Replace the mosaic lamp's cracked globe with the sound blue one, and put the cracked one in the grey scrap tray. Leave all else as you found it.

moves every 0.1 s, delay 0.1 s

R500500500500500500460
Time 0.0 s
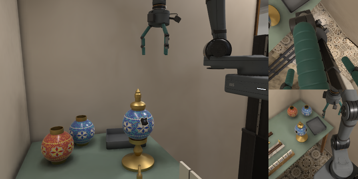C509 R531496478501600500468500595128e588420464

R498502496500508500460
R495505489500521500460
R491508480500531500460
R488510474500536500460
R487511471500540500460
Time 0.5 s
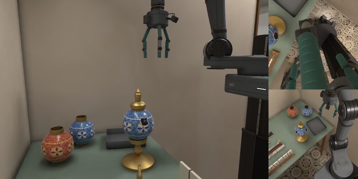C509 R526500469501600500517500599092e584420459

R486512470500544500460
R485512469499547500460
R485512469500548501468
R486512469500550501500
R486512469500551501500
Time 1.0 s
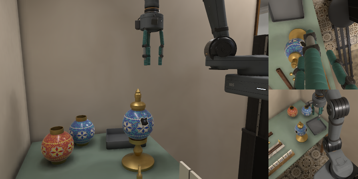C509 R519506454501600500583500555051e576421447

R486512470500552500500
R485512470500552500500
R486513469500552501500
R486513469500551501500
R486513470500549500500
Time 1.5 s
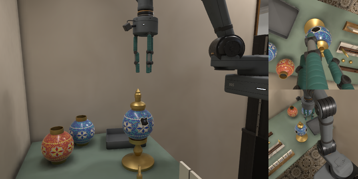C509 R510514436500600500588500453046e568424436

R486514470500547500500
R487514473500545500500
R489513477500542500500
R492512483500538501500
R496512491500533501500
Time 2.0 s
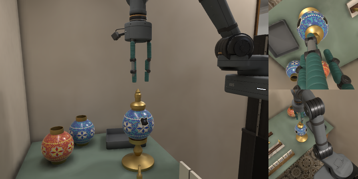C509 R505520424501600500535500406046e561429426

R498508497500523500500
R500503499500510500500
R500500500
hold
R500500500500500500500
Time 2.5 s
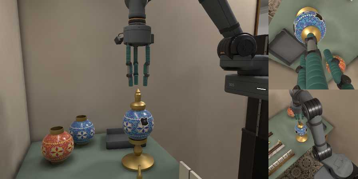C509 R504522423500600500514500401046e560429425

R500509500
R500522501
R501526500
R501523500
R501515500500500501500
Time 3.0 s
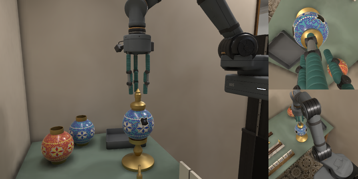C509 R504532423501600500514500401046e557432424

hold
hold
hold
R500500500500500500472
hold
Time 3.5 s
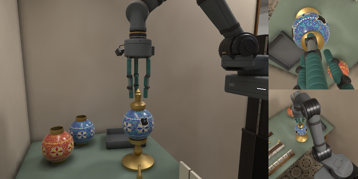C509 R505534423500600500514500401045e557432424

hold
hold
hold
hold
hold
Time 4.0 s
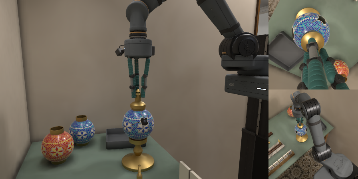C509 R505534423500600500514500401025e557432424

hold
hold
R499500500500495500500
R499500500500486500500
R499500500500471500500
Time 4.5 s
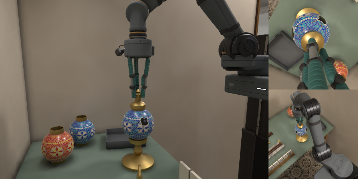C509 R505534423500600500523500403025e557432424

R499500500500457500500
R499500500500450501500
R499500500500448501500
R499500500500448501500
R499500500500448501500
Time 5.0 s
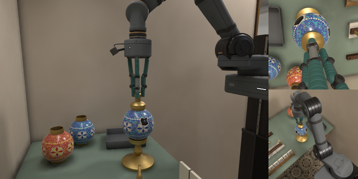C509 R505534423500600500591500458025e556431426

R499500500500448501500
R499500501500448500500
R500500500500449500500
R500500500500449501500
R500500500500448501500
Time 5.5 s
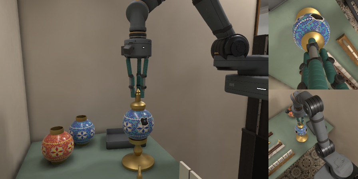C509 R505534423500600500585500552025e556430429

R500500501500448500500
R500500501500448500500
R500500501500448500500
R500500500500448500500
R500500500500449500500
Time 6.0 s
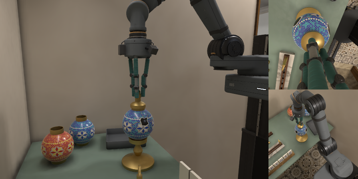C509 R505534423500600500503500600025e555430432

R500500501500448500500
R500500501500448501500
R500500501500448501500
R500500501500448500500
R500500501500449500500
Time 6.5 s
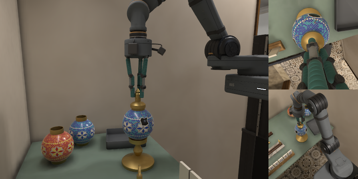C509 R505534423500600500418500558025e554430435

R500500501500449500500
R500500501500448500500
R500500501500448501500
R500500501500450501500
R500500501500452500500
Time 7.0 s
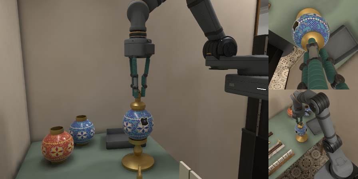C509 R504534423500600500406500465025e554430438

R500500501500465500500
R500500501500485500500
R500500501500497500500
hold
R500500501500500500510
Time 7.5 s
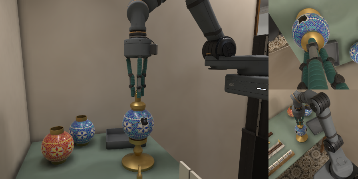C509 R504534423500600500422500438025e554431439

R500500501500509500500
R500500500500522500500
R500500499500535500500
R500500499500546500500
R500500500500553500500
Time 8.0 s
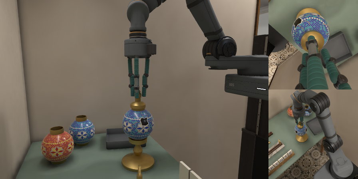C509 R504534423500600500400500493035e554430438

R500500500500554499500
R500500500500554499500
R500500500500553500500
R500500499500554500500
R500499499500554500500
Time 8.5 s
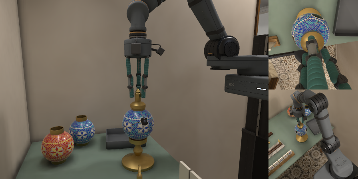C509 R505534423500600499434500575035e555430435

R500500500500554499500
R500500500500554499500
R500500500500554500500
R500500500500553500500
R500500500500553500500
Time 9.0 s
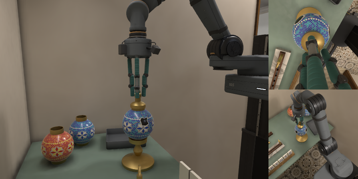C509 R505533423500600499530501595035e555430432

R499500500500554499500
R499500500500554499500
R500500500501553500500
R501500500501554500500
R501500500500554500500
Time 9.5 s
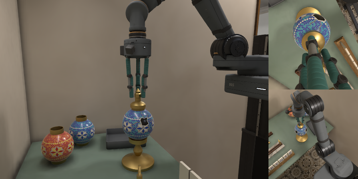C509 R505534423500600500597500523035e556430428

R500500500500553500500
R499500500500553500500
R500500500500554499500
R500500499500554499500
R500500500500552500500
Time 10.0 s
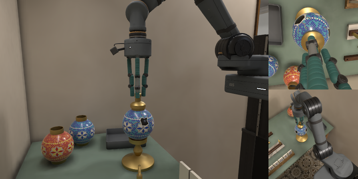C509 R505534423501600499571499429035e556431426

R500500500500550500500
R500500500500536500500
R500500500501516500500
hold
hold
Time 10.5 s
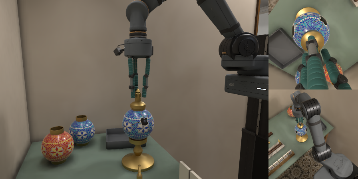C509 R505534423500600500525500403035e557432424

R500500500500499500485
hold
hold
hold
hold
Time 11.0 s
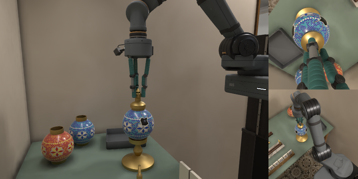C509 R505534423500600500526500403026e557432424

hold
hold
R499500500500488500500
R499500500500469500500e498497507
R499500500500455500500
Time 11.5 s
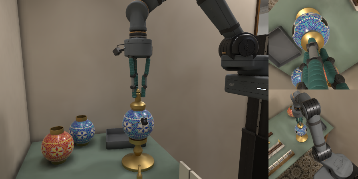C509 R505534423500600500554500416025e557431425

R499500501500449500500
R499500500500447501500
R499500500500446501500
R499500501500446500500
R500500501500446500500
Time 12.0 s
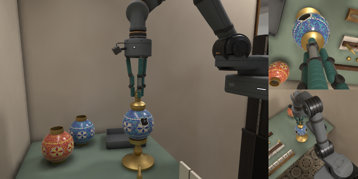C509 R505533423501600500600499492025e556430428

R500500501500446501500
R500500501500446501500
R500500500500446500500
R500500500500446500500
R500500501500446500500
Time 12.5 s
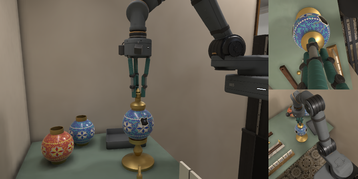C509 R505533423500600500559500581025e555430431

R500500501500447500500
R500500501500446501500
R500500501500446501500
R500500501500446500500
R500500500500446500500
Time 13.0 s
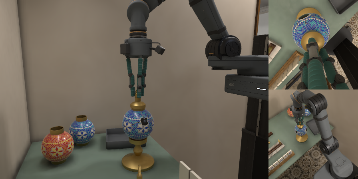C509 R505533423500600500461500592025e555430434

R500500500500446500500
R500500501500446500500
R500499501500446501500
R500499501500446501500
R500499500500446501500
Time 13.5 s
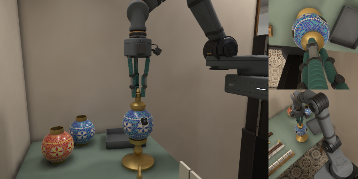C509 R504533423500600500401500514025e554430437

R500499500500446501500
R500499500500448501500
R500499501500450501500
R500499501500464500500
R500499500500484500500
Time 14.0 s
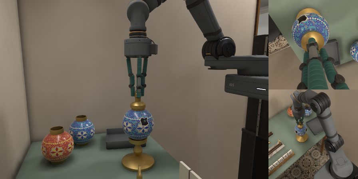C509 R504533423500600500427500431025e554431439

hold
hold
R500499501500514500510
R500499501500530500509
R500500500500542500500
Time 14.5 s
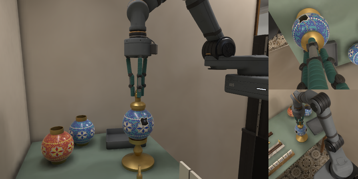C509 R504533423500600500416500446031e554431439

R501501499500550500500
R500500500500554500500
R500500500500555499500
R500500500500555499500
R500500500500555500500
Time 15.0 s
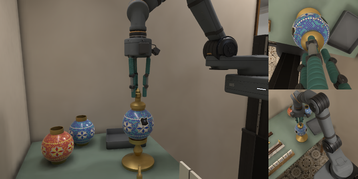C509 R505533423500600500409500542034e554430437

R500500500500555500500
R500500500500555500500
R500500500500555500500
R500500500500555499500
R500500499500554499500
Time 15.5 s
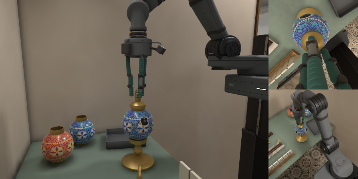C509 R505533423500600500491500600034e555430434

R500500500500555500500
R500500500500555500500
R500500500500555500500
R500500500500555500500
R500500500500555500500
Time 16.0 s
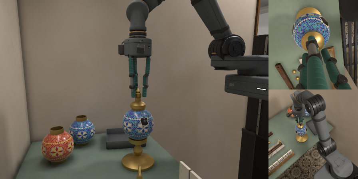C509 R505533423500600499582500558034e556430431

R500500500500555499500
R500500500500554499500
R499500500501554500500
R499500500501555500500
R500500499500555500500
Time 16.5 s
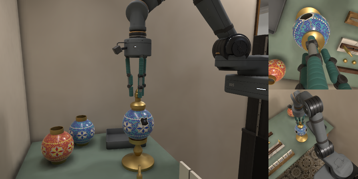C509 R504533423500600500591500459034e556431427

R500500500500554500500
R500500500500553500500
R500500500500547499500
R500500500500529499500
R500500500
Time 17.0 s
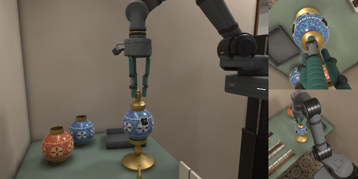C509 R505533423501600500527499404034e557432425

hold
hold
R500500500500500501485
hold
R500500500500500500500
hold
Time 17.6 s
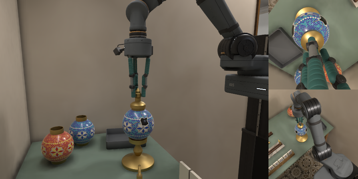C509 R505533423500600500527500404026e557431425

hold
hold
R499500500500489500500
R499499500500471500500
R499499500500456500500
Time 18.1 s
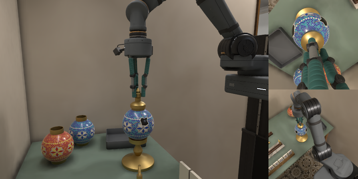C509 R505533423500600500539500408025e557431425

R499499500500449501500
R499499500500447501500
R499499500500446501500
R500499501500446501500
R500499501500446501500
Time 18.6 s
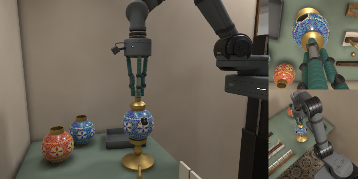C509 R505533423500600500598500480025e556430428

R500499501500446500500
R500499500500446500500
R500499500500446501500
R500499501500446501500
R500499501500446500500
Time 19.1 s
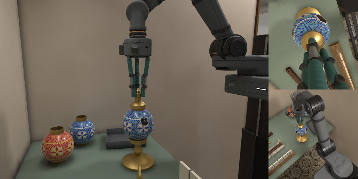C509 R505533423500600500568500574025e556430431

R500499501500446500500
R500499500500446501500
R500499500500446501500
R500499500500446500500
R500499501500446500500
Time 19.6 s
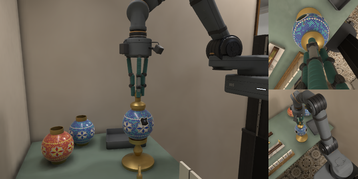C509 R505533423500600500472500596025e555430434

R500499501500446501500
R500499500500446501500
R500499500500446500500
R500499500500446500500
R500499501500446501500
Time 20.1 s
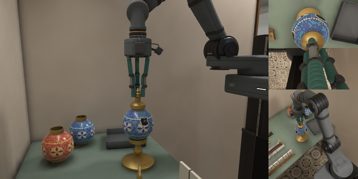C509 R504533423500600500401500515025e554430437

R500499501500446501500
R500499501500447501500
R500499500500449501500
R500499500500462501500
R500499500500482500500
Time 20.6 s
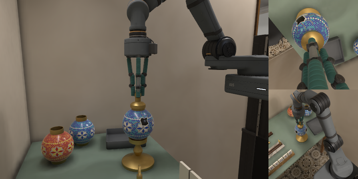C509 R504533423500600500425500434025e554431439

hold
hold
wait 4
R501498501
hold
hold
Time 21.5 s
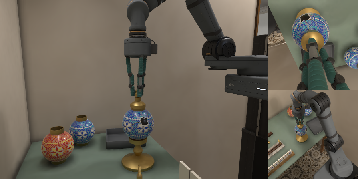C509 R504533423500600500431500428025e554431439

R501500500
hold
hold
hold
R500499501500513500510
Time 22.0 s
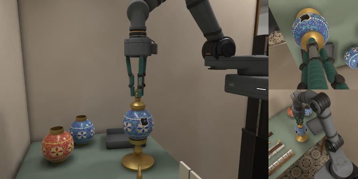C509 R504533423500600500431500428025e554431439

R500499501500527500509
R500498501500539500500
R500499500500547500500
R500500499500550500500
R500500499500551500500
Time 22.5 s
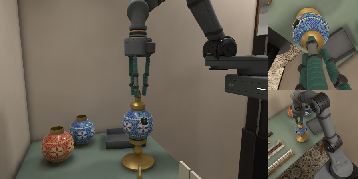C509 R505533423500600500400500494034e555430437

R500500500500551500500
R500500500500551499500
R500500500500551499500
R499500500500551500500
R500500500500551500500
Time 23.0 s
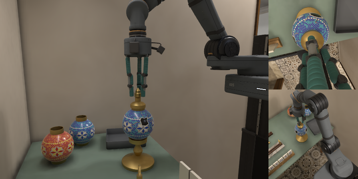C509 R504533423500600500439500580034e555430435

R501500500500550500500
R500500500500550500500
R499500500500551500500
R500500500500551500500
R500500500500551500500
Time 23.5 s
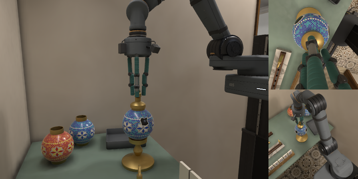C509 R505533423500600500531500595034e556430432

R500500500500551500500
R500500500500551500500
R500500500500551499500
R500500500500551499500
R500500500500551500500
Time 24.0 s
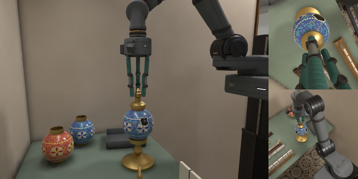C509 R505533423501600499598500518034e556430429

R500500500500550500500
R500500500500550500500
R499500500501551500500
R499500499501551499500
R500500499500551499500
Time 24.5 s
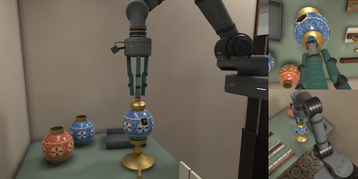C509 R504533423500600500577500437034e557431426

R500500500500549500500
R500500501500543500500
R500500500500526500500
R500500500500509500500
hold
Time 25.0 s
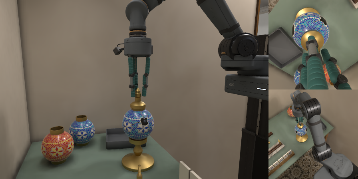C509 R505533423500600499527499404034e557432425

hold
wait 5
R500501499500500500485
hold
R500500500
hold
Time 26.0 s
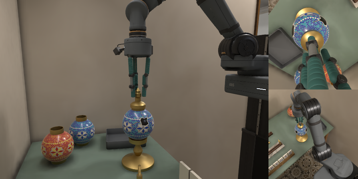C509 R505533423500600500527499404025e557432424

hold
hold
R499499500500490500500
R499499500500471501500
R499499500500456501500
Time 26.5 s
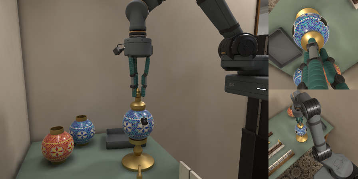C509 R505533423501600500538499408025e557431425

R499499500500449501500
R499499500500447501500
R499499500500446501500
R499499500500446501500
R500499500500446501500
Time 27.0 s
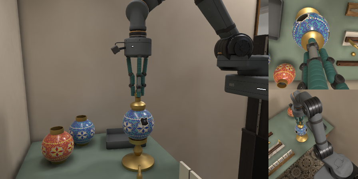C509 R505533423500600500598500480025e556430427

R500499500500446501500
R500499500500446500500
R500499500500446500500
R500499500500446500500
R500499500500446500500
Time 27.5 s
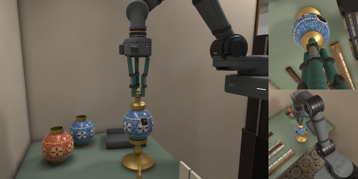C509 R505533423500600500568500573024e556430430

R500499500500446501500
R500499500500446501500
R500499500500446500500
R500499500500446500500
R500499500500446500500
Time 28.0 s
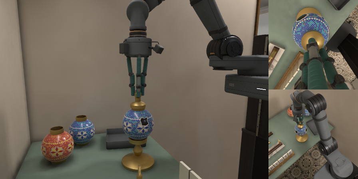C509 R505533423500600500472500596024e555430433

R500499500500446500500
R500499500500446501500
R500499500500446501500
R500499500500445500500
R500499500500446500500
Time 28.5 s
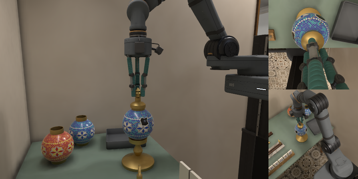C509 R504533423500600500401500515024e555430436

R500499500500446501500
R500499500500447501500
R500499500500450500500
R500499500500462500500
R500499500500482501500
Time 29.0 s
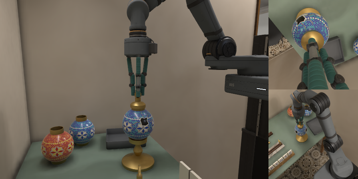C509 R504533423501600500424500435024e554431439

hold
hold
hold
R500499500500500500500
R500499500500507500510
R500499500500519500500
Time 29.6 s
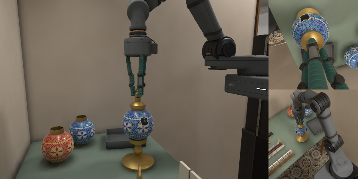C509 R504532423500600500428500431026e554431439

R501500500500532500500
R501501500500543500500
R500500500499549499500
R499500500499551499500
R499500500500552500500
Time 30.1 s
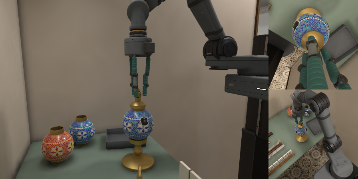C509 R504532423500600499400500504035e554430437

R500500500501551500500
R501500500500551500500
R501500500500551500500
R500500500500550499500
R500500500500551499500
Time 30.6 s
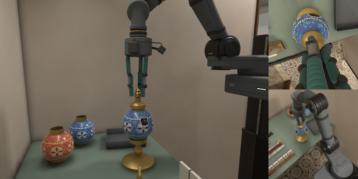C509 R505532423500600500447500585035e555430434

R499500500500551500500
R500500500500551500500
R500500500500551500500
R500500500500551500500
R500500500500551500500
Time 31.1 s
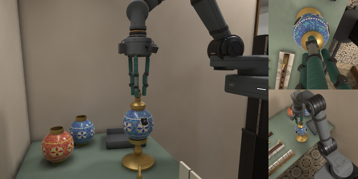C509 R505532423500600500541500591035e556430431

R500500500500550500500
R500500500500551499500
R500500500500551499500
R499500500500551500500
R500500500500551500500
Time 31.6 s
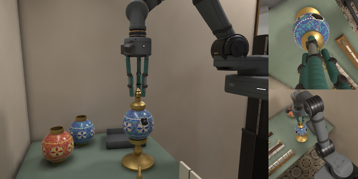C509 R504533423500600499598500518035e556430428

R500500500500550500500
R500500500501550500500
R500500499501551499500
R500500499500551499500
R500500500500550500500
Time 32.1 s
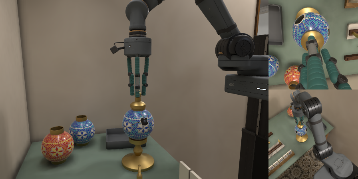C509 R505533423500600500564499423035e557431425

R500500501500548500500
R500499500500536500500
R500500500500517500500
hold
R500500500
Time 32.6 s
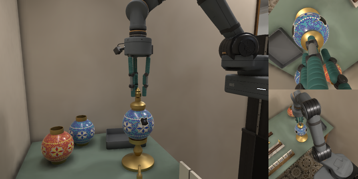C509 R505533423500600499526499403035e557432424

hold
R499500500500499500485
hold
R500500500
hold
hold
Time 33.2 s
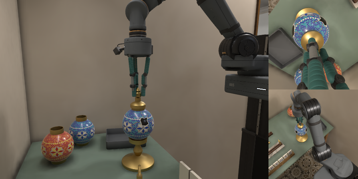C509 R505533423500600499527499404025e557432424

hold
R499500500500490500500
R499499500501471501500
R499499500500456501500
R499499500500450500500
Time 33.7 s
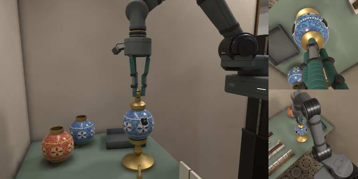C509 R505533423500600500561500421024e557431425

R499499500500447501500
R499499500500446501500
R499499500500446501500
R500499500500446501500
R500499500500446501500
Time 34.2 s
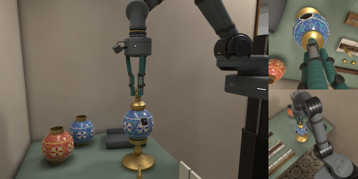C509 R505532423500600500600500500024e557430428

R500500500500446500500
R500500500500446500500
R500500500500446500500
R500500500500446500500
R500499500500446501500
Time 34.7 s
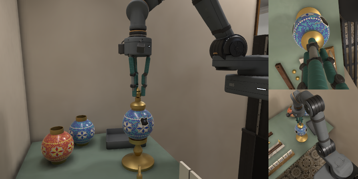C509 R505532423500600500551500586024e556430431

R500499500500446501500
R500499500500446500500
R500499500500446500500
R500499500500446500500
R500499500500446500500
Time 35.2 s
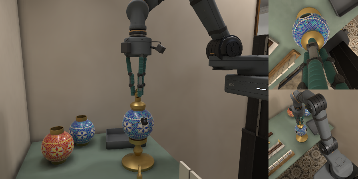C509 R505532423500600500453500588024e555430434

R500499500500446501500
R500499500500446501500
R500499500500447501500
R500499500500447500500
R500499500500446500500
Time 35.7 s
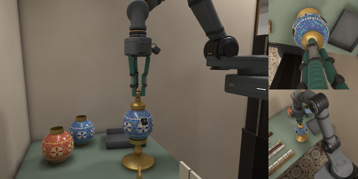C509 R505532423500600500400500506024e555430437

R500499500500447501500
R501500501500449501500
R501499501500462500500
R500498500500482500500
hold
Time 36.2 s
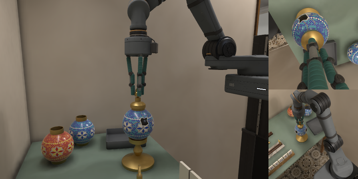C509 R505532423500600500430500429024e555430439

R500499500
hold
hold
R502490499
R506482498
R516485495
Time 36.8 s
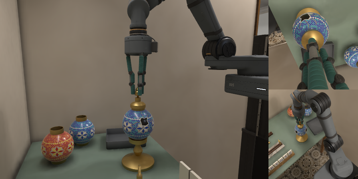C509 R505529423500600500430500428024e557429439

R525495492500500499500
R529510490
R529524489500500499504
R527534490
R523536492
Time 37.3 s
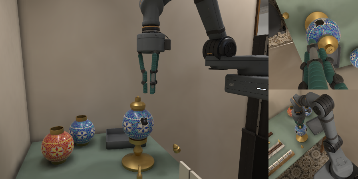C509 R519533418500600500430500428020e564426437

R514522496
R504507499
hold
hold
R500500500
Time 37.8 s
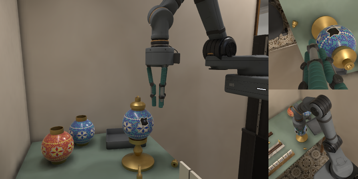C509 R524541416500600500430500428020e562427435

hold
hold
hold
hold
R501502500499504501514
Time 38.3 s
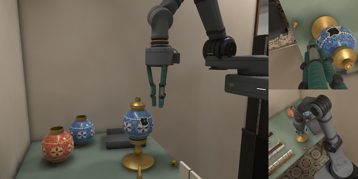C509 R524541416501600500430500428020e562427435

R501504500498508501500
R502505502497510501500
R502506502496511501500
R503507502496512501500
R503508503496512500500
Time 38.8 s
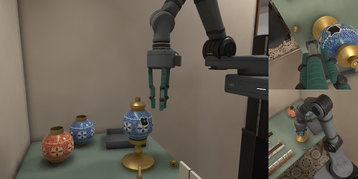C509 R525544417498600494418495443034e563426437

R503509503496512500500
R504511502496513500500
R505511502496513500500
R505511503495514500500
R505510503495514500500
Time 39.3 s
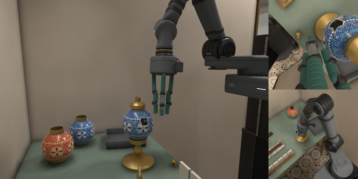C509 R527550418495599487406491466034e561427440

R505510503495513500500
R504510503495513499500
R503509503495512499500
R503508502495512499500
R504508502495512499500
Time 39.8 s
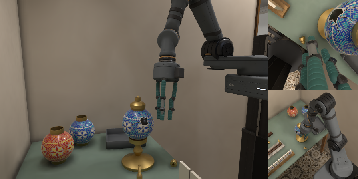C509 R529556420492598480401490490034e559430444

R504508502494513498500
R504509503494514498500
R504509503493514498500
R505510502493515497500
R505510502492516497500
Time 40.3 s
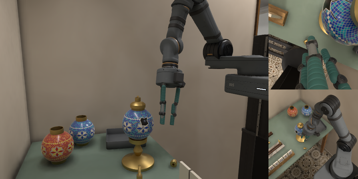C509 R532562421489595472402495521034e561436452

R504510502492517497500
R505510502492517496500
R505511503492516496500
R504511503492516496500
R504510503492516495500
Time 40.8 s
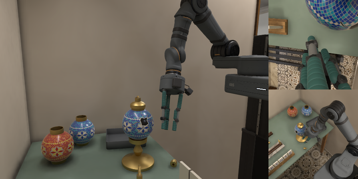C509 R535568423486592463412505548034e566445460

R504510503492516495500
R504511503491515495500
R505511503491515495500e497513508
R505511504492515494500e497513507
R503512503492515493500e499515508
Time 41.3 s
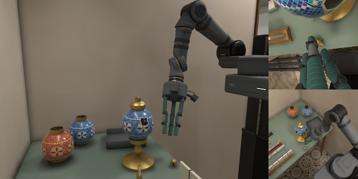C509 R537574425482587454432523569034e566452464

R504511503492515493500e496514507
R506511503492514494500
R505512504492514494500
R504512503491513493500e489516508
R504511503491513493500e486516507
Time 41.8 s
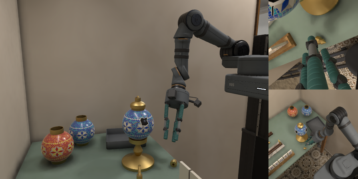C509 R540581426479581445459544580034e563461468

R504512503492513493500e488517506
R505512503492512492500e488518506
R505511502492511492500e487519507
R504511502492511493500e488519508
R503510502492511493500
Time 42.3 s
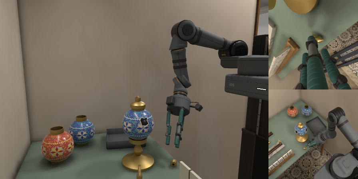C509 R542586427477575439482559579034e557471472

R503509502493511493500
R503509501493510493500
R503508500493509493500e488518507
R502507500493509493500
R500506500493508493500
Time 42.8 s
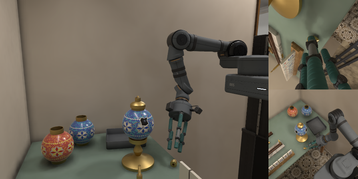C509 R544591428474570433506570571034e552481475

R500505499493508493500
R500504498494507494500
R499503497495507494500
R499502497495506494500
R500501498
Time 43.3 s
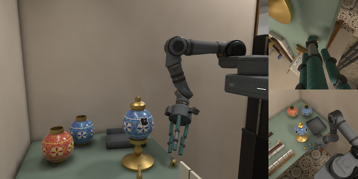C509 R543593426473565429524576561034e550487477

hold
hold
R498506493
R496511487499500500500
R496511486
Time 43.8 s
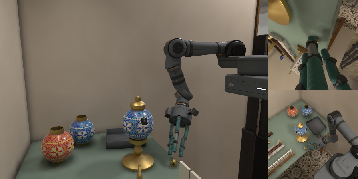C509 R543595423473564428524577560034e549490474

R497508490
R498506493
R498505494
R498503496
hold
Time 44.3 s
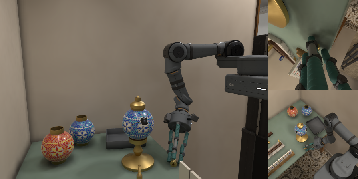C509 R541599419473564428524577560034e548493470

R500500500
hold
R500500500500500500489
hold
hold
hold
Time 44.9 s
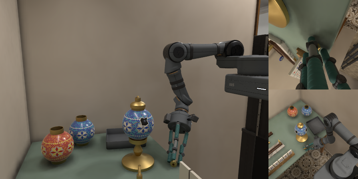C509 R541599419473564428524577560026e548493469

hold
hold
R500493500
R500487500
R500490500
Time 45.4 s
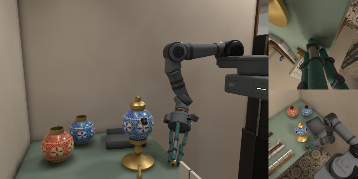C509 R541596419473564428524577560023e549490469

hold
hold
hold
hold
R501500499496499502512
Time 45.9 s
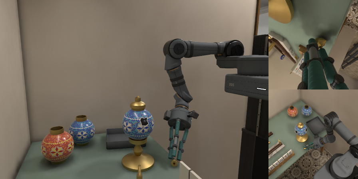C509 R541595419473564428524577560023e549489469

R501500498492498504500
R501503499494498503500
R501505500
R500506500
R500506500
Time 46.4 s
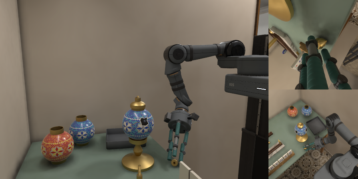C509 R542596419472558423520582554035e549496474

R500506500
R500505500
hold
hold
R500500500500500500487
hold
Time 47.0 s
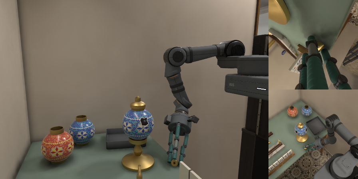C509 R542598419472558423520582554035e549498474

hold
hold
hold
hold
hold
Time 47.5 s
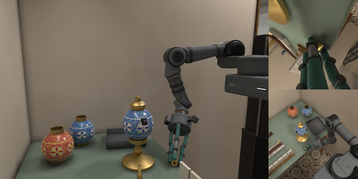C509 R542599419472558423520582554030e549498474

R500500500
hold
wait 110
R500492500
R500485500
R500489499499503497500
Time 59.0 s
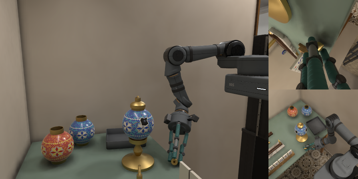C509 R542595419472558423520582554029e549495473

R500495499497506494500
R499498498496508491500
R499499498496510489500
R499499498496512488500
R498499498496513488500
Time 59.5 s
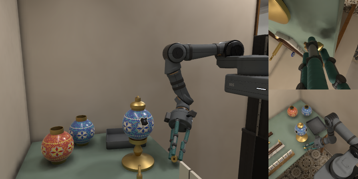C509 R541594418470558424543579544029e548494471

R498499498495512488500
R498499498495512488500
R499499499495512488500
R499499498495512489500
R500499498495512488500
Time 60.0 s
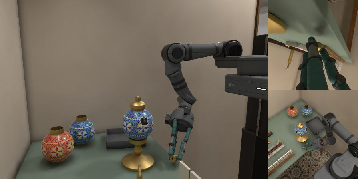C509 R540593417465559427568570524029e546494466

R499499498496512488500
R498499498496511488500
R498500498495511488500
R499500498495512488500
R500500498495512488500
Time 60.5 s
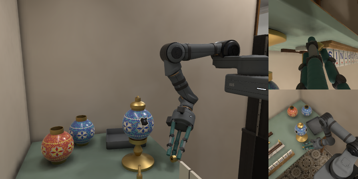C509 R540593416463561430585553501029e544494461

R499500498495512488500
R499500498495512488500
R499500498496511488500
R499500498496511488500
R499500498495512488500
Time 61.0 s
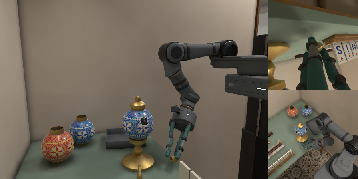C509 R539593415462564433592528474029e541494455

R500500498495512488500
R499500498496511487500
R499500498496511487500
R499500498496511488500
R499500498496511488500
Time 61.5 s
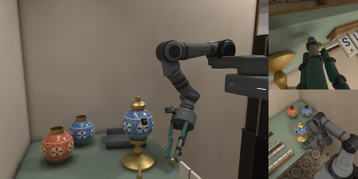C509 R539593414463567436589505455029e538493450

R499501498496512487500
R499501497496512487500
R500501497496511487500
R500501498497511487500
R500500498497511487500e496494495
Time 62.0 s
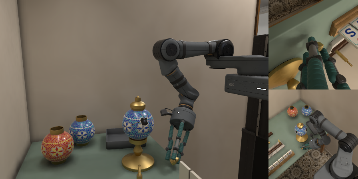C509 R538594413466571438575481437029e533491446

R500500498497511488500
R499500498498511487500
R499501497498512487500
R499501497498512487500
R500501497498511487500
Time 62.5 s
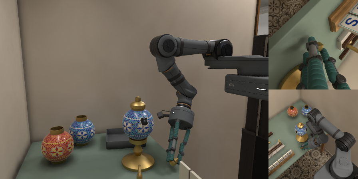C509 R538594411472577442549460423029e530487443

R500501497499511487500
R499501497500512487500
R499501497500512487500
R500501497500512487500
R500501497501512487500
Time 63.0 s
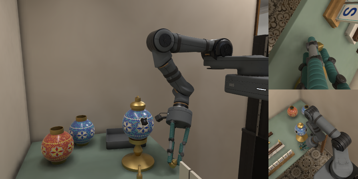C509 R538595409480583447519451415029e527482439

R499501497501512488500
R499501496502512488500
R499501496502513488500
R500501497503513488500
R500501497503512489500
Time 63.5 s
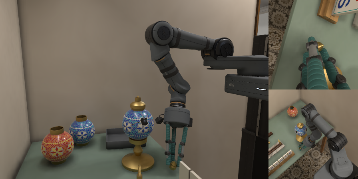C509 R538595408487588454490453412029e525476434

R499501497503510492500
R499501497502508494500
hold
R500500500501501499500
hold
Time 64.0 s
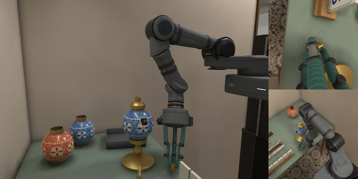C509 R537596407491591459475458413029e525473431

hold
hold
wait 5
R500502500
R500504500
R500504500
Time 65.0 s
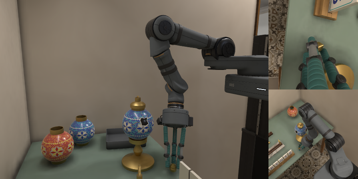C509 R537597407491591459475458413029e525474430

R500504500
hold
hold
hold
R500500500500500500510
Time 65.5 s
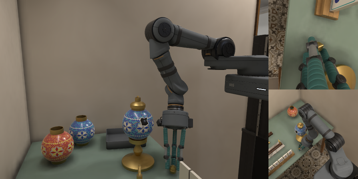C509 R537598407491591459475458413029e525475430

R500500500500500500509
hold
hold
hold
hold
R501488501500500500508
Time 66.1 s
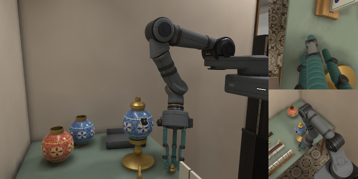C509 R537598407491591459475458413038e525475430

R500475502
R499467503501498501500
R497465503503495502500
R493462503504492502500
R491460503505491502500
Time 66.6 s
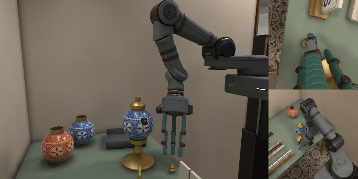C509 R536580408491592462483461410047e533454433

R491465504505492502500
R493473504505492502500
R493480503504493501500
R494484502503495501500
R496486502502496501500
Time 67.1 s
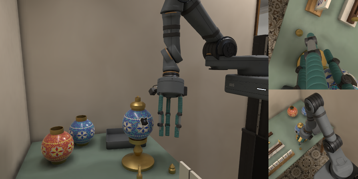C509 R532566410493595469496468405046e546437436

R497487502502496501500
R496489501502497500500
R496490501502497500500
R496490501502496501500
R497489502502496501500
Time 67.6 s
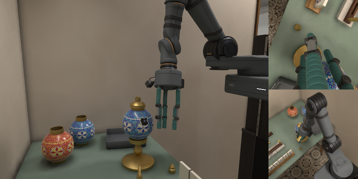C509 R530559411493596472503472404046e552432436

R497489502502497500500
R496490502502497500500
R496490501502496500500
R497489502503496500500
R496489502503496501500
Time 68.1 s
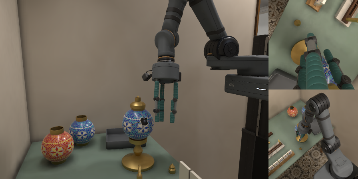C509 R528553412494597475510476403047e557428436

R496489502502496501500
R495487503503495500500
R494486504503495500500
R492483504504494501500
R491480504504492501500
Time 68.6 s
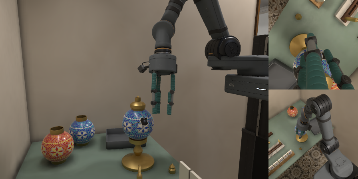C509 R524544414495598481521482404047e563426436

R488475505505490500500
R484471508506489500500
R478468510507487500500
R474469511508486500500
R471478512507487500500
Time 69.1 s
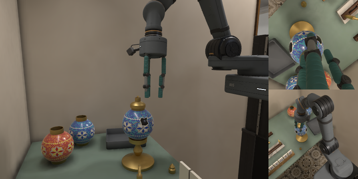C509 R514529419498600491540493409047e565425436

R472490512506488500500
R478503509506489499500
R487511505505490499500
R495509501
R499503500501498501500
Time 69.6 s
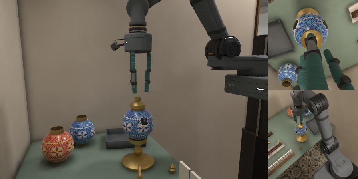C509 R504530423501600500556500417046e556429434

hold
hold
R499509500
R499519500
R499519500
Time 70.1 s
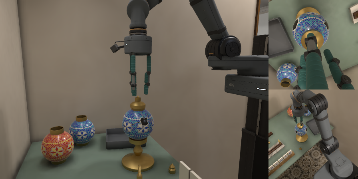C509 R504534423500600500556500417047e555430434

R500514500
R501507500
R501503500
hold
hold
R500500500499500500470
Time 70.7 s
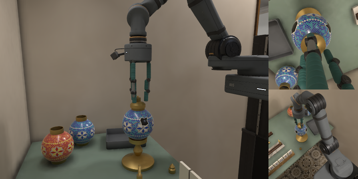C509 R505538423500600500556500417047e553431433

hold
hold
hold
hold
hold
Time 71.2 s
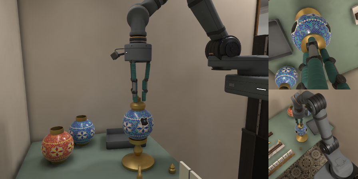C509 R505538423500600499556500417021e553431434

hold
hold
R499499500500499500500
R499492500500495500500
R500484500500491500500
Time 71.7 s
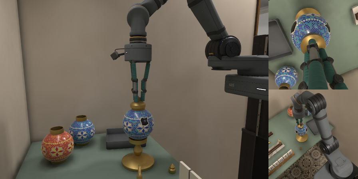C509 R504536423500600500559500419020e554431434

R500476500500489500500
R500471500500489501500
R502472501500488500500
R503476503500486500500
R506483508500486500500
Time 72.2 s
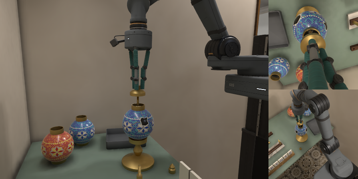C509 R505522423499600500576500435020e560427436

R509492513500486500500
R513503517500485500500
R514512520500484500500
R515519520500483499500e504497515
R514523519501483499500e500499514
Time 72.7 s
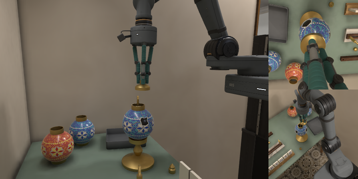C509 R511524432499600499590501457020e564425443

R512527517501483500500
R512529515500483500500
R511530514500483500500
R510530514500483500500
R508531512500482500500
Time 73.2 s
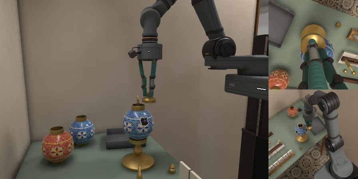C509 R518540440500600500599500489020e561426448

R508532511500482501500
R507532510500483501500
R507532509500483500500
R506533509500483500500
R505533508500483500500
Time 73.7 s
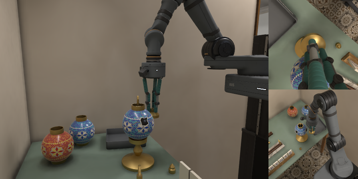C509 R522558446500600500597500523020e550433450

R505533507500483500500
R505533506500483501500
R503533505500484501500
R502533504500485500500
R502531503500486500500e490528505
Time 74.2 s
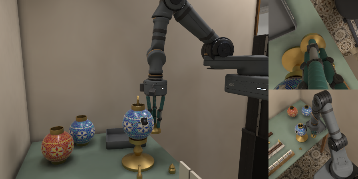C509 R525579449500600500584500555020e537447451

R502527502499487500500e497526507
R502523501499488500500e502524506
R500521500500489501500e502522503
R500518500500489501500e503519503
R499514499499488500500e502514504
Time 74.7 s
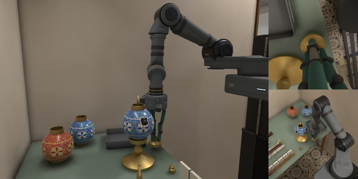C509 R525591450500600500571500571020e536460453

R500509500499489500500e503510504
R499507500500490500500e503508502
R499504500500494500500e501504501
Re501501501
hold
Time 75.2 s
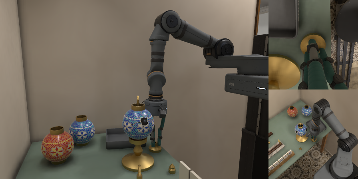C509 R525596450500600499558501582020e536464454

hold
R500500500500500501516
hold
hold
hold
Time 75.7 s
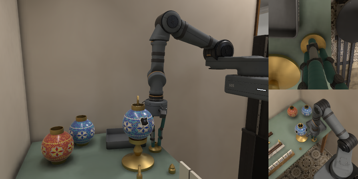C509 R525596450499600499558501582029e537464454

hold
hold
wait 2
R502487503500500500540
R505473506500500500540
R505461509500501500540
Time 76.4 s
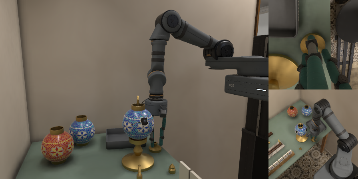C509 R525592451499600499558501582041e539458455

R505453510500501499540
R501449509500501499540
R497449509501501499540
R492449507501501499540
R486450503501501499540
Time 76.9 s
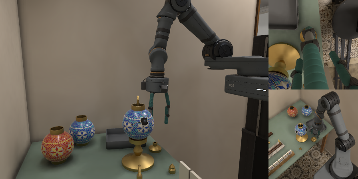C509 R526565456499600499559501581083e553436461

R479453496500501499540
R473457488
R470465478501501500500
R469473469501502500500
R473482459
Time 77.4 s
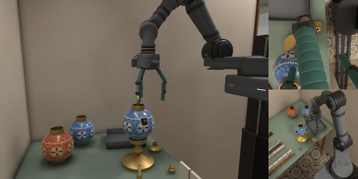C509 R513543450500600499561501579127e557431457

R478490453
R486497452500501500500
R493502454
R498506467
R500509481500501501500
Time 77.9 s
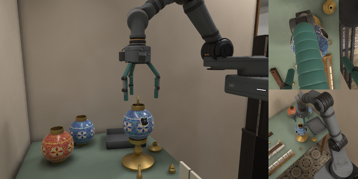C509 R504540426501600500563500578127e551435442

R500506493
hold
R500500500
hold
R500502500
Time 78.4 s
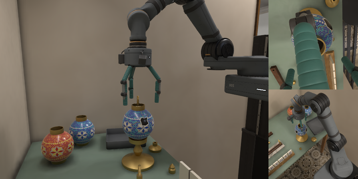C509 R504542423500600500563500577127e551435440

R500512500
R500524500
R500534500
R500538500
R500533500
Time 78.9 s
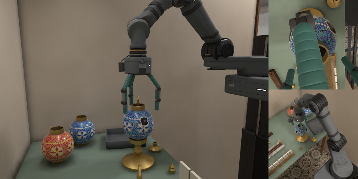C509 R505556422500600500563500578128e545441438

R500524501500500500500
R500518501
R500515500
R500509500
hold
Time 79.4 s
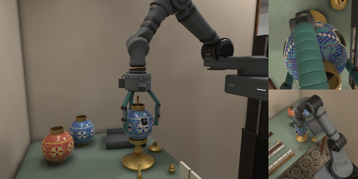C509 R505565423501600500563500578128e540446436

hold
hold
hold
R500500500500500500487
hold
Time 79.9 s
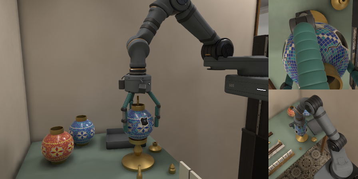C509 R505566423500600500563500578127e540446436

hold
hold
hold
hold
R500494500
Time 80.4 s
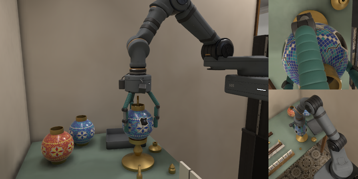C509 R505565423500600500563500578121e540446436

R500482500
R500466500
R501453500
R501446500
R500444500
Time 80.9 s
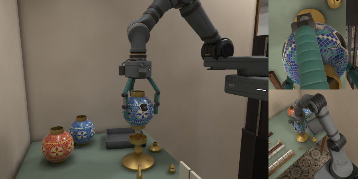C509 R505546423500600500563500578120e549436439

R500445499
R500446500
R500450500
R500456502500501500500
R497471509
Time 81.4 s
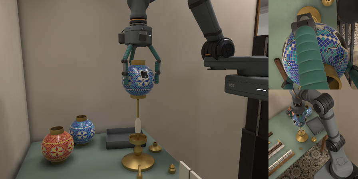C509 R505519423500600500564500577120e559429442

R493489521
R489507532
R486521539e486506522
R486531540500501500500
R487535538
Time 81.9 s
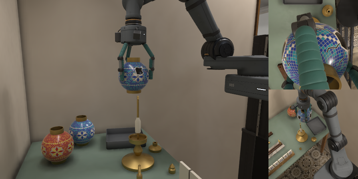C509 R499524440501600500564500577120e554431451

R489538535
R490539532
R490540532
R489541532500501501500
R490542529
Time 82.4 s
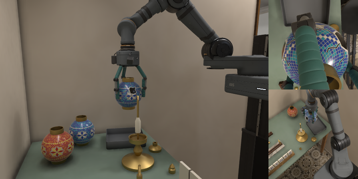C509 R493547458501600500565500576120e543441460

R491543528
R491544526
R491545525
R493540520
R495532513
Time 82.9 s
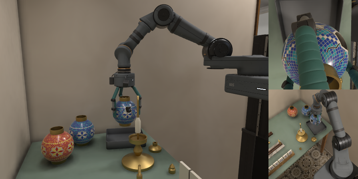C509 R489573473501600499565500576120e532457469

R497520507501501501500
hold
hold
hold
hold
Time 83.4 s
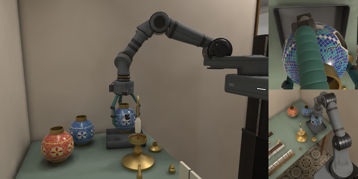C509 R489577474500600500566500576120e530461470

R500510499
R500521499
R499525500
R499521500
R500515500
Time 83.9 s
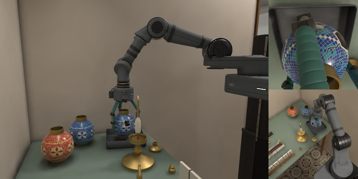C509 R488587474500600500566500576120e527468470

R501510500
R500504500500500500500
hold
hold
R500499500
hold
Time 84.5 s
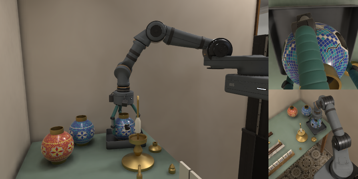C509 R488590474500600500566500576120e526470470

hold
hold
R500500500500500500510
hold
hold
hold
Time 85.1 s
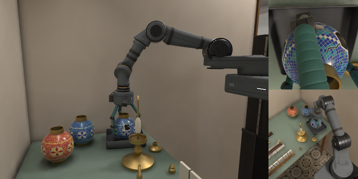C509 R488589474500600500565500576128e526470470

hold
hold
R500487500500499503500
R500472500501499506500
R500459501501499508500
R498452499501498509500
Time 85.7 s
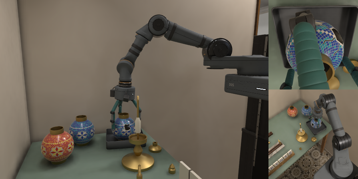C509 R488579474492600501564504577128e531459470

R488451497501498510500
R477454494501498510500
R465464491501498510500
R455474487501498511500
R450490486502498511500
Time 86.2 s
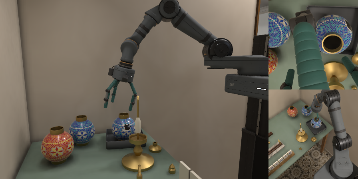C509 R473556470472596502559515579128e539447466

R449505487502498511500
R451520489501498511500
R457529493501499511500
R468530496502499510500
R479525499502499509500
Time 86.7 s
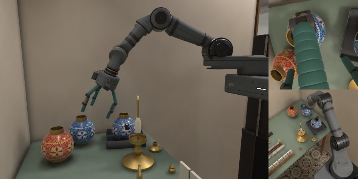C509 R450566465455589504553523581128e528461461

R490514499
hold
hold
hold
R494511501
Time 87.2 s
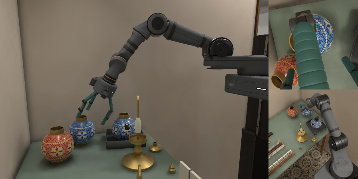C509 R447570465451587505552525582128e526464460

R488522501
R484531502
R481533502
R484529502
R488522502
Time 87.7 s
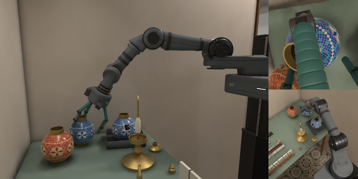C509 R439585466452587505552524582128e521483461

R491516502
R492513501
R495508500500500501500
hold
hold
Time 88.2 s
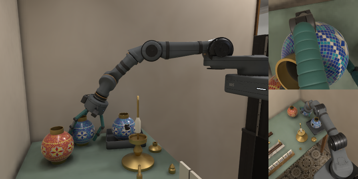C509 R436591466451587505552525582128e520492460

hold
R500501500500500500486
hold
R500500500
hold
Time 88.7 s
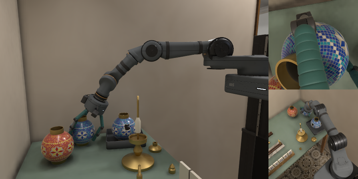C509 R436591467451587505552525582120e520492461

hold
hold
R500494499500497500500
R500482499500493500500
R501467499500490500500
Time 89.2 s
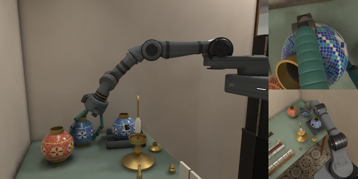C509 R436588466451587503548524584119e521489462

R507455496499488500500
R513450492499486501500
R518452489499485500500e520463516
R522455486500484500500e523468514
R524457485500484500500e524468511
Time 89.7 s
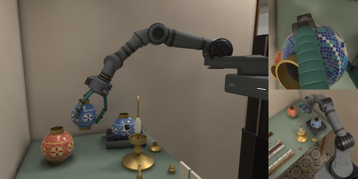C509 R444562460452587489521524595119e530469469

R527458483499483500500e523469510
R528459482499482499500
R530461481499482499500
R531463480499481500500
R532465480500481500500
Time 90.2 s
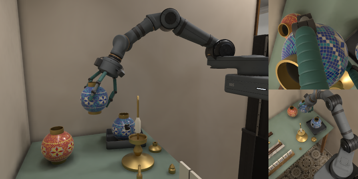C509 R458544451457587474492525597119e544454473

R534466479500481500500
R535467478499481499500
R535469478499482499500
R536470478500482499500
R538472477500482500500
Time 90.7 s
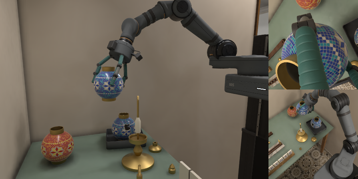C509 R479525438470587460456524587119e556442473

R540475476499483500500
R540477476499484499500
R539480476500485499500
R538485477500486499500
R532492480500487499500
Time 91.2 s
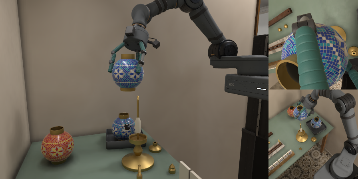C509 R500516425483587454434525571119e567433471

R523498487500488500500
R513502493499491500500
R505501498499496499500
hold
hold
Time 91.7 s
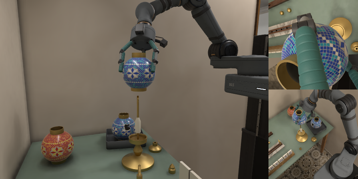C509 R504517422488587452427526563119e568433470

hold
R500514500
R499530500
R499543500e488518499
R499549500e486522498
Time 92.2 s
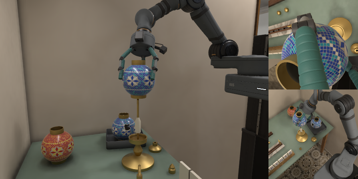C509 R504528422489587452427526563119e565437470

R500553501e485527498
R500553501e484527497
R500551501501500501500e486527496
R500547500
R500535500
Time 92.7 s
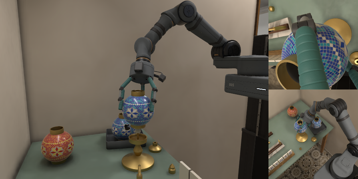C509 R504557422488587452427525563119e556453468

R500523501
R500515501
R500511500
R500505500
hold
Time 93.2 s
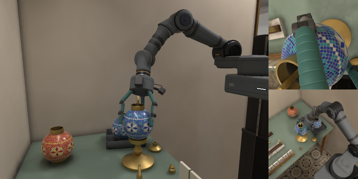C509 R504566422488587452427525563119e553459467

hold
R501501500500500500510
hold
R500501500
hold
R501495503
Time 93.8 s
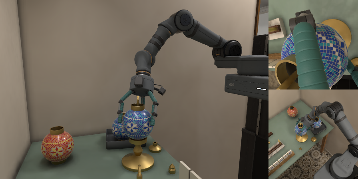C509 R504566422488587452427525563128e553459467

R502486508
R503476513
R505468518
R505468518
R504474514
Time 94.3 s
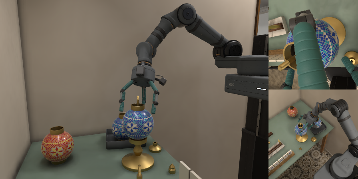C509 R506553429487587452427524564128e559449473

R502484509
R500494504
hold
hold
R500500499
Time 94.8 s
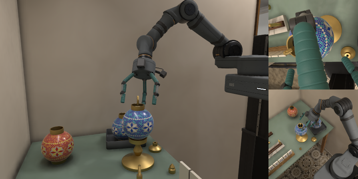C509 R506549432488587452427525563128e561447474

hold
R501500502501499500460
R507502512504498500460
R512505524508496500460
R512510536510494501460
R509518543512493500460
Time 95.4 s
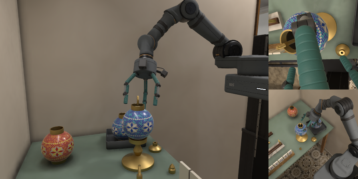C509 R510550439490591459424519562113e563445476

R510528539513492499460
R513536527514492499460
R519541512514492499460
R523543499514491499464
R522545492513491499500e489520471
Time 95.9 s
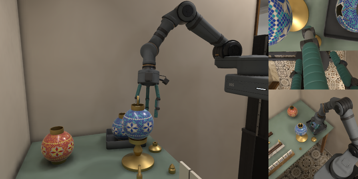C509 R518568453496598480415507552068e558450472

R518545491512492499500
R511537495511493498500
R505527498509495498500
R501515500506497499500
hold
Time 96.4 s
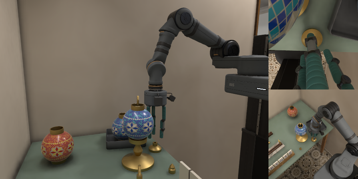C509 R525587450501600499409501541046e550461459

hold
hold
R500509499
R501518498
R501519499
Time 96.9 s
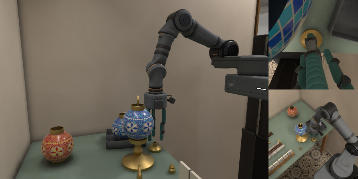C509 R525590450500600500409500541046e549464458

R500514500
R500507500
hold
hold
R500500500
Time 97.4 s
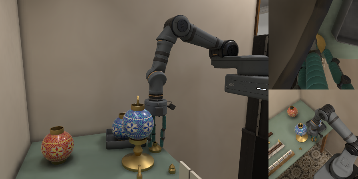C509 R525595450500600500409500541046e547467458

R500500500500501500470
hold
hold
hold
hold
hold
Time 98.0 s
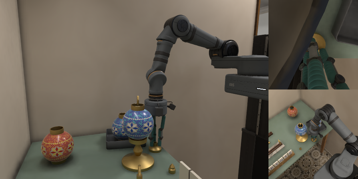C509 R525595450500600500409500542021e547467458

hold
hold
R500498500
R500486500
R500472500
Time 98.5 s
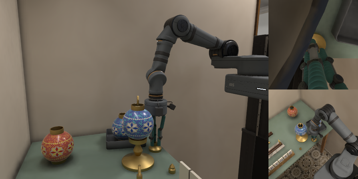C509 R525594450500600500409500542020e548465458

R500459499
R500450498
R499446497
R498446496
R496447495e521472506
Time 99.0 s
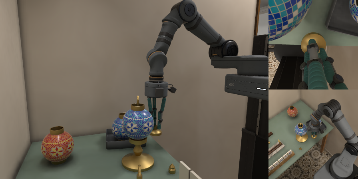C509 R524569449500600500409500542020e558445461

R495448493
R493447490
R491448488
R489450485
R486451482
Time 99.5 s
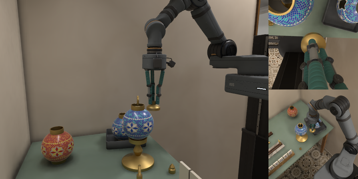C509 R521540444500600500409500542020e567433462

R483454478
R480460474
R475472468
R473484465
R478500470
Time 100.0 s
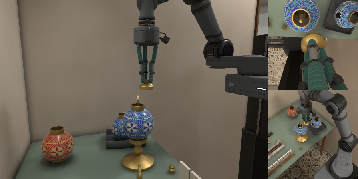C509 R508519429501600501409500542020e561432452

R485512480
R493510492
R498503499
hold
hold
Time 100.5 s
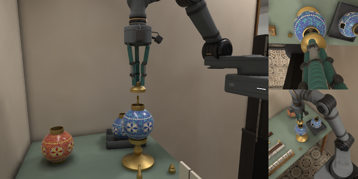C509 R504522424500600501409500542020e556435448

R499514499
R499528499
R500530499e495511499
R500524500499500501500e497511502
R501517500
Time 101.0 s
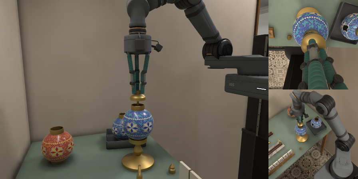C509 R504533423500600501409500542020e554440448

R501512500
R500507500
hold
hold
R500501500500500500516
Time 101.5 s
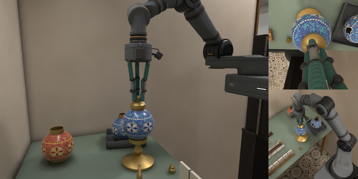C509 R504537423500600500409500542020e554441448

hold
hold
hold
hold
hold
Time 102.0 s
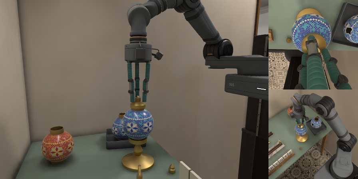C509 R504538423500600500409500542036e554441448

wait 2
R500488500500496500510
R501478500500492500500
R508478496500489500500
R518485491500488500500
R529499485500488500500
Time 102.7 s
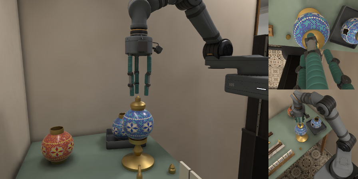C509 R507530422499600500405499530046e558436448

R536514481500487500500
R536527481500486499500
R531535483500486499500
R526540486500485499500
R523543488500485500500
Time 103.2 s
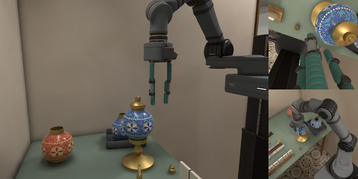C509 R524542412500600500400500504046e564437443

R519546490500485500500
R516547492500486500500e494524484
R513549493499486500500e493528485
R510549494499486500500e491529484
R507549496500487500500
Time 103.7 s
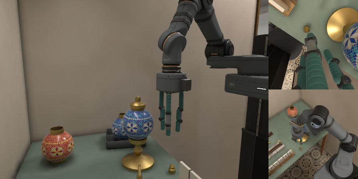C509 R534568407500600500403500476046e561451433

R505547497500488500500
R503539498499490500500
R501528499499492500500
R500514500499495501500
hold
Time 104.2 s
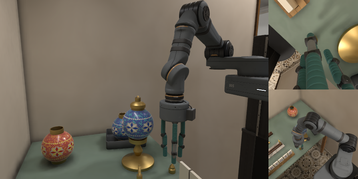C509 R536589406501600500409501458046e556463426

R500499500500500500500
hold
R499500500
R499502500
R500514501
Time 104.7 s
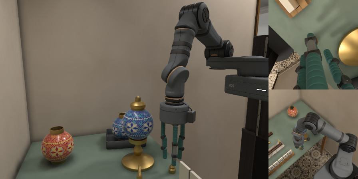C509 R535589406500600500410500457046e556464426

R500526501
R499527501
R499520500
R500511500
hold
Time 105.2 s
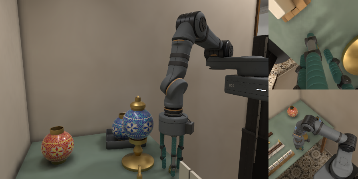C509 R535601407500600500410500457046e553473424

hold
R500500500500500500473
hold
hold
hold
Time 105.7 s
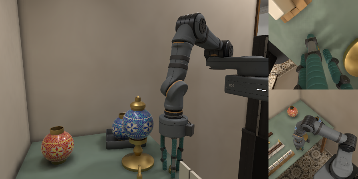C509 R535601407500600500410500457035e553473424

hold
hold
hold
hold
R500498500500499501500
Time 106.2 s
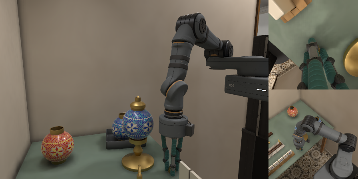C509 R535601407500600500410500457025e553473424

R500487500500496500500
R500473501500493500500e507478509
R500460501500490500500e510469513
R499452502500489500500
R497449502501488500500
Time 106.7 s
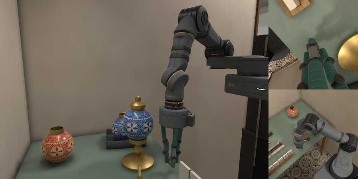C509 R535584407499600499417499445025e557459429

R495450503501487499500
R493450504501487499500
R491450506500486499500
R488450507500485500500e509475519
R484452508501485500500e507479517
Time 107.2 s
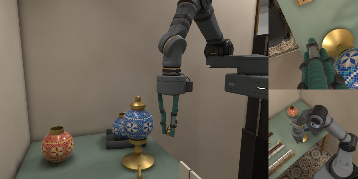C509 R531559409500600499432499427025e563441438

R479454511501486500500e503482516
R475457512501486500500e499488514
R471461515501486499500
R467465517500487500500
R464471518500488500500
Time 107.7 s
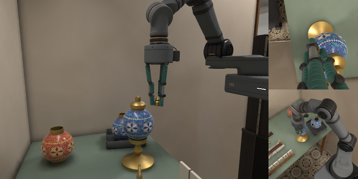C509 R519535416500600500454500411025e562435446

R465479518501488500500
R472491514501489501500
R482500509500491501500
R492502504
hold
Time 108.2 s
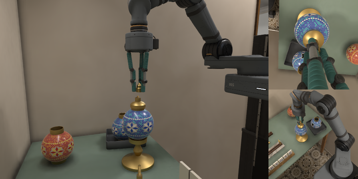C509 R505529424501600500472500404025e555437448

hold
R500500500
R500501500
R500506500
R500510500
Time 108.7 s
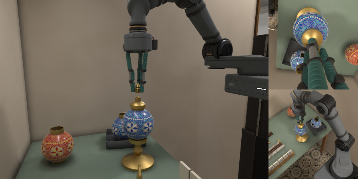C509 R504529423500600500472500404025e555437448

R499510500
R499507500500501500500
R500504500500511500500
R500501500499523500500
R500501500500536499500
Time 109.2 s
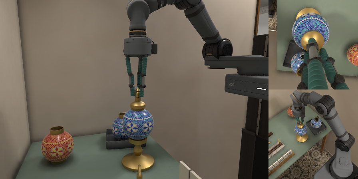C509 R504533423500600500461500408025e554438447

R500501500500547499500
R500501500500552499500
R500501500500550500500
R500501500500537500500
R500501500500524499500e500504502
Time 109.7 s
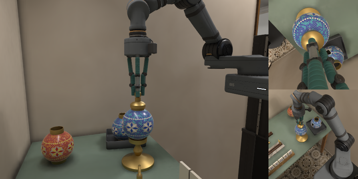C509 R504533423500600500405500469025e554437447

R500501500500519499500
R500501500500517500500
R500501500500517500500
R500501500500519500500
R500501500500532500500
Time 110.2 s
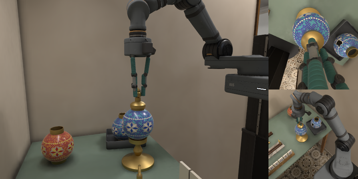C509 R504533423500600500400500505025e554438447

R500502500500545499500
R500502500500551499500
R500502500500552500500
R500502500500552500500
R500502500500552499500
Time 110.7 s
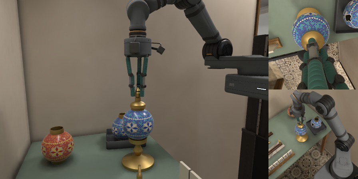C509 R504533423500600500440500580025e554438447

R500501500500552499500e500503502
R500501500500552500500
R500501500500552500500
R500501500500552499500
R500501500500552500500
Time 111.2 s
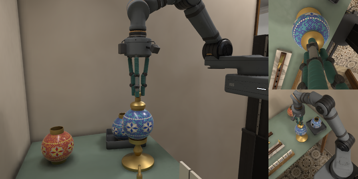C509 R504533423500600500533500594025e554438447

R500500500500552500500
R500500500500552499500
R500500500500552499500
R500500500500552500500e500502501
R500500500500552500500
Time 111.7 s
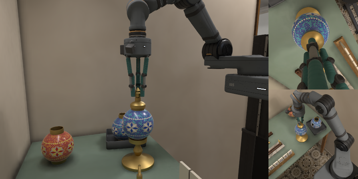C509 R504533423500600500597500524025e554438447

R500499500500552500500
R500499500500552499500
R500499500500552499500
R500499500500552500500
R500499500500550500500
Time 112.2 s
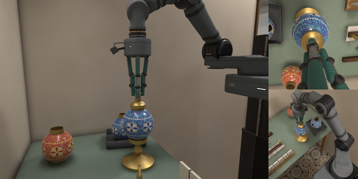C509 R504533423500600500574500432025e554437447

R500499500500545499500e499503501
R500498500500527499500
R500498500500510500500
hold
hold
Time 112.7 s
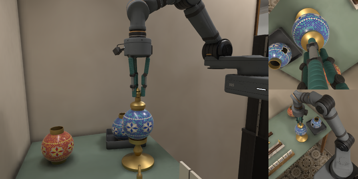C509 R504533423500600500529500404024e554438447

R500500500
hold
hold
hold
R500499500500486500510
R500499500500471500500
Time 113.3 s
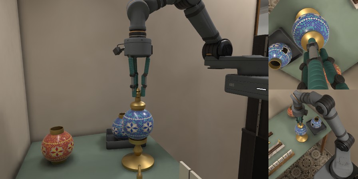C509 R504533423500600500531500405025e554438447

R500499500500459500500
R500500501500450500500
R500500501500446500500
R500500500500446501500
R500500500499446501500
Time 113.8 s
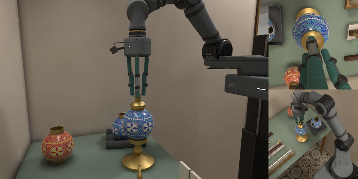C509 R504533423500600500596500472035e554437447

R501500500500446500500
R500500501500446500500
R500500499500446500500e500503501
R500500499500446500500
R500501501500446500500
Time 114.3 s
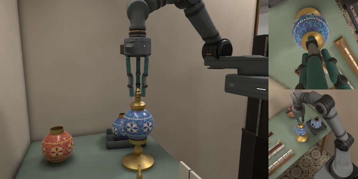C509 R504533423501600500580499560035e554438447

R500501500499446500500
R500501499499446500500
R500500500500446500500
R500500501500446501500
R500500500500446501500
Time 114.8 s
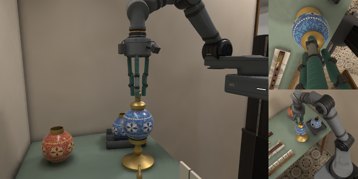C509 R504533423501600500490500599035e554438447

R500501500500446500500
R500501500500446500500e499504501
R500501500500446500500
R500500501500446500500
R500500500500446500500
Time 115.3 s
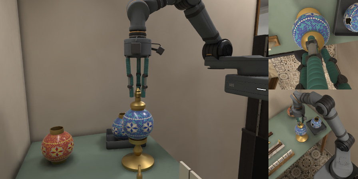C509 R504533423500600500410500543035e554438447

R500500499500446500500
R500500499500446500500
R500501500500448500500
R500501501500454500500
R500500501500472500500
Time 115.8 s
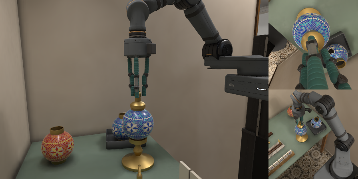C509 R504534423501600500420501441035e554438447

R500500500
R500500500500499500500
hold
hold
R500500500500500500485
hold
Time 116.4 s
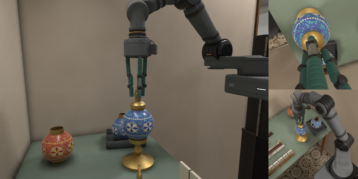C509 R504533423501600500425501434033e554438447

hold
hold
hold
hold
R500500500500503500500
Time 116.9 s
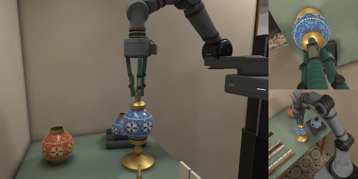C509 R504533423501600500425501434025e554438447

R500500500500519500500
R500500500500537500500e501502502
R500500500500547500500
R500500500500551500500
R500500500500552500500
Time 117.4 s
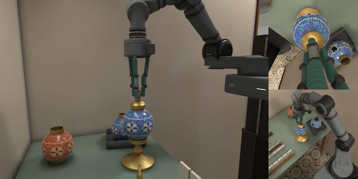C509 R504534423500600500400500495025e554438447

R500500500500553499500
R500500500500553499500
R500500500500553500500e500502501
R500500500500553500500
R500500500500553499500
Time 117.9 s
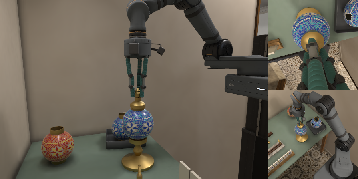C509 R504534423500600500442500582025e554438447

R500500500500553499500
R500500500500553499500
R500500500500553500500
R500500500500553500500
R500500500500553499500e499503501
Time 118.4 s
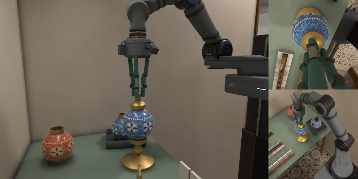C509 R504534423500600500548500588025e554438447

R500500500500552500500
R500500500500552500500
R500500500500553500500
R500500500500553500500
R500500500500553499500
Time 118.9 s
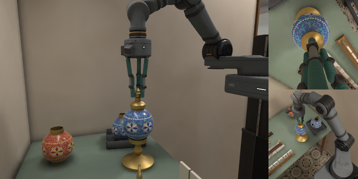C509 R504534423500600500598500517025e554438447

R500500500500553499500
R500500500500553499500e499502501
R500500500501553500500
R500500501501553500500
R500500500500551499500
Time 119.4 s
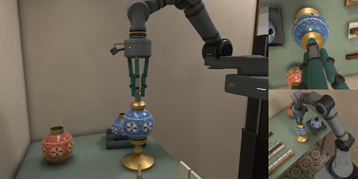C509 R504534423500600500560500420025e554438447

R500500500500545499500
R500500500500527499500
R500500500500509500500
hold
R500500500500500500500
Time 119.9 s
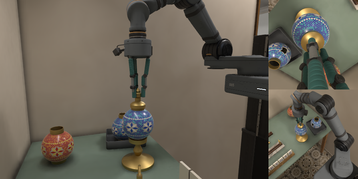C509 R504534423500600500530500405025e554438447

R500500500500498500510
R500500500500486500509
R500500500500472500500
R500500500500459500500
R500500500500451500500e501503502
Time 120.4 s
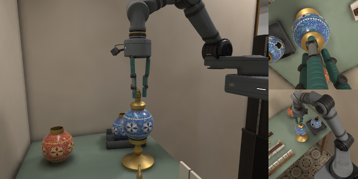C509 R504534423501600500564500423034e554438447

R500500500500447500500
R500500501500446500500
R500500500499445501500
R500500499499446501500
R500500500500446500500
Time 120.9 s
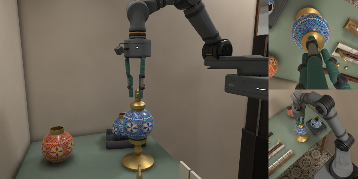C509 R504534423500600500599500514034e554438447

R500500500500446500500
R500500500500445500500
R500500501500445500500
R500500501500446500500e501503502
R500500500499446500500
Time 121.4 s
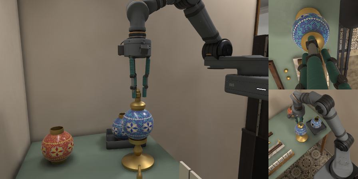C509 R504534423501600500538499593034e554438447

R500500500499446500500
R500500499500446501500
R500500499500446501500
R500500500500446500500
R500500501500446500500
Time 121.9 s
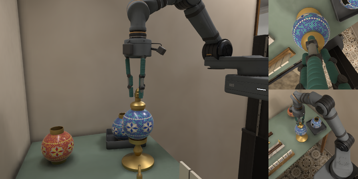C509 R504534423500600500432500574034e554438447

R500500500500446500500
R500500500500446500500
R500500500500446500500
R500500500500446500500
R500500500500446500500e500502501
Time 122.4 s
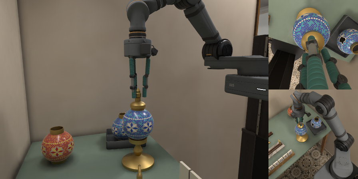C509 R504534423501600500401501490034e554438447

R500500500500448500500
R500500501500454501500
R500500500500471501500
R500500499500490500500
hold
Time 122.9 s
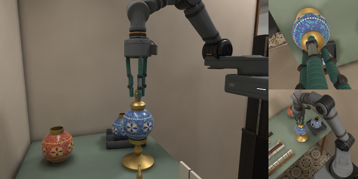C509 R504534423500600500427500431034e554438447

hold
R500500500500500500485
hold
hold
hold
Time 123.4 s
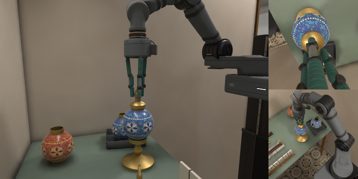C509 R504534423500600500427500431026e554438447

hold
hold
R500500500500503500500
R500500500500519500500
R500500500500537500500
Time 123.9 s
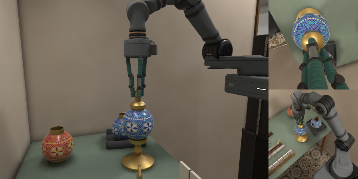C509 R504534423500600500420500441025e554438447

R500500500500547500500
R500500500500551499500e500503502
R500500500500553499500
R500500500500554500500
R500500500500553500500
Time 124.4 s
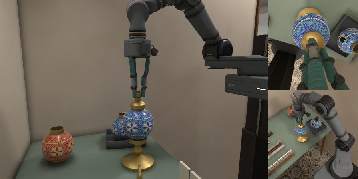C509 R504534423500600500405500532025e554439447

R500500500500553499500
R500500500500553499500
R500500500500553500500
R500500500500553500500
R500500500500553500500e501503502
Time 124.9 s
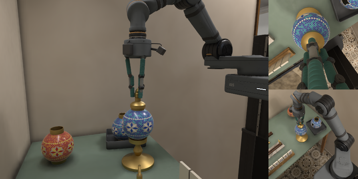C509 R504534423500600500476500597025e554438447

R500500500500554500500
R500500500500553499500
R500500500500553499500
R500500500500554500500
R500500500500553500500
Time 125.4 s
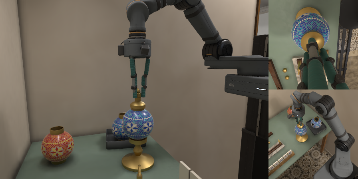C509 R504534423500600500570500571025e554438447

R500500500500553500500
R500500500500553500500
R500500500500553499500e499502501
R500500500500553499500
R500500500500553500500
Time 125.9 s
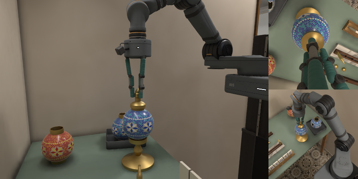C509 R504534423501600500598499479025e554438447

R500500500501553500500
R500500500501553499500
R500500500500551499500
R500500500500546500500e500502501
R500500500500528500500
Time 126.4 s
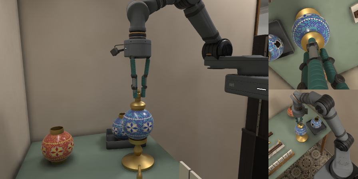C509 R504534423500600500539500408025e554438447

R500500500500510500500
hold
hold
R500500500500486500510
R500500500500470500509
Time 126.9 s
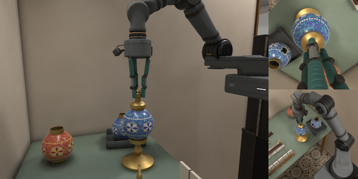C509 R504534423500600500538500408026e554438447

R500500500500458500500
R500500500500450500500
R500500500500446500500
R500500501499446500500
R500500501499446500500
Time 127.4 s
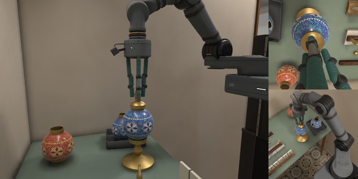C509 R504534423501600500599499485034e554438447

R500500501500446501500
R500500500500445501500e501504502
R500500499500445500500
R500500500500446500500
R500500500499446500500
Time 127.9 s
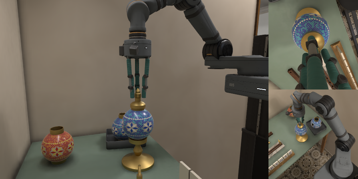C509 R504534423500600500571499571034e554439447

R500500500499445500500
R500500500500445500500
R500500500500446501500
R500500500500446500500
R500500500500445500500
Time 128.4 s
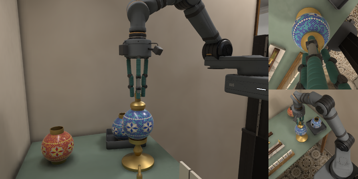C509 R504534423500600500475500597034e554438447

R500500500500445500500
R500500500500446500500
R500500500500446500500
R500500500500446500500e501503502
R500500500500445500500
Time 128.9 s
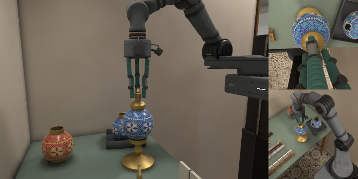C509 R504534423501600500404500527034e554439447

R500500500499445500500
R500501500499446500500
R500501500500448501500
R500500500500453501500
R500499500500472500500
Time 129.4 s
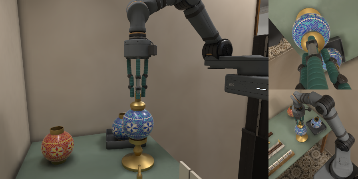C509 R504534423500600500428500431034e554438447

R500499500500491500500
hold
R500500500500500500500
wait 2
R500500500500500500485
hold
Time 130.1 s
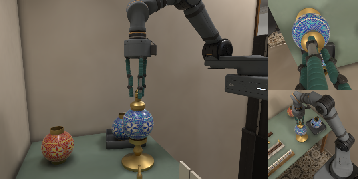C509 R504534423501600500430500429034e554438447

hold
hold
R500500500
hold
R500500500500503500500
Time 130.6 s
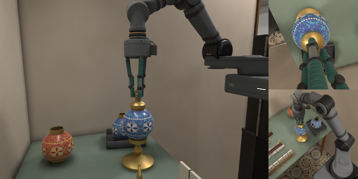C509 R504534423500600500430500429026e554438447

R500500500500519500500
R500500500500537500500
R500500500500548500500e500503501
R500500500500552499500
R500500500500553499500
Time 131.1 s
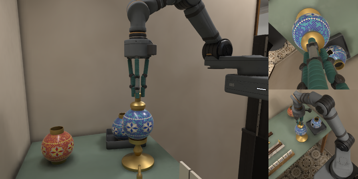C509 R504534423500600500402500479025e554439447

R500500500500554499500
R500500500500554499500
R500500500500553499500
R500500500500553499500
R500500500500554499500
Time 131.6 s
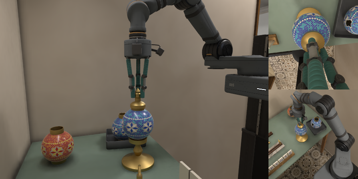C509 R504534423500600500430500572025e554438447

R500501500500554499500e499503501
R500501500500553499500
R500501500500553499500
R500501500500554499500
R500501500500554499500
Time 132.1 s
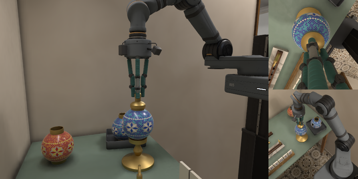C509 R504534423500600500524500597025e554438447

R500501500500553499500
R500501500500553499500e500502501
R500501500500554499500
R500501500500554499500
R500501500500554499500
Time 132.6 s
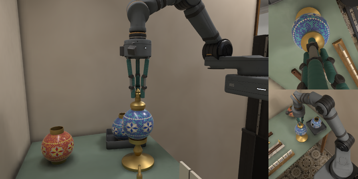C509 R504534423500600500595500530025e554438447

R500501500500553499500
R500501500500553499500
R500501500500554499500e499502501
R500501500501554499500
R500501500501551499500
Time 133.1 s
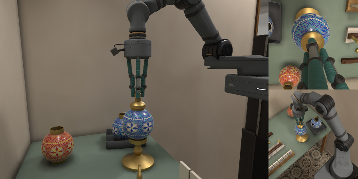C509 R504534423500600500575500434025e554438447

R500501500500546499500
R500501500500528500500
R500500500500510500500
hold
hold
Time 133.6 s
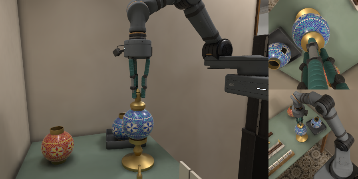C509 R504534423500600500531500405025e554438447

R500500500500487500510
R500500500500472500509
R500500500500460500500
R500500500500453500500e501503502
R500500500500450500500
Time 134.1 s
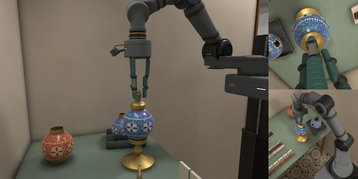C509 R504534423501600500570500428034e554438447

R500500501499449500500
R500500500499449500500
R500500499500449501500
R500500499500449501500
R500500500500448500500
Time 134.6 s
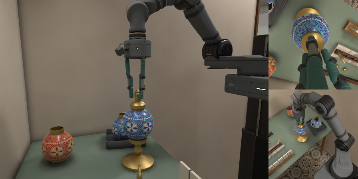C509 R504534423500600500599500517034e554438447

R499500501500449500500
R499500500499449500500
R500500500499449500500
R500500500500449500500e501503502
R500500500500449501500
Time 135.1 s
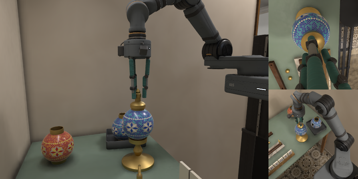C509 R504534423501600500542500591034e554439447

R500500500500449501500
R501500500500449500500
R500500500500449500500
R500500500500449500500
R500500500500449500500
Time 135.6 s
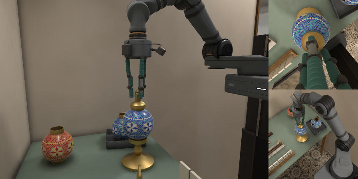C509 R504534423500600500448500585034e554438447

R500500500500449500500
R500500500500449500500
R500500500500449500500
R500500500500449500500e500503501
R500500500500449500500
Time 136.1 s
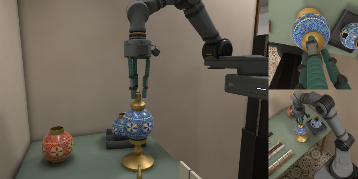C509 R504534423501600500400501506034e554439447

R500500500500450500500
R500501500500451500500
R500501500500456500500
R500500500499474500500
R500499500499491500500
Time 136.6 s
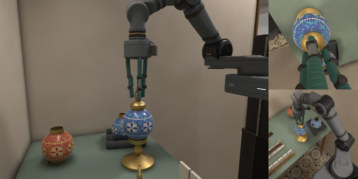C509 R504535423501600500431501427034e553439447

hold
hold
R500500500501501501485
hold
R500500500500500500500
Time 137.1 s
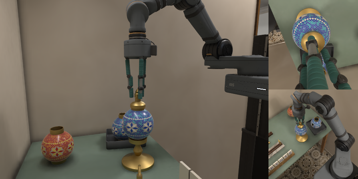C509 R504534423500600500434500425032e554438447

hold
hold
hold
R500500500500503500500
R500500500500518500500
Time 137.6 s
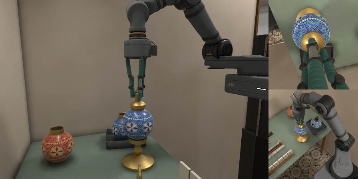C509 R504534423500600500433500425025e554438447

R500500500500534500500
R500500500500543500500
R500500500500548499500e499503501
R500500500500549499500
R500500500500550500500
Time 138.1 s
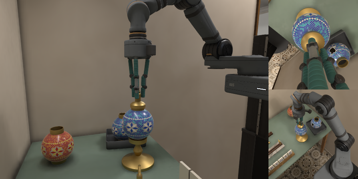C509 R504534423501600500401501488025e554439447

R500500500500550500500
R500500500500549500500
R500500500500549500500
R500500500500550499500
R500500500500550499500e500503502
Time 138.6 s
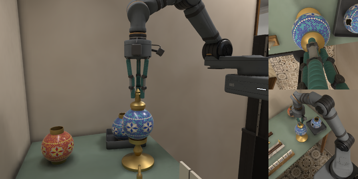C509 R504534423500600500432500573025e554438447

R500500500500549500500
R500500500500549500500
R500500500500550500500
R500500500500550500500
R500500500500549500500
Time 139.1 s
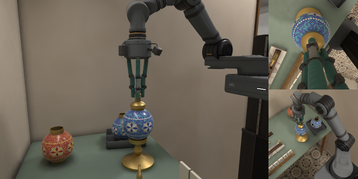C509 R504535423500600500519500598025e554439447

R500500500500550500500
R500501500500549499500
R500501500500547499500
R500501500500545500500e501503502
R500500500500537500500
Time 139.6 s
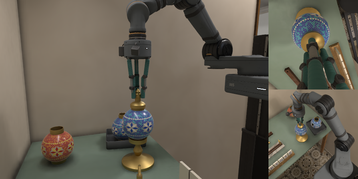C509 R504535423500600500593500537025e554439447

R500500500500530500500
R500500500500527500500
R500500500500526500500
R500500500500527499500
R500500500500526499500
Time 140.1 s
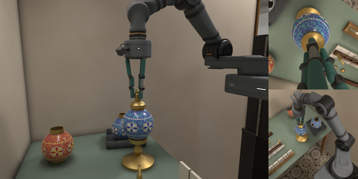C509 R504535423500600500600500492025e554439447

R500500500500492500500
hold
hold
hold
hold
R500500500500499500511
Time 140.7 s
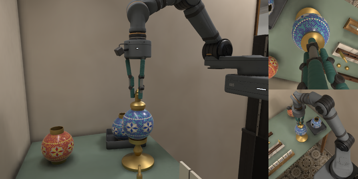C509 R504535423500600500600500493025e554438447

hold
hold
hold
hold
hold
R500488500500500500540
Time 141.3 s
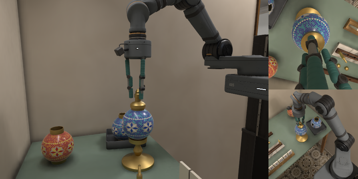C509 R504535423500600500600500494036e554438447

R501475500500500500540
R505466501500500500540
R512463503500500500540
R525468505500500500540
R537476508501500500540
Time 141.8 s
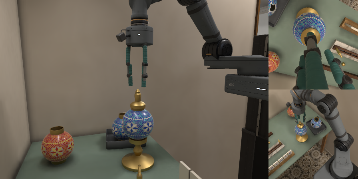C509 R508519424500600500600500494059e562431450

R543482510501500499540
R544488510500501499540
R537493507500501499540
R527495506500500499538
R514498503
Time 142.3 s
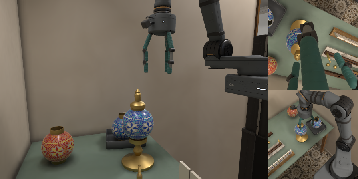C509 R530511428499600500600501493108e580423459

hold
hold
hold
hold
hold
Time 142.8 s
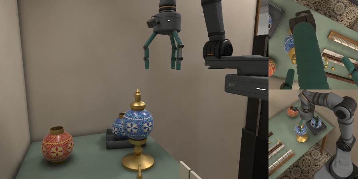C509 R531511429500600500600500494128e580423459

hold
hold
hold
hold
hold
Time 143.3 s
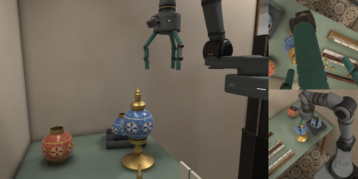C509 R531511429500600500600500494128e580423459

hold
hold
hold
hold
hold
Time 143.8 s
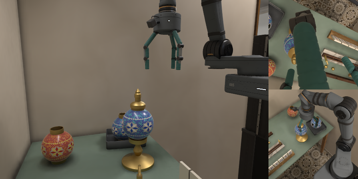C509 R531511429500600500600500494128e580423459

done
